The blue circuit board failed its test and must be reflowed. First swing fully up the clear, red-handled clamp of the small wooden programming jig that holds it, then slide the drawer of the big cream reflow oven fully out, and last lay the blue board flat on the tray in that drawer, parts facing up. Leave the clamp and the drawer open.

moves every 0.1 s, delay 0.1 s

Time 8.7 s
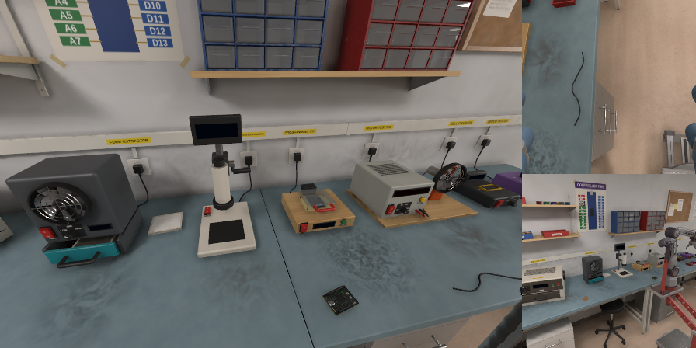C528 R649532286552580529523520405126t518426647i518574647m482574647r482426647e525471250

hold
R498502506499497500500t500504500i500496500m500496500r500504500
R496506515497492499500t500507500i500493500m500493500r500507500
R494511523495487498500t500510500i500490500m500490500r500510500
R492513529494484498500t500510500i500490500m500490500r500510500
R491514532493483498500t500509500i500490500m500490500r500510500
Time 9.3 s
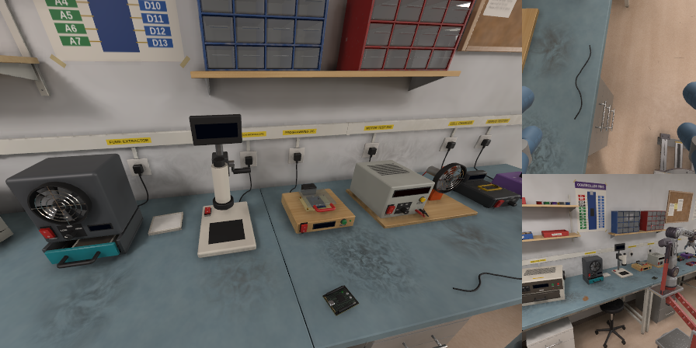C528 R647535293549581532536515408114t518435647i518565647m482565647r482435647e526471249

R490514533493482497500t500507500i500489500m500489500r500511500
R489514532494481497500t500505500i500489500m500489500r500511500
R488514531494481497500t500505500i500489500m500489500r500511500
R488515531494482497500t500506500i500489500m500489500r500511500
R487515531494482497500t500507500i500489500m500489500r500511500
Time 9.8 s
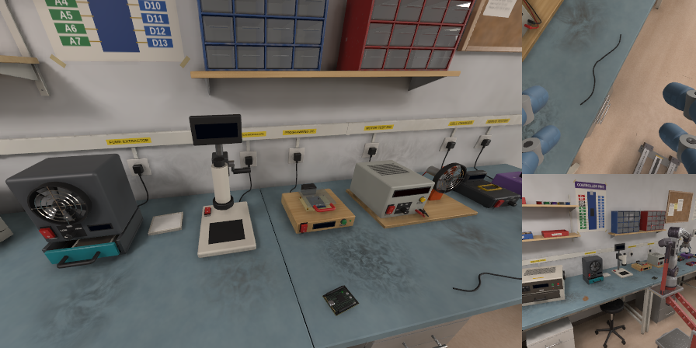C528 R642542310542583537565501424088t518445647i518549647m482549647r482451647e531470248

R487515530494482497500t500508500i500489500m500489500r500511500
R486514529494481496500t500509500i500489500m500489500r500511500
R486514528495481496500t500509500i500488500m500488500r500512500
R485514528495481496500t500509500i500488500m500488500r500512500
R484514528495482497500t500509500i500488500m500488500r500512500
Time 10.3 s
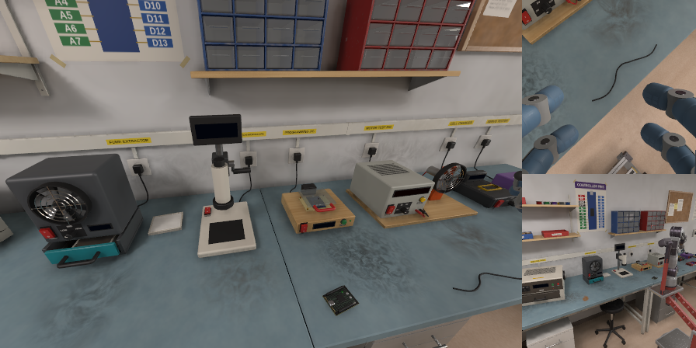C528 R634550326535585541586489451059t518458647i518533647m482533647r482467647e537470250

R484514527495482497500t500509500i500488500m500488500r500512500
R484514527495481496500t500510500i500494500m500494500r500506500
R483514526495481496500t500511500i500495500m500495500r500505500
R482515526496481496500t500511499
R482514525496481496500t500504499i500492498m500492498r500508498
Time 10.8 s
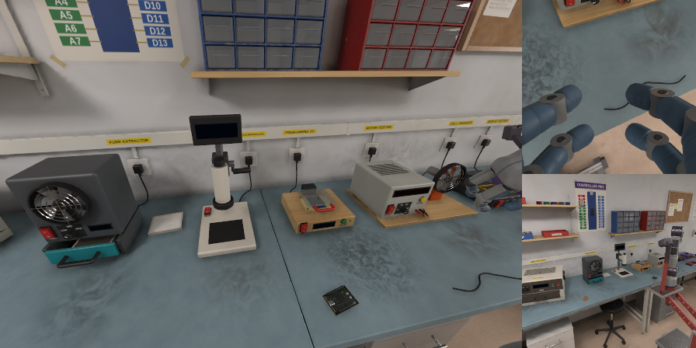C528 R625558340526587543596479484031t518473647i518521647m482521647r482479647e543470254

R481514525496481496500t500513496i500480492m500480492r500520492
R481514524496482495500t500503500i500501500m500501500r500499500
R480515524496482495500t500503499i500498499m500498499r500502499
R480514523496481496500t500498502i500511504m500511504r500489504
R480514523497481496500t500499501
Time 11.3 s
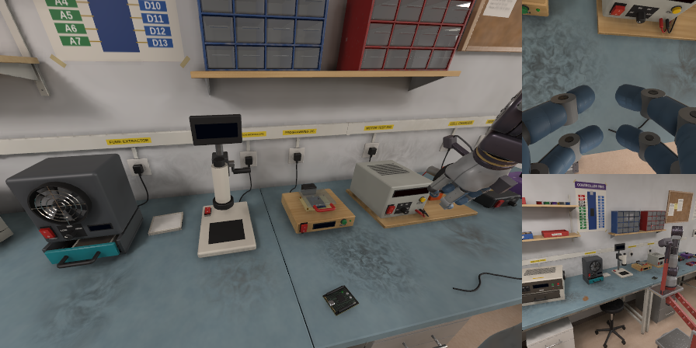C528 R615566353519588543594470519016t518482645i518513645m482513645r482487645e548470260

R479514522497481496500
R478514522497481495500
R477514521497481495500i500501500m500501500r500499500
R477514521497481495500
R477514521497481496500
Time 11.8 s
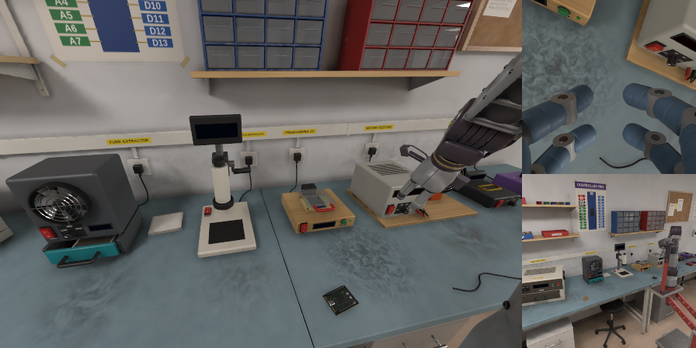C528 R605573364512589543580465549022t518481646i518519647m482519647r482481647e552471268

R476514520497481496500
R475514519498481495500
R475514518498481495500
R474514518498481496500
R474514518498481496500
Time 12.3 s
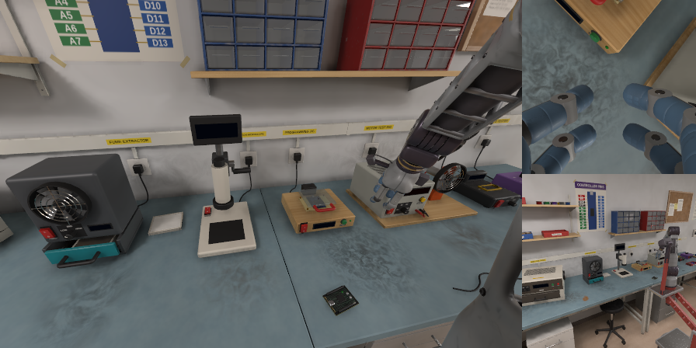C528 R590581376505591541552462577022t518481646i518519647m482519647r482481647e554473277

R473514518498481495500
R473514517498481495500
R472514517498481495500
R472514516499481496500
R471514515499481496500
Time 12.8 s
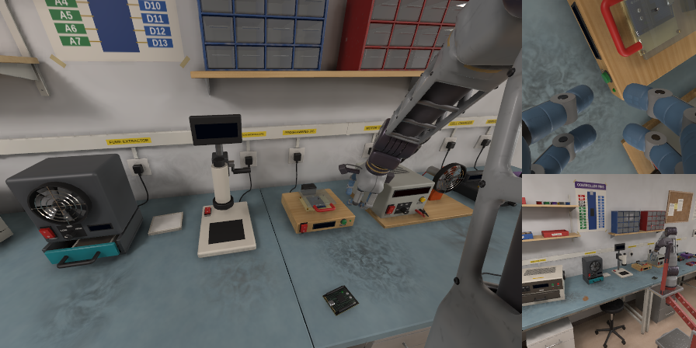C528 R575588385499592538519462591022t518481646i518519647m482519647r482481647e553475287

R472513514499482496500
R472513514499483496500
R476511512499485496500
R481509509499488497500
R488505505500492499500
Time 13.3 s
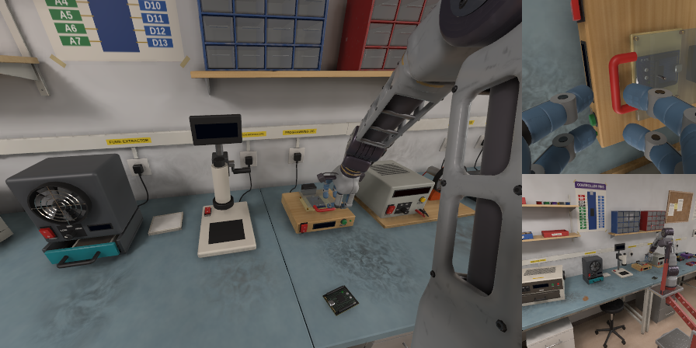C528 R561595392494593535487464592022t518481646i518519647m482519647r482481647e551479296

R495503502
hold
R500500500500500500500
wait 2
R502505502
R505514506
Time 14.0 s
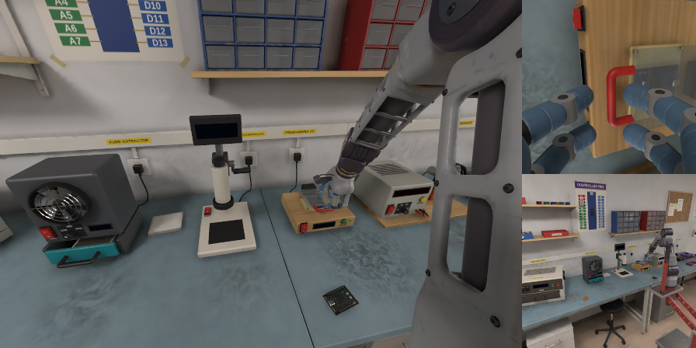C528 R559596393493593535483464592022t518481646i518519647m482519647r482481647e550480298

R506522510
R506526511500501500500
R505526510
R503524509
R501519507
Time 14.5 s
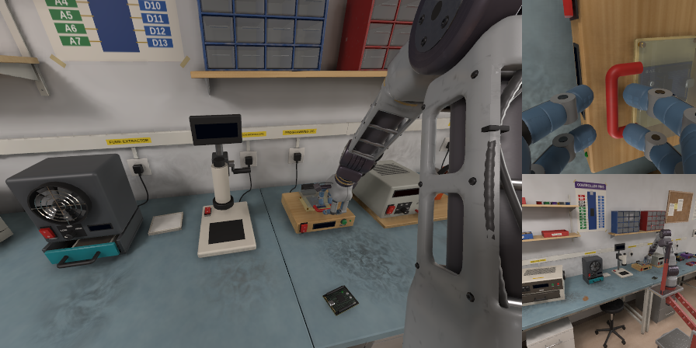C528 R562607397493593535483464592022t518481646i518519647m482519647r482481647e553485307

R500515506
R500509504
hold
hold
hold
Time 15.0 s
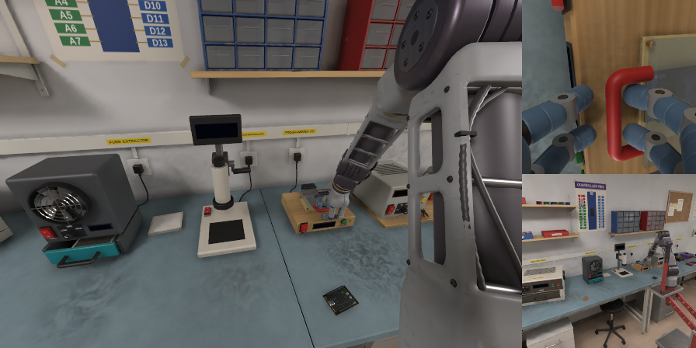C528 R562614400493593535483464592022t518481646i518519647m482519647r482481647e553488313

Ri500499500m500499500r500501500
R499501500t500503500i500496500m500496500r500504500
R499502501t500505500i500495500m500495500r500505500
R499502503i500495500m500495500r500505500
R500501504t500505500i500496500m500495500r500504500
R500501504t500503499i500494498m500494498r500506498
R499499503t500510496i500485494m500485494r500515494
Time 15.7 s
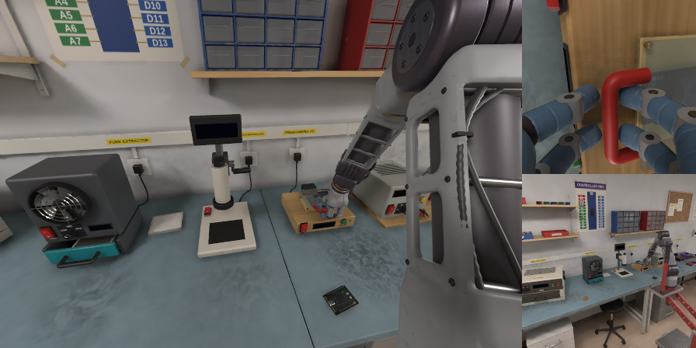C528 R562614401493593535483464592012t518486646i518514647m482514647r482486647e553489314

R499494502t500501500i500499500m500498500r500502500
R500488502500500499500t500505499i500494498m500493498r500507498
R500480503t500504499i500496499m500495498r500506498
R499474506m500495498r500507497
R498466510t500502500i500499500m500498500r500504499
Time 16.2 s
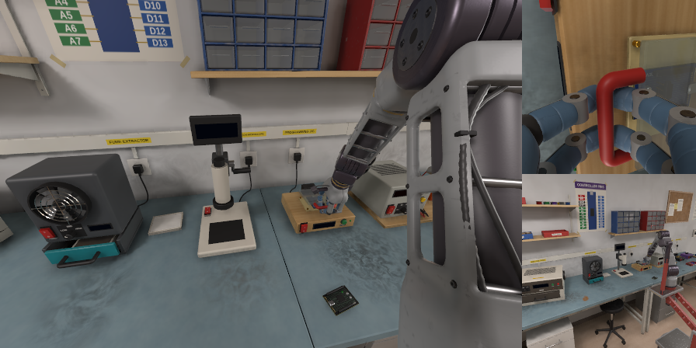C528 R562610402494593535483464592000t518491645i518506644m482506645r482492645e553488312

R497462514t500501500i500501501m500500501r500501500
R496458520i500502501m500501501
R495458526t500501500r500501500
R494461532i500502501r500501500
R494465537m500501500
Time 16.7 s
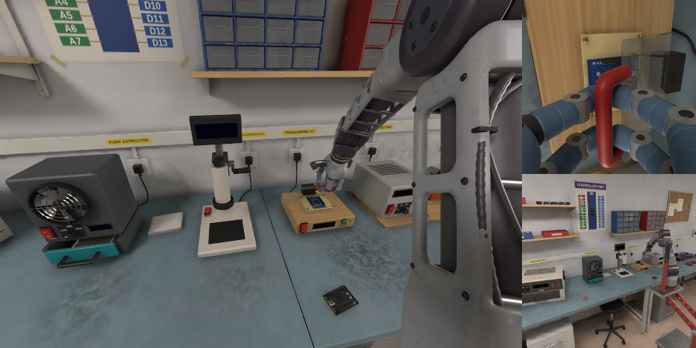C528 R560590411494593535483465592000t518490646i518506645m482507645r482492646e551485308

R493473538r500501500
R493479536t500501500i500501501r500500499
R494486532
R495491527t500499500r500500499
R496494520i500501500m500501501r500501500
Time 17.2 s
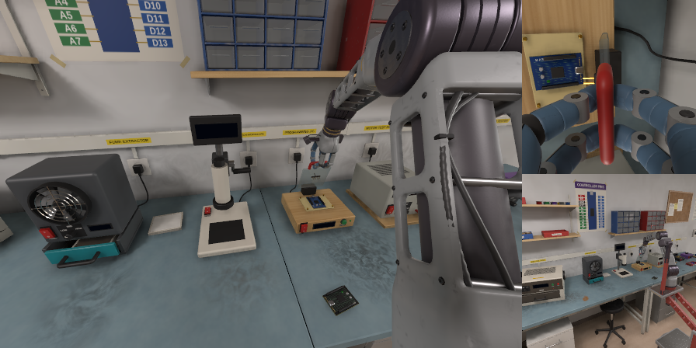C528 R557576429494594535483465592002t518490646i518508646m482507646r482491646e550491318

R497496514r500500501
R499498508t500501500
hold
Rr500503499
hold
Rt500503499r500502499
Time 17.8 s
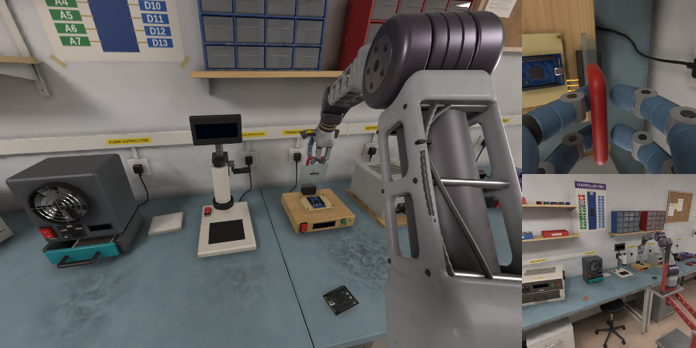C528 R556575435494594535483465592006t518487648i518509646m482509646r482488647e549495322

R500499500t500501500r500501500
R500499499t500499500r500499500
R500498499i500501500m500501500
R501496498t500499500i500502500m500502500r500499500
R501490496
R501483493t500498499i500504500m500504500r500498499
R503478488501497498500t500495498i500507500m500508500r500496498
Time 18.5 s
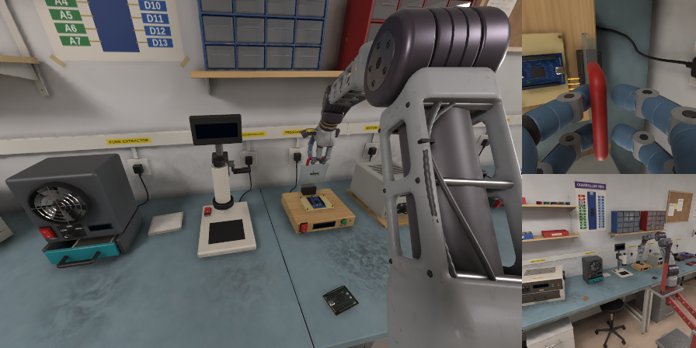C528 R556573434494594535483465592011t518483648i518510646m482510646r482484649e549494321

R505478480503494495500t500495497i500509500m500509500r500496497
R508490469503490492500t500497499r500496498
R511501460503488490500t500501500r500499499
R513507456503487489500m500502500r500501500
R513508454502487488500
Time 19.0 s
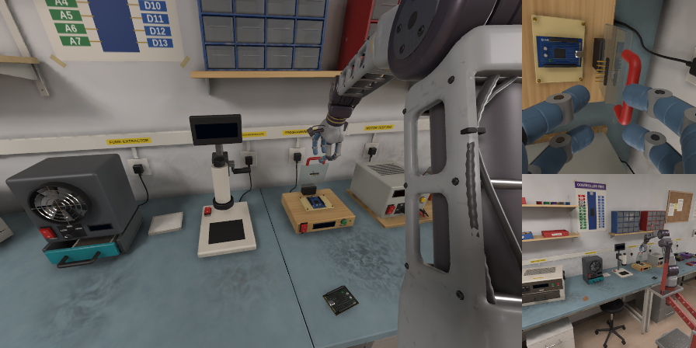C528 R559566422499592539467463587025t518478646i518519646m482519647r482479646e549484307

R513509454501487487500
R513510454501487487500
R513509455500488487500
R513509456499488487500
R512509456498488486500
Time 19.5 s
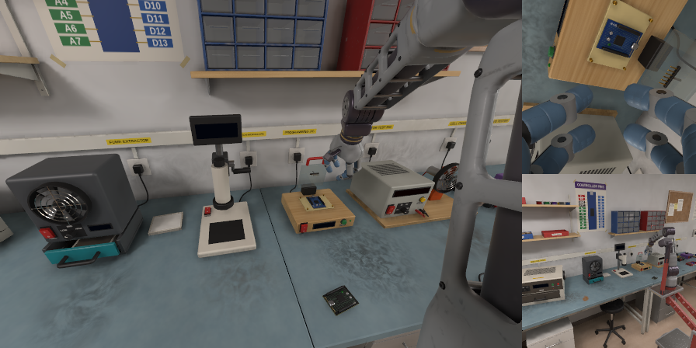C528 R567571398510590543440471575023t518480647i518520646m482520647r482480646e547475286

R513509456498488486500
R512509457497489486500
R512509458496490487500
R510508463496490488500
R509506468496491490500
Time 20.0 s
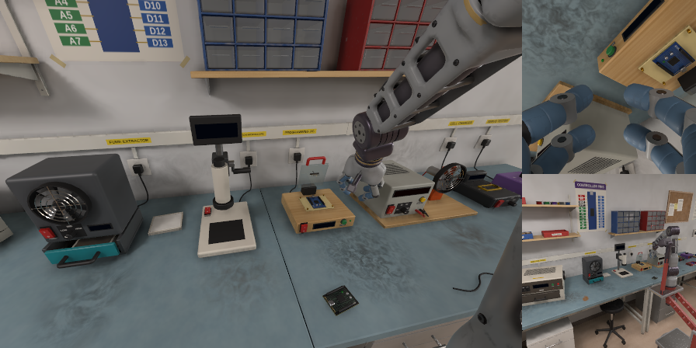C528 R574576375524587543421491561023t518480647i518520646m482520647r482480646e545471269

R507505474496494492500
R506504480497496493500
R503503489498498496500
R501501496499499499500
hold
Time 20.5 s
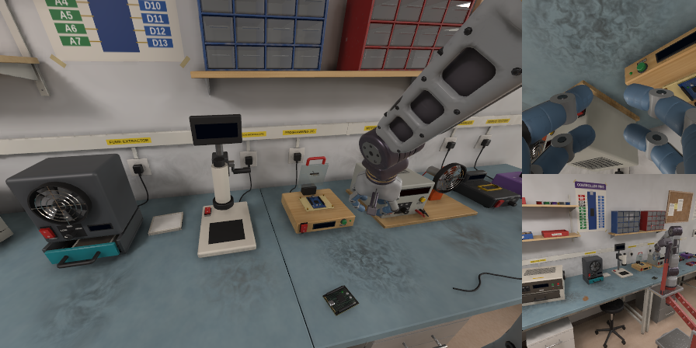C528 R578578362531585542415506552023t518480647i518520646m482520647r482480646e544470261

hold
hold
B500503504
B500508511
B500514519
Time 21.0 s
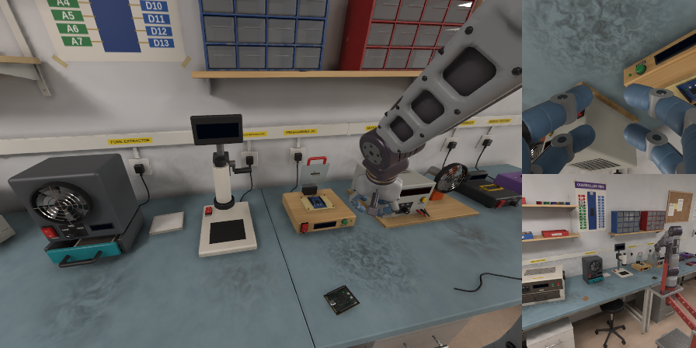C528 R578578362531586541414506551023t518480647i518520646m482520647r482480646e545470261

B500519526
B501525533
B502531541
B502537548
B504542554
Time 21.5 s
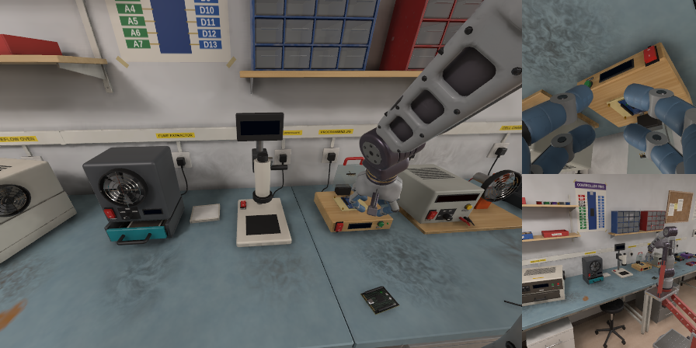C528 R578578362531586541414506551023t518480647i518520646m482520647r482480646e547470261

B507547559
B510552565
B513557570
B517561574
B522563577
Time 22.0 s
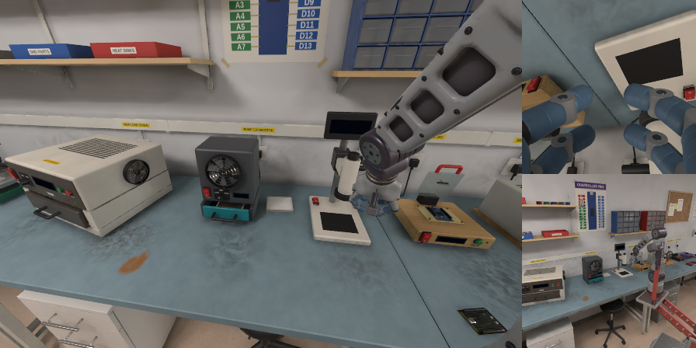C528 R578578362531586541414506551023t518480647i518520646m482520647r482480646e544470261

B527564579
R500500500 B531565581
B536565583
B540563584
B543560583
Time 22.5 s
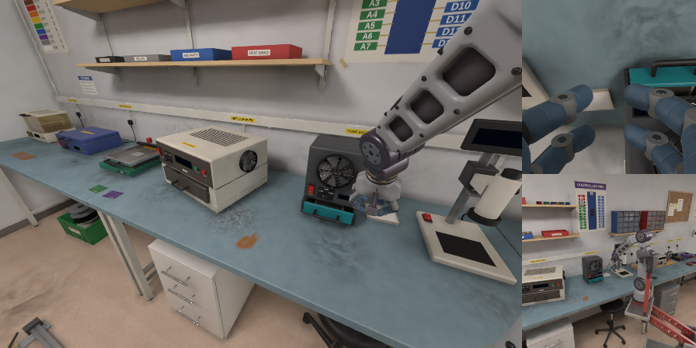C528 R578578362531586541415506551023t518480647i518520646m482520647r482480646e550470259

B546555582
B549551581
B549546578
B549541575
B547535571
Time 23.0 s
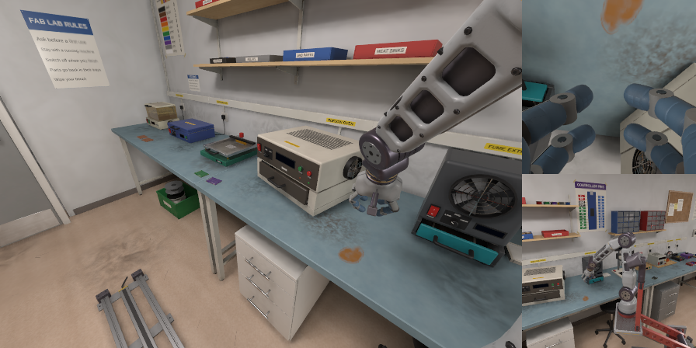C528 R578578362531586541415506552023t518480647i518520646m482520647r482480646e549470259

B545530567
B543525561
B539520556
B534516550
B530513543
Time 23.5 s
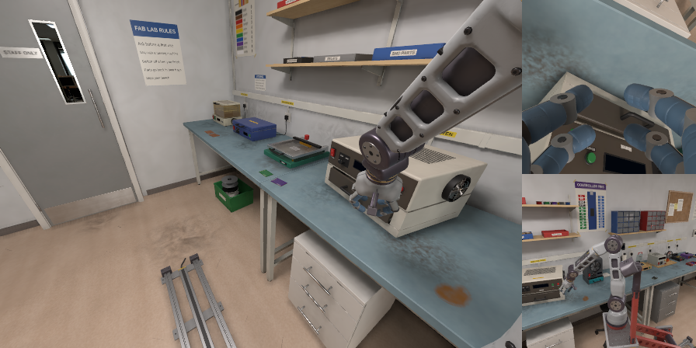C528 R578578362531586541415506552023t518480647i518520646m482520647r482480646e547470259

B525510536
B520507529
B514504521
B509502513
B504501506
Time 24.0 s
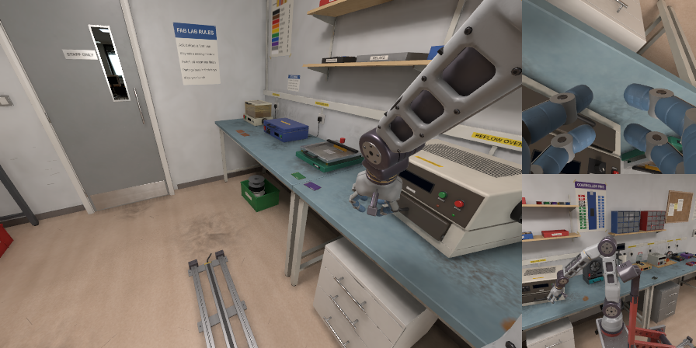C528 R578578362531586541414506551023t518480647i518520646m482520647r482480646e545470260

hold
hold
hold
hold
R508504508498497496500
R517509516496494492500
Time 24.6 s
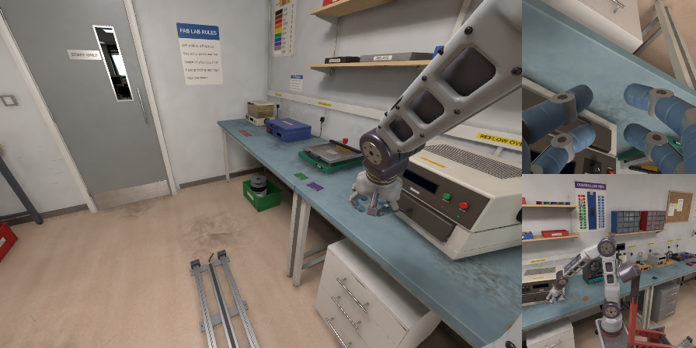C528 R578578362531586541414506551023t518480647i518520646m482520647r482480646e544470261

R524513524494492490500
R527513527493491488500
R529515529491490487500
R530515529490490487500
R530515529490491487500
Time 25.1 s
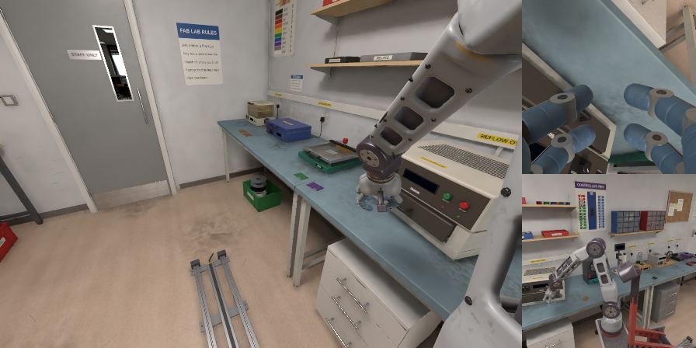C528 R591585374541584536411528537023t518480647i518520646m482520647r482480646e548473280

R529515529489491488500
R529515529488491488500
R530515529488491489500
R529515528487491489500
R529514528487492490500
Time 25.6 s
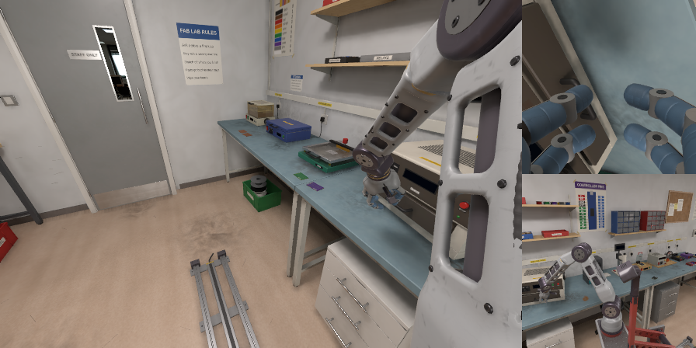C528 R607592389553581526415552513023t518480647i518520646m482520647r482480646e555482302

R527513527487492491500
R525512524488493493500
R520510520490494494500
R515508515492496496500
R508504508496498497500
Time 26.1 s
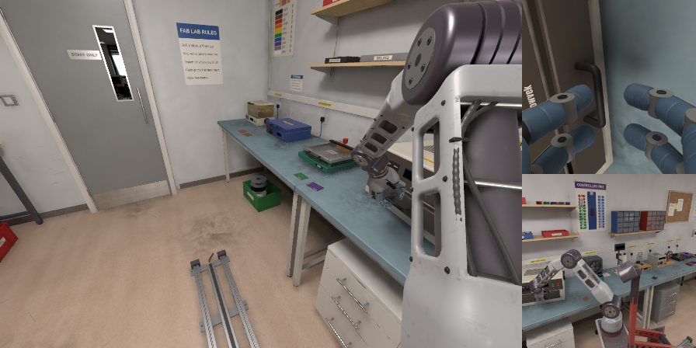C528 R620599401561578516423563490023t518480647i518520646m482520647r482480646e561494320

hold
R500499500500500500500
hold
hold
R506508505
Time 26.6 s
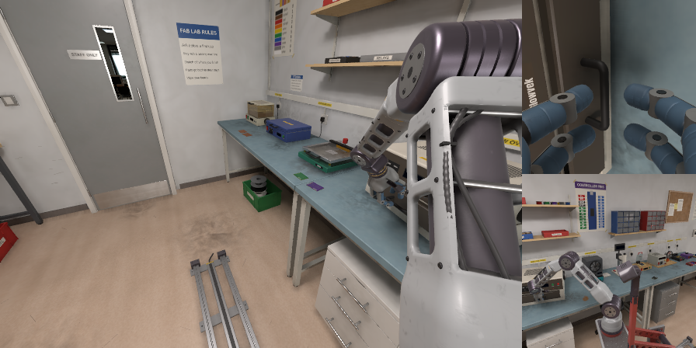C528 R623600404563577513425564484023t518480647i518520646m482520647r482480646e562497322

R513516510
R519522513500501499500
R520522513
R519523511500501500500
R517520508
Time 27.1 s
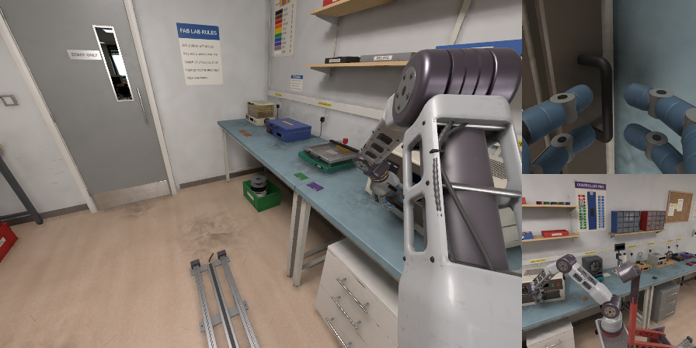C528 R630608409563576512425565485023t518480647i518520646m482520647r482480646e566504329

R513516505
R509512503
R506506501
hold
hold
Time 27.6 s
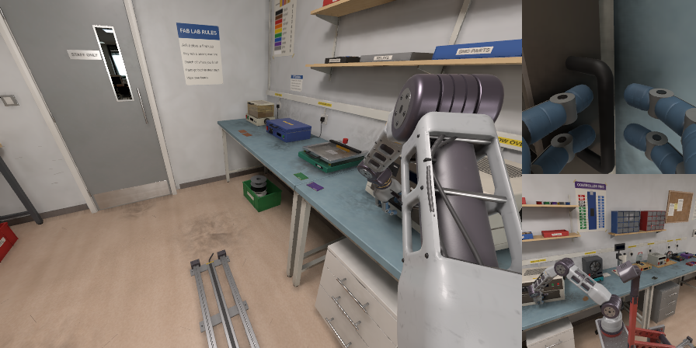C528 R636616411563577512425564485023t518480647i518520646m482520647r482480646e571511333

hold
R499501500t500502500i500499500m500498500r500501500
R498502500t500505500i500496500m500495500r500504500
R497502499
R496501499t500505500i500496500m500495500r500504500
R494501499t500504500i500496500m500496500r500504500
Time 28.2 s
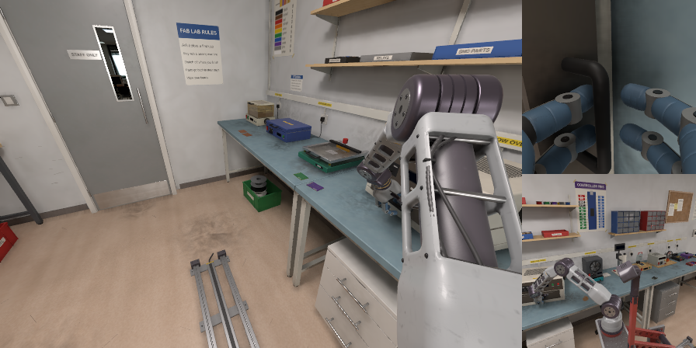C528 R636616411563576512425564485016t518484647i518517646m482516647r482483646e570511333

R490501498t500501499i500496500r500504500
R484500497t500511495i500489495m500488495r500513495
R477500496t500522490i500478489m500477488r500527487
R470500494t500527487i500474485m500473484r500533482
R465501493t500520490i500482490m500480489r500526486
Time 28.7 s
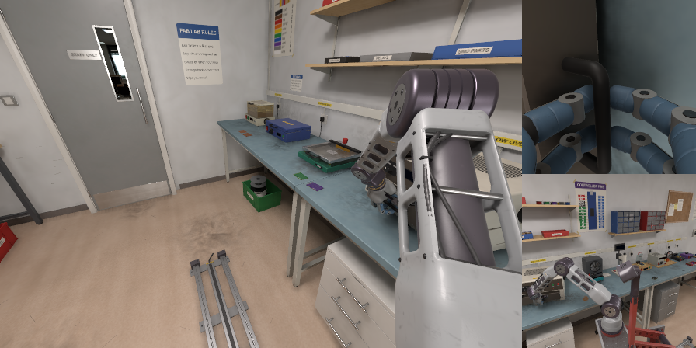C528 R629616410563576512425564485001t518488645i518505642m482505643r482490645e567509333

R458499492t500513494i500486493m500485492r500517491
R454498492i500488495m500487494r500515493
R451498491t500510496i500491496m500489495r500513494
R451498491t500509497i500492497m500490496r500512495
R454499492t500507498i500495498m500493498r500509496
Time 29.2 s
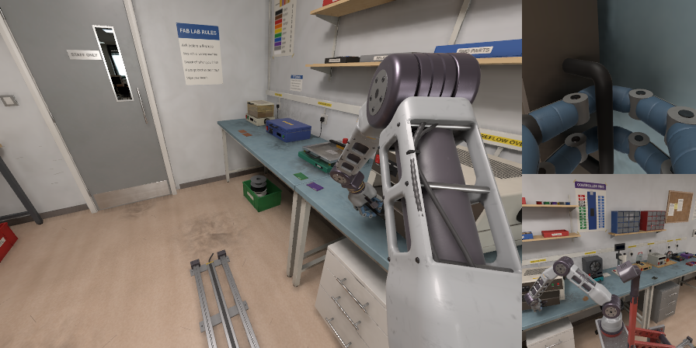C528 R608617405564576512425565485000t518491645i518503642m482504643r482493644e557504331

R460499494t500505498i500498499m500496499r500506497
R466499495t500504499i500501500m500499500r500504499
R471499496t500502499i500503500m500501500r500502499
R477499497t500501500i500503501m500503501r500499500
R483499498i500504501m500504501
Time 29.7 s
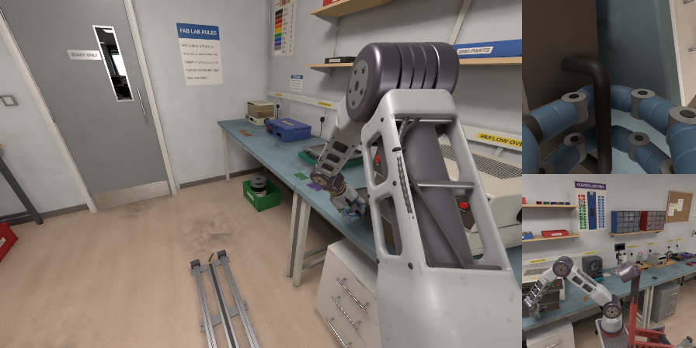C528 R591617402564576512425565485001t519488647i518506643m482505644r482490646e547501329

R490499499t500502499i500505502m500504501r500500499
Rr500501499
Ri500504502m500503501
Rt500507497i500500501m500500501r500505498
Rt500506498i500498500m500498500
R497498501t500502499i500498499m500499499r500502499
R497497501t500499500i500500499m500500499r500499500
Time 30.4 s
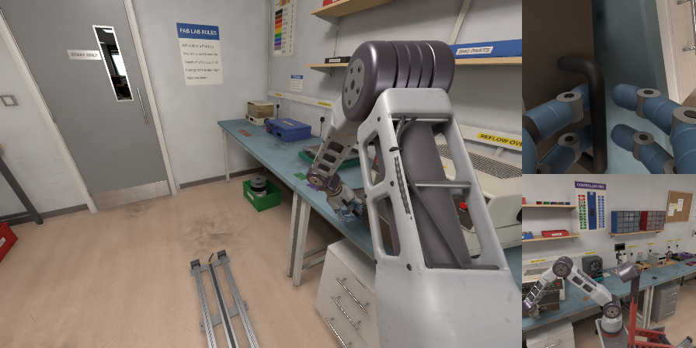C528 R589617402563576512425564485010t519484648i518510646m482508646r482486647e545501329

R496495501i500502500m500502500
R496494500t500499500r500499500
R493491499i500503500m500503500r500500499
R489486498501500500500t500498499i500504500m500504500r500499499
R485480496502499501500t500496499i500507501m500508501r500497499
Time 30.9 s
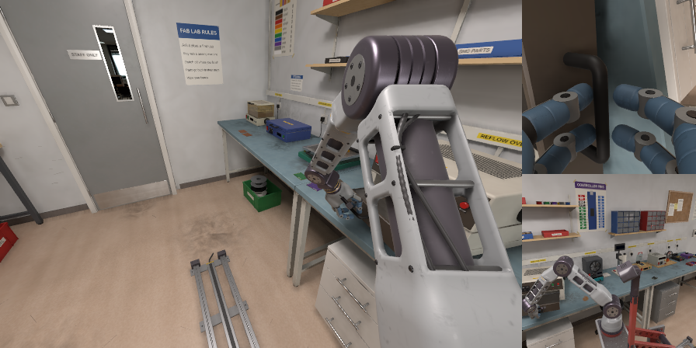C528 R587614402563576512425565486015t519481648i518512645m482510645r482481647e545500328

R483476492504499503500t500497498m500508501
R481473481506498505500t500499499i500505501r500498500
R482472470508498506500t500501500i500503501m500504501
R484473461509498508500t500502500r500501500
R486476457509498509500
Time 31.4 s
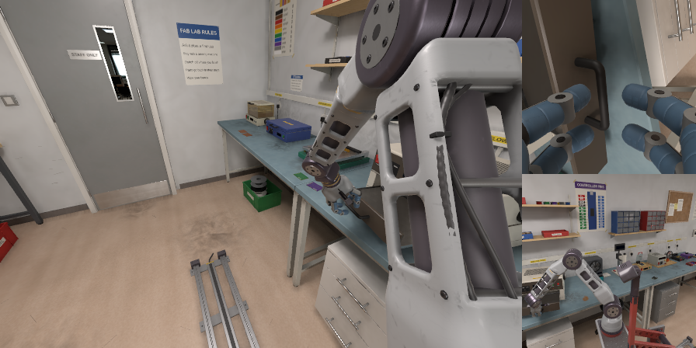C528 R578602394558578521422561489024t519479647i518518646m482518646r482479647e542488313

R487477455508498509500i500501500
R487478457506498509500
R488480461505498509500
R490483466504499508500
R493486473503499506500
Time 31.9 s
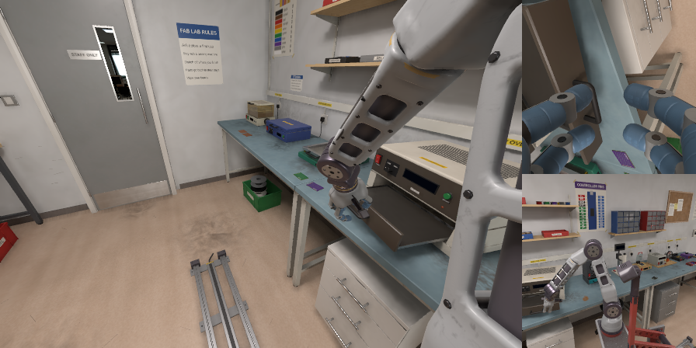C528 R570589370543583536412548494024t519480647i518520647m482519647r482480647e543473282

R495490480502500505500
R497495489501500503500
hold
R500500500
R500500500
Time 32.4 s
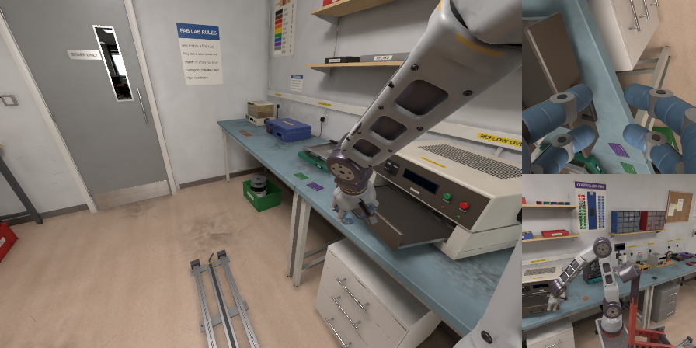C528 R568586363538584538410543495024t519480647i518520647m482519647r482480647e543471268

hold
B497499496
B492498488
B486497479
B480495471
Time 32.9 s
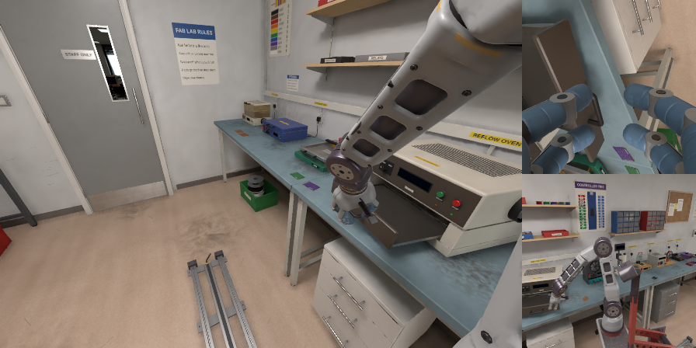C528 R568586363538584538410543495024t519480647i518520647m482519647r482480647e542471269

B474492463
B469489455
B464487448
B459484442
B454480436
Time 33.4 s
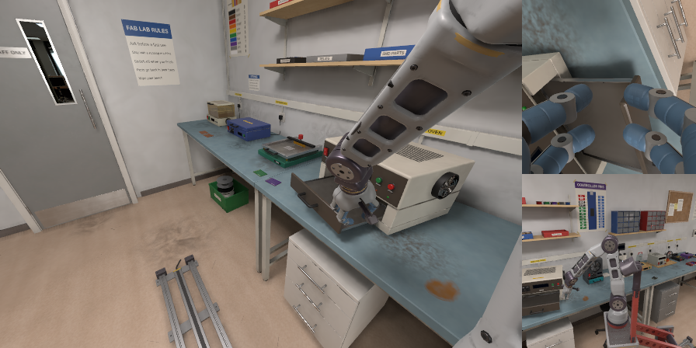C528 R568586363538584538410543495024t519480647i518520647m482519647r482480647e540471270

B451475430
B448470425
B446466421
B446462419
B447457417
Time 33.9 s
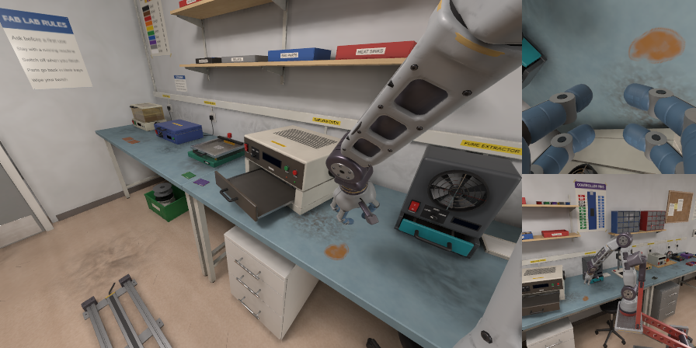C528 R568586363538584538410543495024t519480647i518520647m482519647r482480647e538471270

B449453416
B452449416
B456447416
B459446418
B464446420
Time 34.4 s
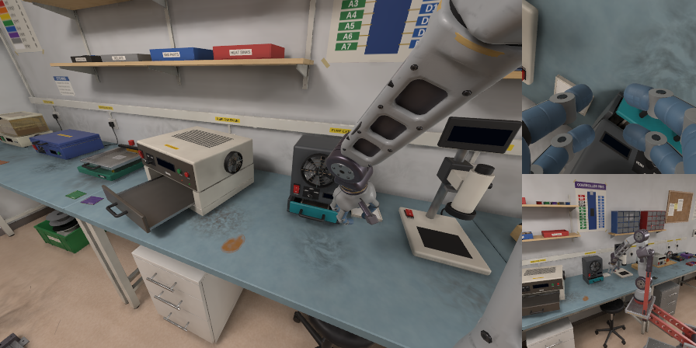C528 R568586363538584538410543495024t519480647i518520647m482519647r482480647e537471269

B470446424
B475449428
B480452433
B485456438
B488461444
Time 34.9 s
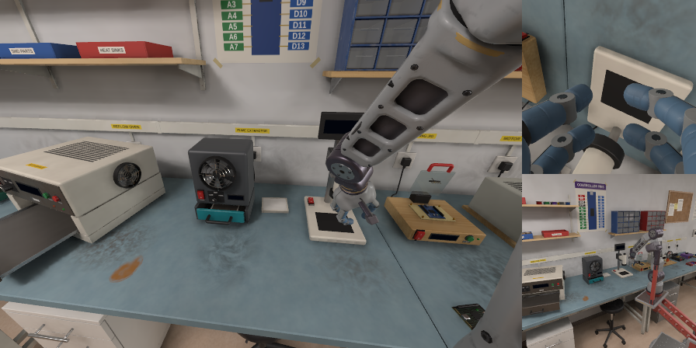C528 R568586363537584538410543495024t519480647i518520647m482519647r482480647e538471268

B490466451
B494471459
B496476467
B497483475
B499489483
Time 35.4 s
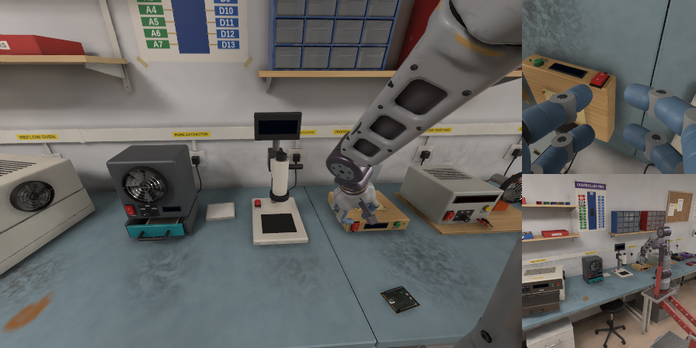C528 R568586363538584538410543495024t519480647i518520647m482519647r482480647e541471269

B500495491
hold
hold
hold
hold
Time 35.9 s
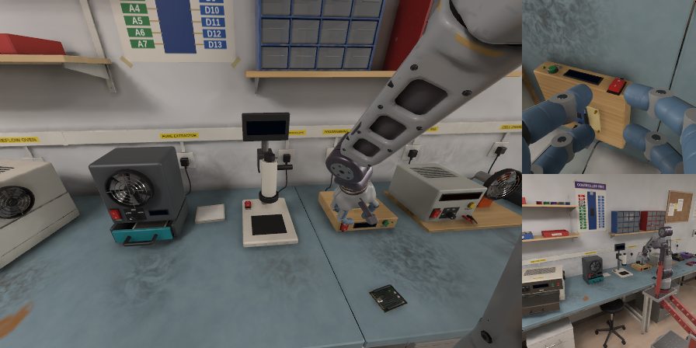C528 R568586363538584538410543495024t519480647i518520647m482519647r482480647e543471268

R507503511501500503500i500501500m500501500
R515506523502499506500t500496500i500504500m500505500r500496500
R522508533503499509500t500493500i500508500m500508500r500493500
R525508537503499510500t500490500i500510500m500511500r500490500
R528510541502499510500t500489500i500511500m500512500r500489500
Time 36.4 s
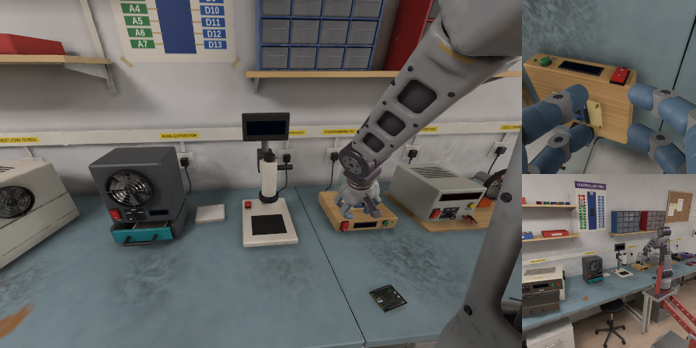C528 R573588372530586540407536495030t519477647i518523647m482523647r482477647e545472276

R529510542501499510500t500488500i500512500m500512500r500488500
R530511542500499510500t500488500i500512500m500512500r500488500
R529511542500499510500i500509500r500490500
R528512542499500509500i500506500r500494500
R527511541498500509500
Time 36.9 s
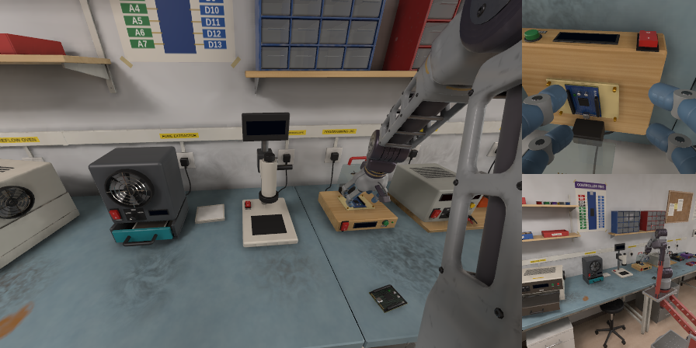C528 R588594396510590541401515493065t519459647i518540647m482540647r482460647e556480297

R525511539497499508500
R523509536497499507500
R518508529497500505500
R514506521498501504500
R507503512
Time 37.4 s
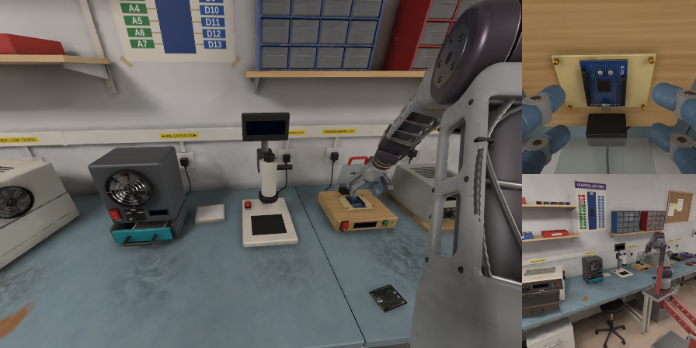C528 R600599414498593536400501492067t519458647i518542647m482541647r482458647e568493315

hold
hold
hold
R499507507
R499515515500499500500
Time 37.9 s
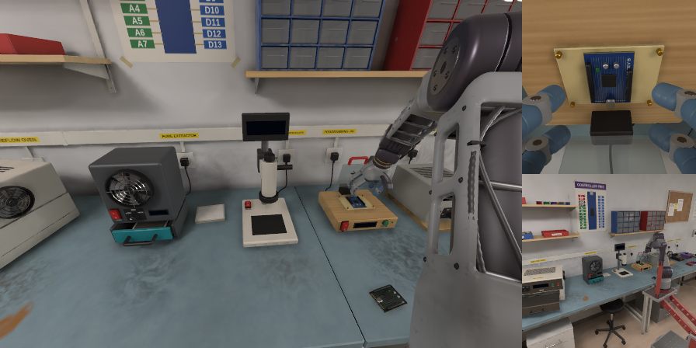C528 R601600416497593536400500492067t519458647i518542647m482541647r482458647e570496318

R498522519
R498521517
R498520514
R499517510500500500500
R500514507
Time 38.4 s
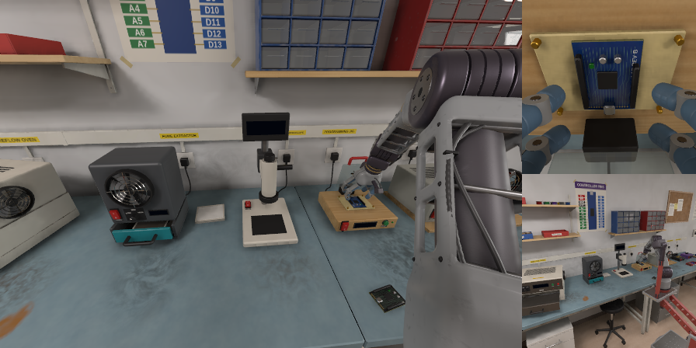C528 R600610425497593536400500491067t519458647i518542647m482541647r482458647e571504326

R500511504
R500505502
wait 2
Rt500504500i500496500m500497500r500503500
Rt500507500i500493500m500493500r500507500
Rt500510500i500490500m500490500r500510500
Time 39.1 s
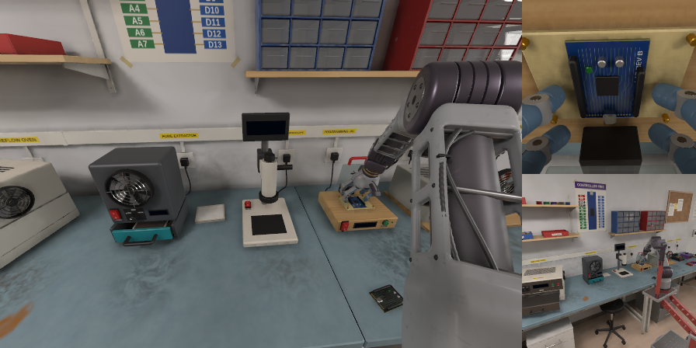C528 R600614426497593536400500491067t519459647i518542647m482541647r482458647e572507329

Rt500511500i500488500m500488500r500512500
Rt500505500i500489500m500494500r500510500
Ri500499500m500495500r500505500
Rt500503499i500497499r500502499
Rt500508498i500492498m500492498r500506498
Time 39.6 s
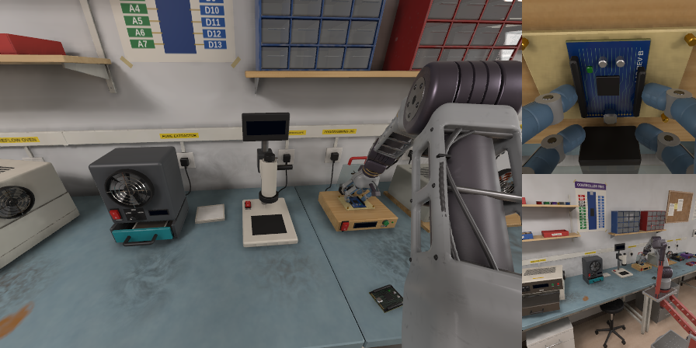C528 R600614426497593536400500491049t519468647i518533647m482530647r482471647e572507329

Rt500512497i500485497m500487496r500512496
Rt500512497i500483496m500486496r500513496
R500497499t500512497i500481496r500510497
R500492497
R501483494
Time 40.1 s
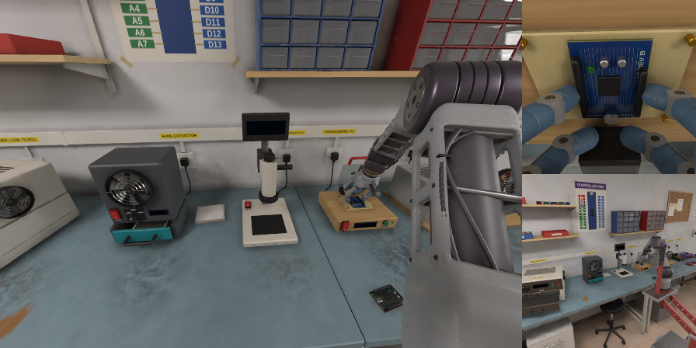C528 R600614426497593535400500491047t519470646i518533646m482515643r482484643e572506329

R501475490t499511498i500485497m500501501r500499501
R501469483500499500500t499507499i500490499m500506503r500494503
R501465474500498500500t500506499i500491499m500508503r500492503
R501463466500497500500
R501463461499497500500m500503500
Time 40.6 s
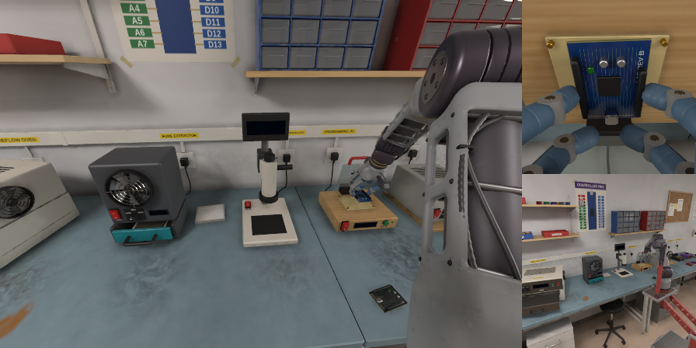C528 R600600418497593536400500490048t518470647i518534647m482518645r482482645e570497320

R501464458499497500500i500489498m500500499r500500499
R501464457500497500500t500508498i500487498m500498499r500502499
R501464457500497500500t500509498i500486497m500496499r500504499
R501464457499497501500t500510498i500484497m500495499r500505499
R500463457499497501500t500512497i500483496m500495498r500505498
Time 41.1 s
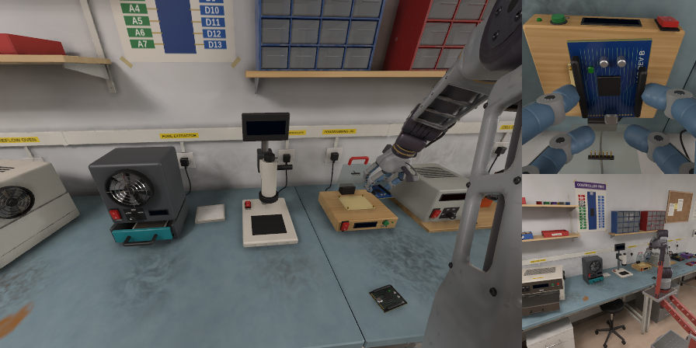C528 R601581396495593536401501485047t519470647i518533647m482519645r482480644e565482298

R500464457499497500500t500513497i500481496m500495498r500505498
R501464458
R501464458499498500500r500502500
R501466460499497500500i500482496
R501469464500497500500
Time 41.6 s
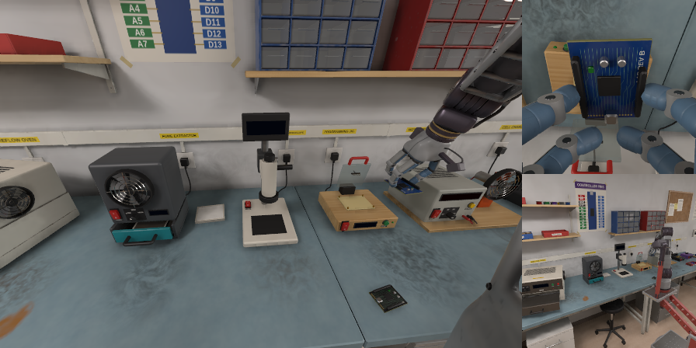C528 R601561373493593535402500480047t519470647i518533647m482513643r482486642e557473276

R501474470500498500500
R501479476499498500500t500510498i500485497m500503501r500497501
R500487484t500506499i500490499m500508503r500492503
Rt500505499i500492499m500509503r500491503
R500499499
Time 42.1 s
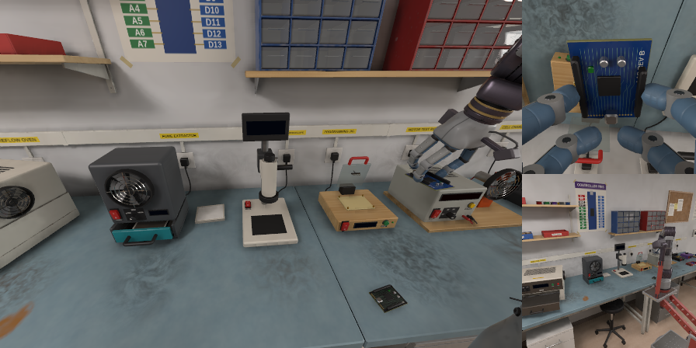C528 R601549358492593535403500476047t519470647i518533647m482516643r482484644e550470263

Ri500490498m500503500r500498500
Rt500506499
Rt500508498i500488498m500498499r500502499 B500502502
Rt500509498i500487497m500496499r500503499 B501507508
Rt500510498i500485497m500495499r500505499 B501514517
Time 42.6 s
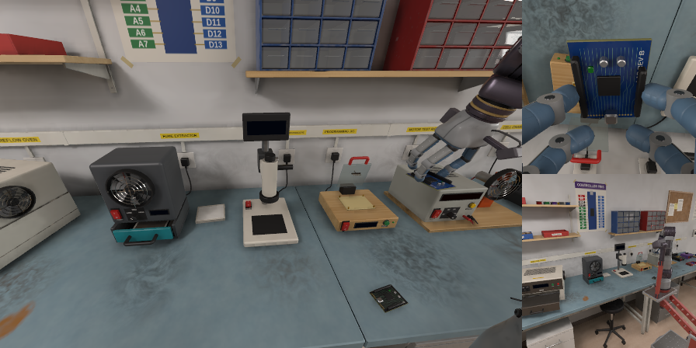C528 R601549358492594534403500476047t519470647i518533647m482521645r482479645e550470263

Rt500511497i500484496m500495498r500505498 B502522527
Rt500512497i500482496m500495499r500506498 B504529536
Rt500509498i500487498m500501501r500499500 B505536544
Rt500506499i499491499m500505502r500494502 B507543551
B510549558
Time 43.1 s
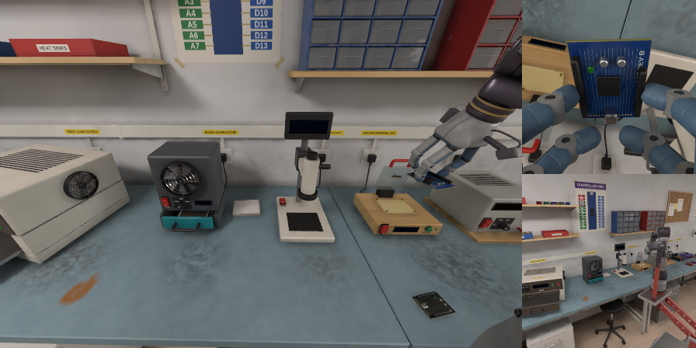C528 R601549358492594534403500476047t519470647i518533647m482516643r482485643e550470263

B513554564
B517559569
Ri499489498r500501500 B522562574
Rt500508498i499488497m500498499r500502499 B526564577
Rt500509498i499486497m500497499r500504499 B530564579
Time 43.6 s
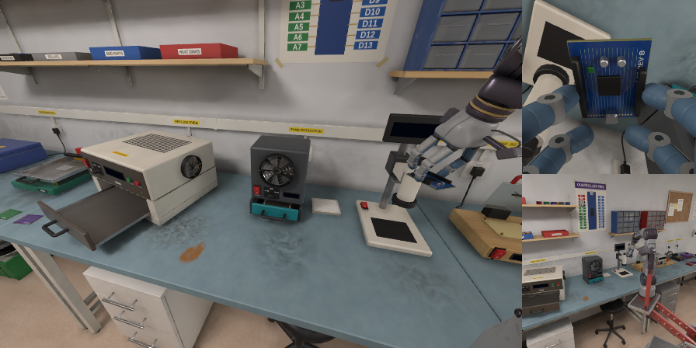C528 R601549358492594534403500476048t519470647i518534647m482521645r482479645e556470262

Rt500511498i499485497m500495499r500505499 B535563580
Rt500512497i499483496m500495498r500505498 B539561579
Rt500511497i499485497m500498499r500502499 B541558578
Rt500507498i499490498m500504501r500496501 B543553576
Rt500506499i499491499m500506502r500494502 B543547573
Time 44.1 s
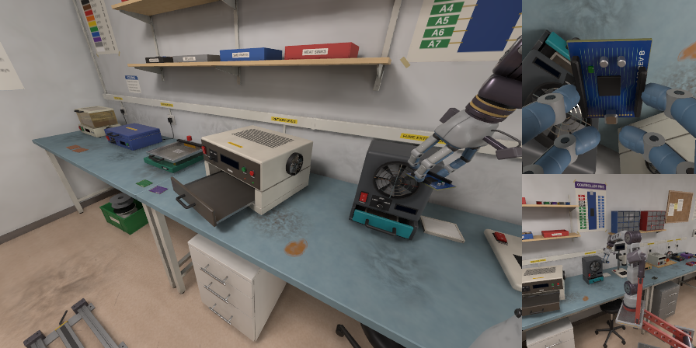C528 R601549358492594534403500476047t519470647i518533647m482516643r482484643e550470263

B542542568
B540536563
Rt500508498i499488498m500499500r500501500 B538530556
Rt500509498i499487497m500497499r500503499 B534524549
Rt500510498i499485497m500496499r500505499 B528519541
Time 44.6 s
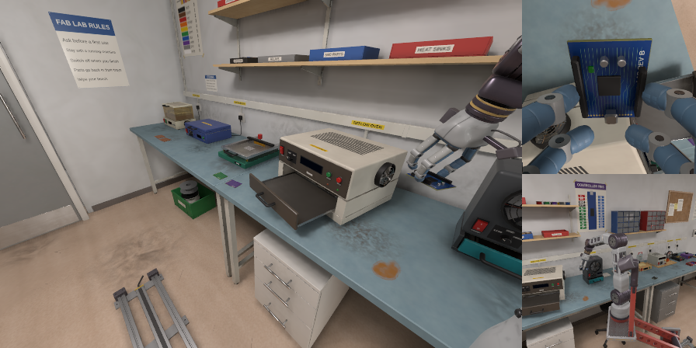C528 R601549358492594534403500476047t519470647i518534647m482521645r482479645e553470262

Rt500508498i499487497m500498499r500502499 B522514533
Rt500506499i499490499m500503501r500497501 B517509525
Ri499490498 B511506516
R500500499501500501500i499490498m500503501
Ri499490498r500499500
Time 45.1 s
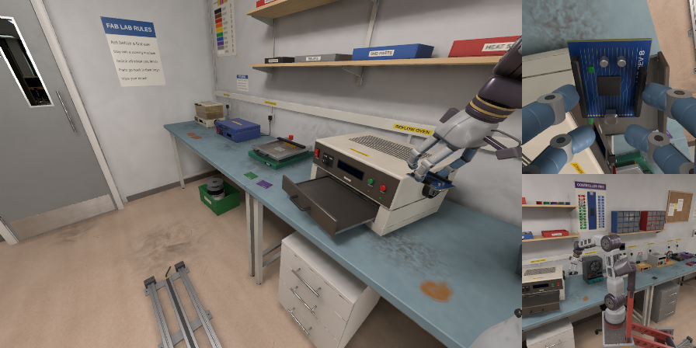C528 R601549358492594534403500476048t519470647i518534647m482521645r482479645e551470263

R501500500
hold
Rt500507498i499490498m500499500
Rt500509498i499488498m500498499r500502499
Rt500510498i499486497m500496499r500504499
Rt500511498i499485497m500495499r500505499
Rt500512497i499483496m500495498r500505498
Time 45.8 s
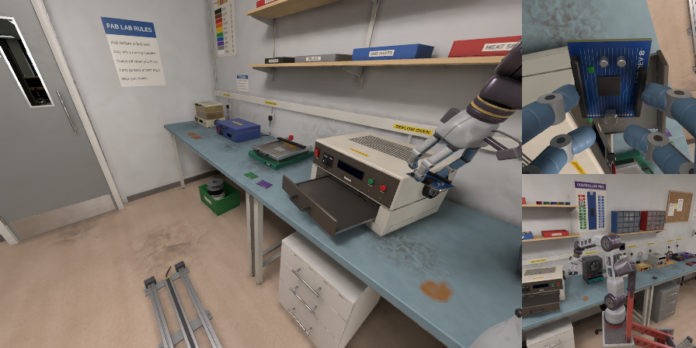C528 R601549358491593535403500476047t519470647i518533647m482519644r482481644e550470263

Rt500508498i499488498m500501500r500499500
Rt500506498i499491498m500505501r500495501
R497503505i499491499m500506502r500494502
R492508515500499500500i499491498
R487513524500498500500i499489498m500501500r500499500
R484515529500498500500t500508498i499488497m500498499r500502499
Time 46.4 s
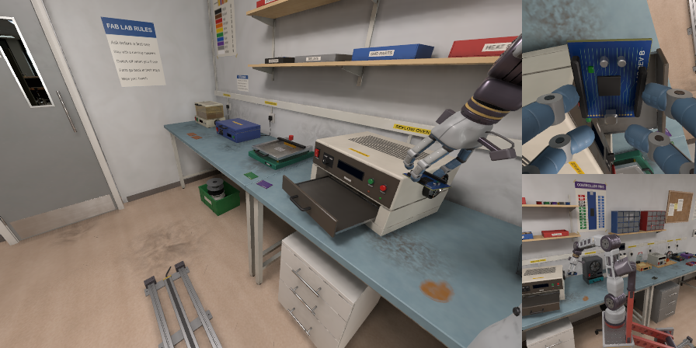C528 R599550361491593535403500476048t519470647i518534647m482521645r482479645e551471265

R482517534500498500500t500509498i499486497m500496499r500504499
R480519538500497500500t500511498i499485497m500495499r500505499
R478521541501497500500t500512498i499483497m500495499r500505499
R478522542501497500500t500513497i499482496m500495498r500505498
R477523542500497500500i499482496
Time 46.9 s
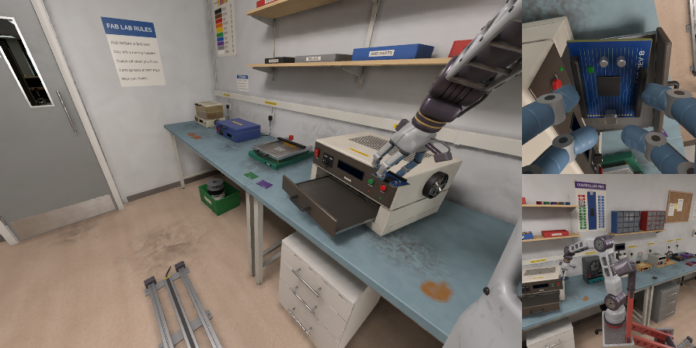C528 R590560379490593534404500471047t519470647i518533647m482517644r482483644e555473278

R477522543500497500500t500510498i499485497m500501500r500499500
R477522543501498500500t500511497i499483496m500501500r500499500
R478522543501498500500i499483496
R478522542501497500500i499483496m500499500r500501500
R477523542500497500500t500510498i499484497m500501501r500499501
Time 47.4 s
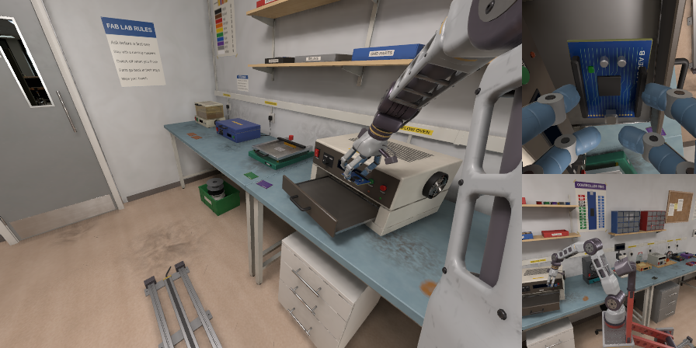C528 R578572402488593534406500467047t519470647i518533647m482515643r482485643e557480298

R478524542500497500500t500511497i499482496m500499500r500501500
R479526542501497500500t500508498i499488497m500504501r500496501
R483531537501497500500t500507498i499489498m500505501r500495501
R487538530t500508498i499488498m500504501r500497501
R495542521501499501500t500510498i499486497m500499500r500501500
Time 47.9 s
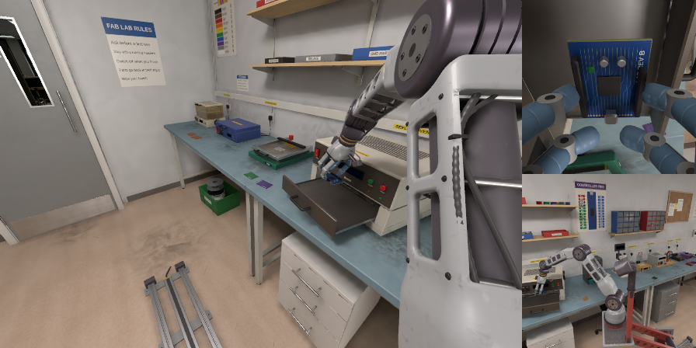C528 R567584422487594533408500462047t519470647i518533647m482516644r482484643e556492318

R500543511t500511497i499484496m500496499r500504499
R504541503t500512497i499482496m500495499r500505499
R503536500t500511498i499484497m500498500r500502500
R502530500500500499500t500507498i499489498m500504501r500496501
R501526500t500506499i499491499m500507502r500493502
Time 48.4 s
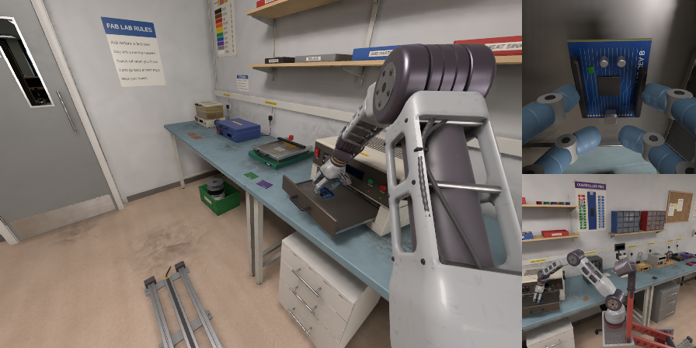C528 R566607430485593533408500461047t519470647i518533646m482515643r482485643e558503329

R500520500500500500500i499491499
R500514499i499491499m500503501
R500508500t500508499i499489498m500499500r500501500
Rt500509498i499487497m500497499r500503499
R500501500t500510498i499485497m500495499r500505499
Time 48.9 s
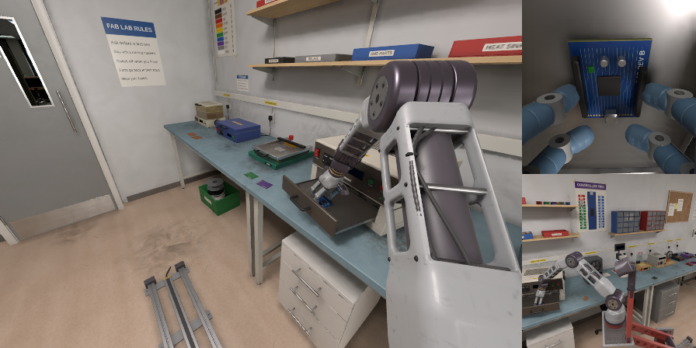C528 R566617430486593533408500460048t519470647i518534647m482521645r482479645e559507333

Rt500508498i499487497m500498499r500502499
Rt500506499i499490499m500503501r500497501
R500501500i499490499m500504501
R500502500i499491499
R500503500i499490498
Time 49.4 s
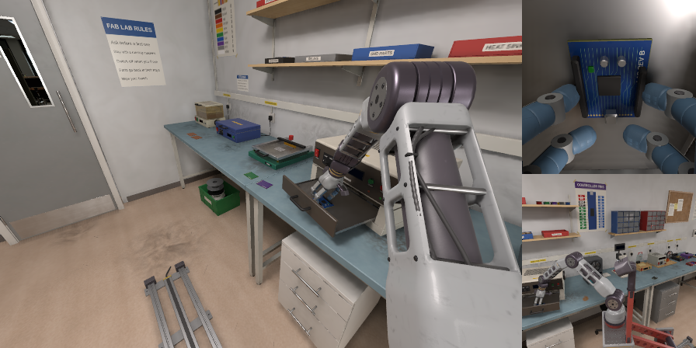C528 R566617430486593533408500460048t519470647i518534647m482520645r482480645e559507333

R500500500t500508498i499488498m500499499r500501499
Ri499489498
Ri499489498
Ri499489498
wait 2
Rt500504499i499493499
Rt500501500i500499500
Rt500499500i500501500
Rm500501500r500499500
Rt500499500i500501500m500502500r500498500
Rt500499500i500501500
Rt500496500i500504500m500505500r500495500
Rt500493499i500507499m500513501r500487501
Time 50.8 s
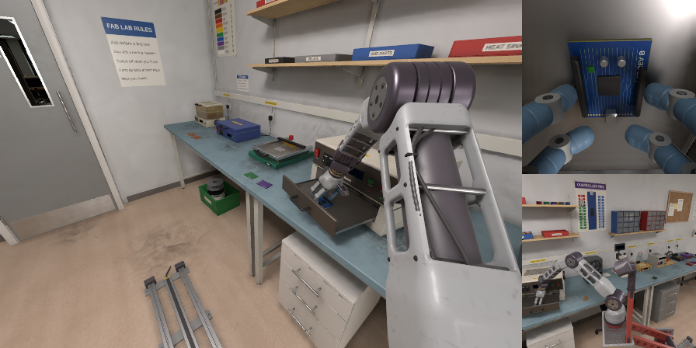C528 R566617430486593533408500460051t519468647i518535647m482521644r482479644e559507333

Rt500492500i500509500m500516502r500483502
Rm500514502
Rt500498500i500503500r500491501
Ri500499500m500504500
R500497499m500502500
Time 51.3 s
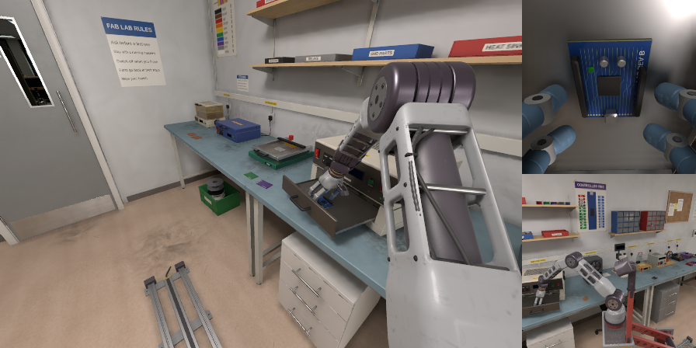C528 R566617430486593533408500460068t519460647i518544647m482538646r482462646e559507333

R501490498i500497500
R501481497i500497500
R502472496
R502465493
R501457488
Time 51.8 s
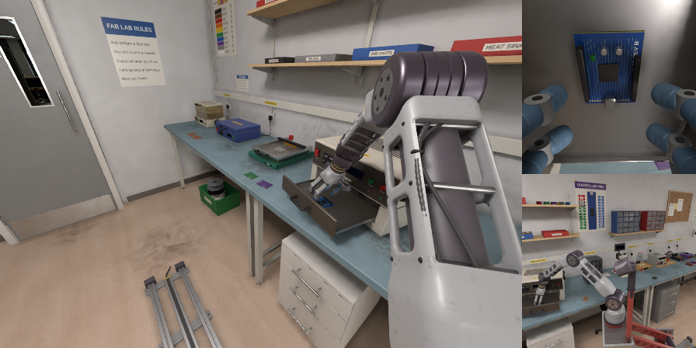C528 R567610429486593533408500460065t519460647i518541647m482539646r482460646e558503330

R498453483
R495453477
R492456473
R491461471
R492468474
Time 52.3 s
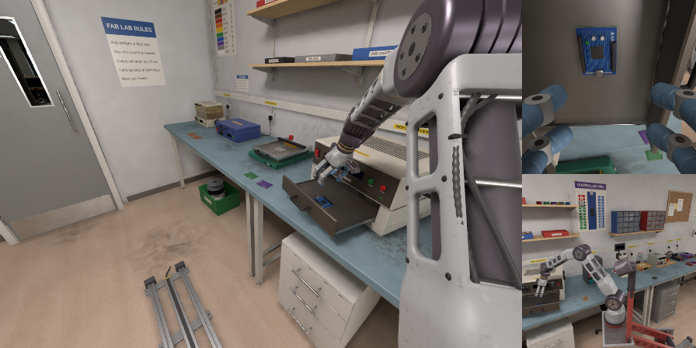C528 R565586419486593533408500461065t519460647i518541647m482539646r482460646e555489314

R493476480
R495483486
R497492493
hold
hold
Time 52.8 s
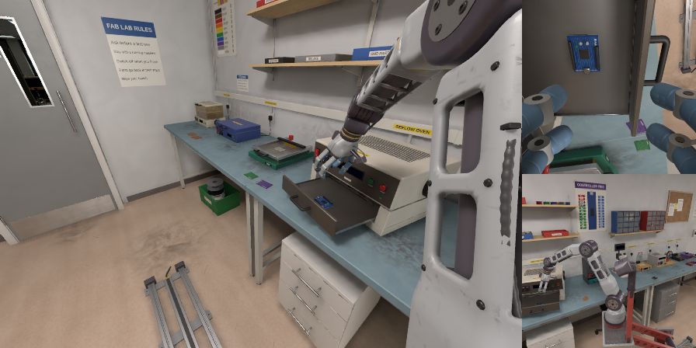C528 R562575409486593533408500461065t519460647i518541647m482539646r482460646e553482303

hold
hold
hold
hold
hold
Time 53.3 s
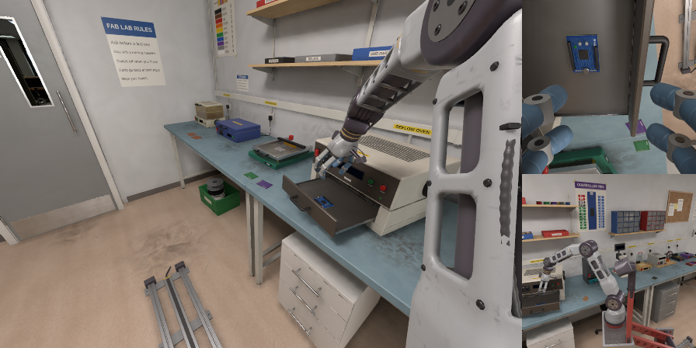C528 R562575409486593533408500460065t519460647i518541647m482539646r482460646e553482303

hold
hold
hold
hold
hold
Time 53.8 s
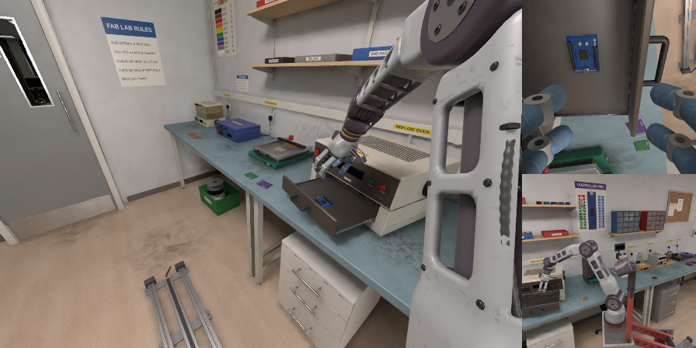C528 R562575409486593533408500460065t519460647i518541647m482539646r482460646e553482303

done
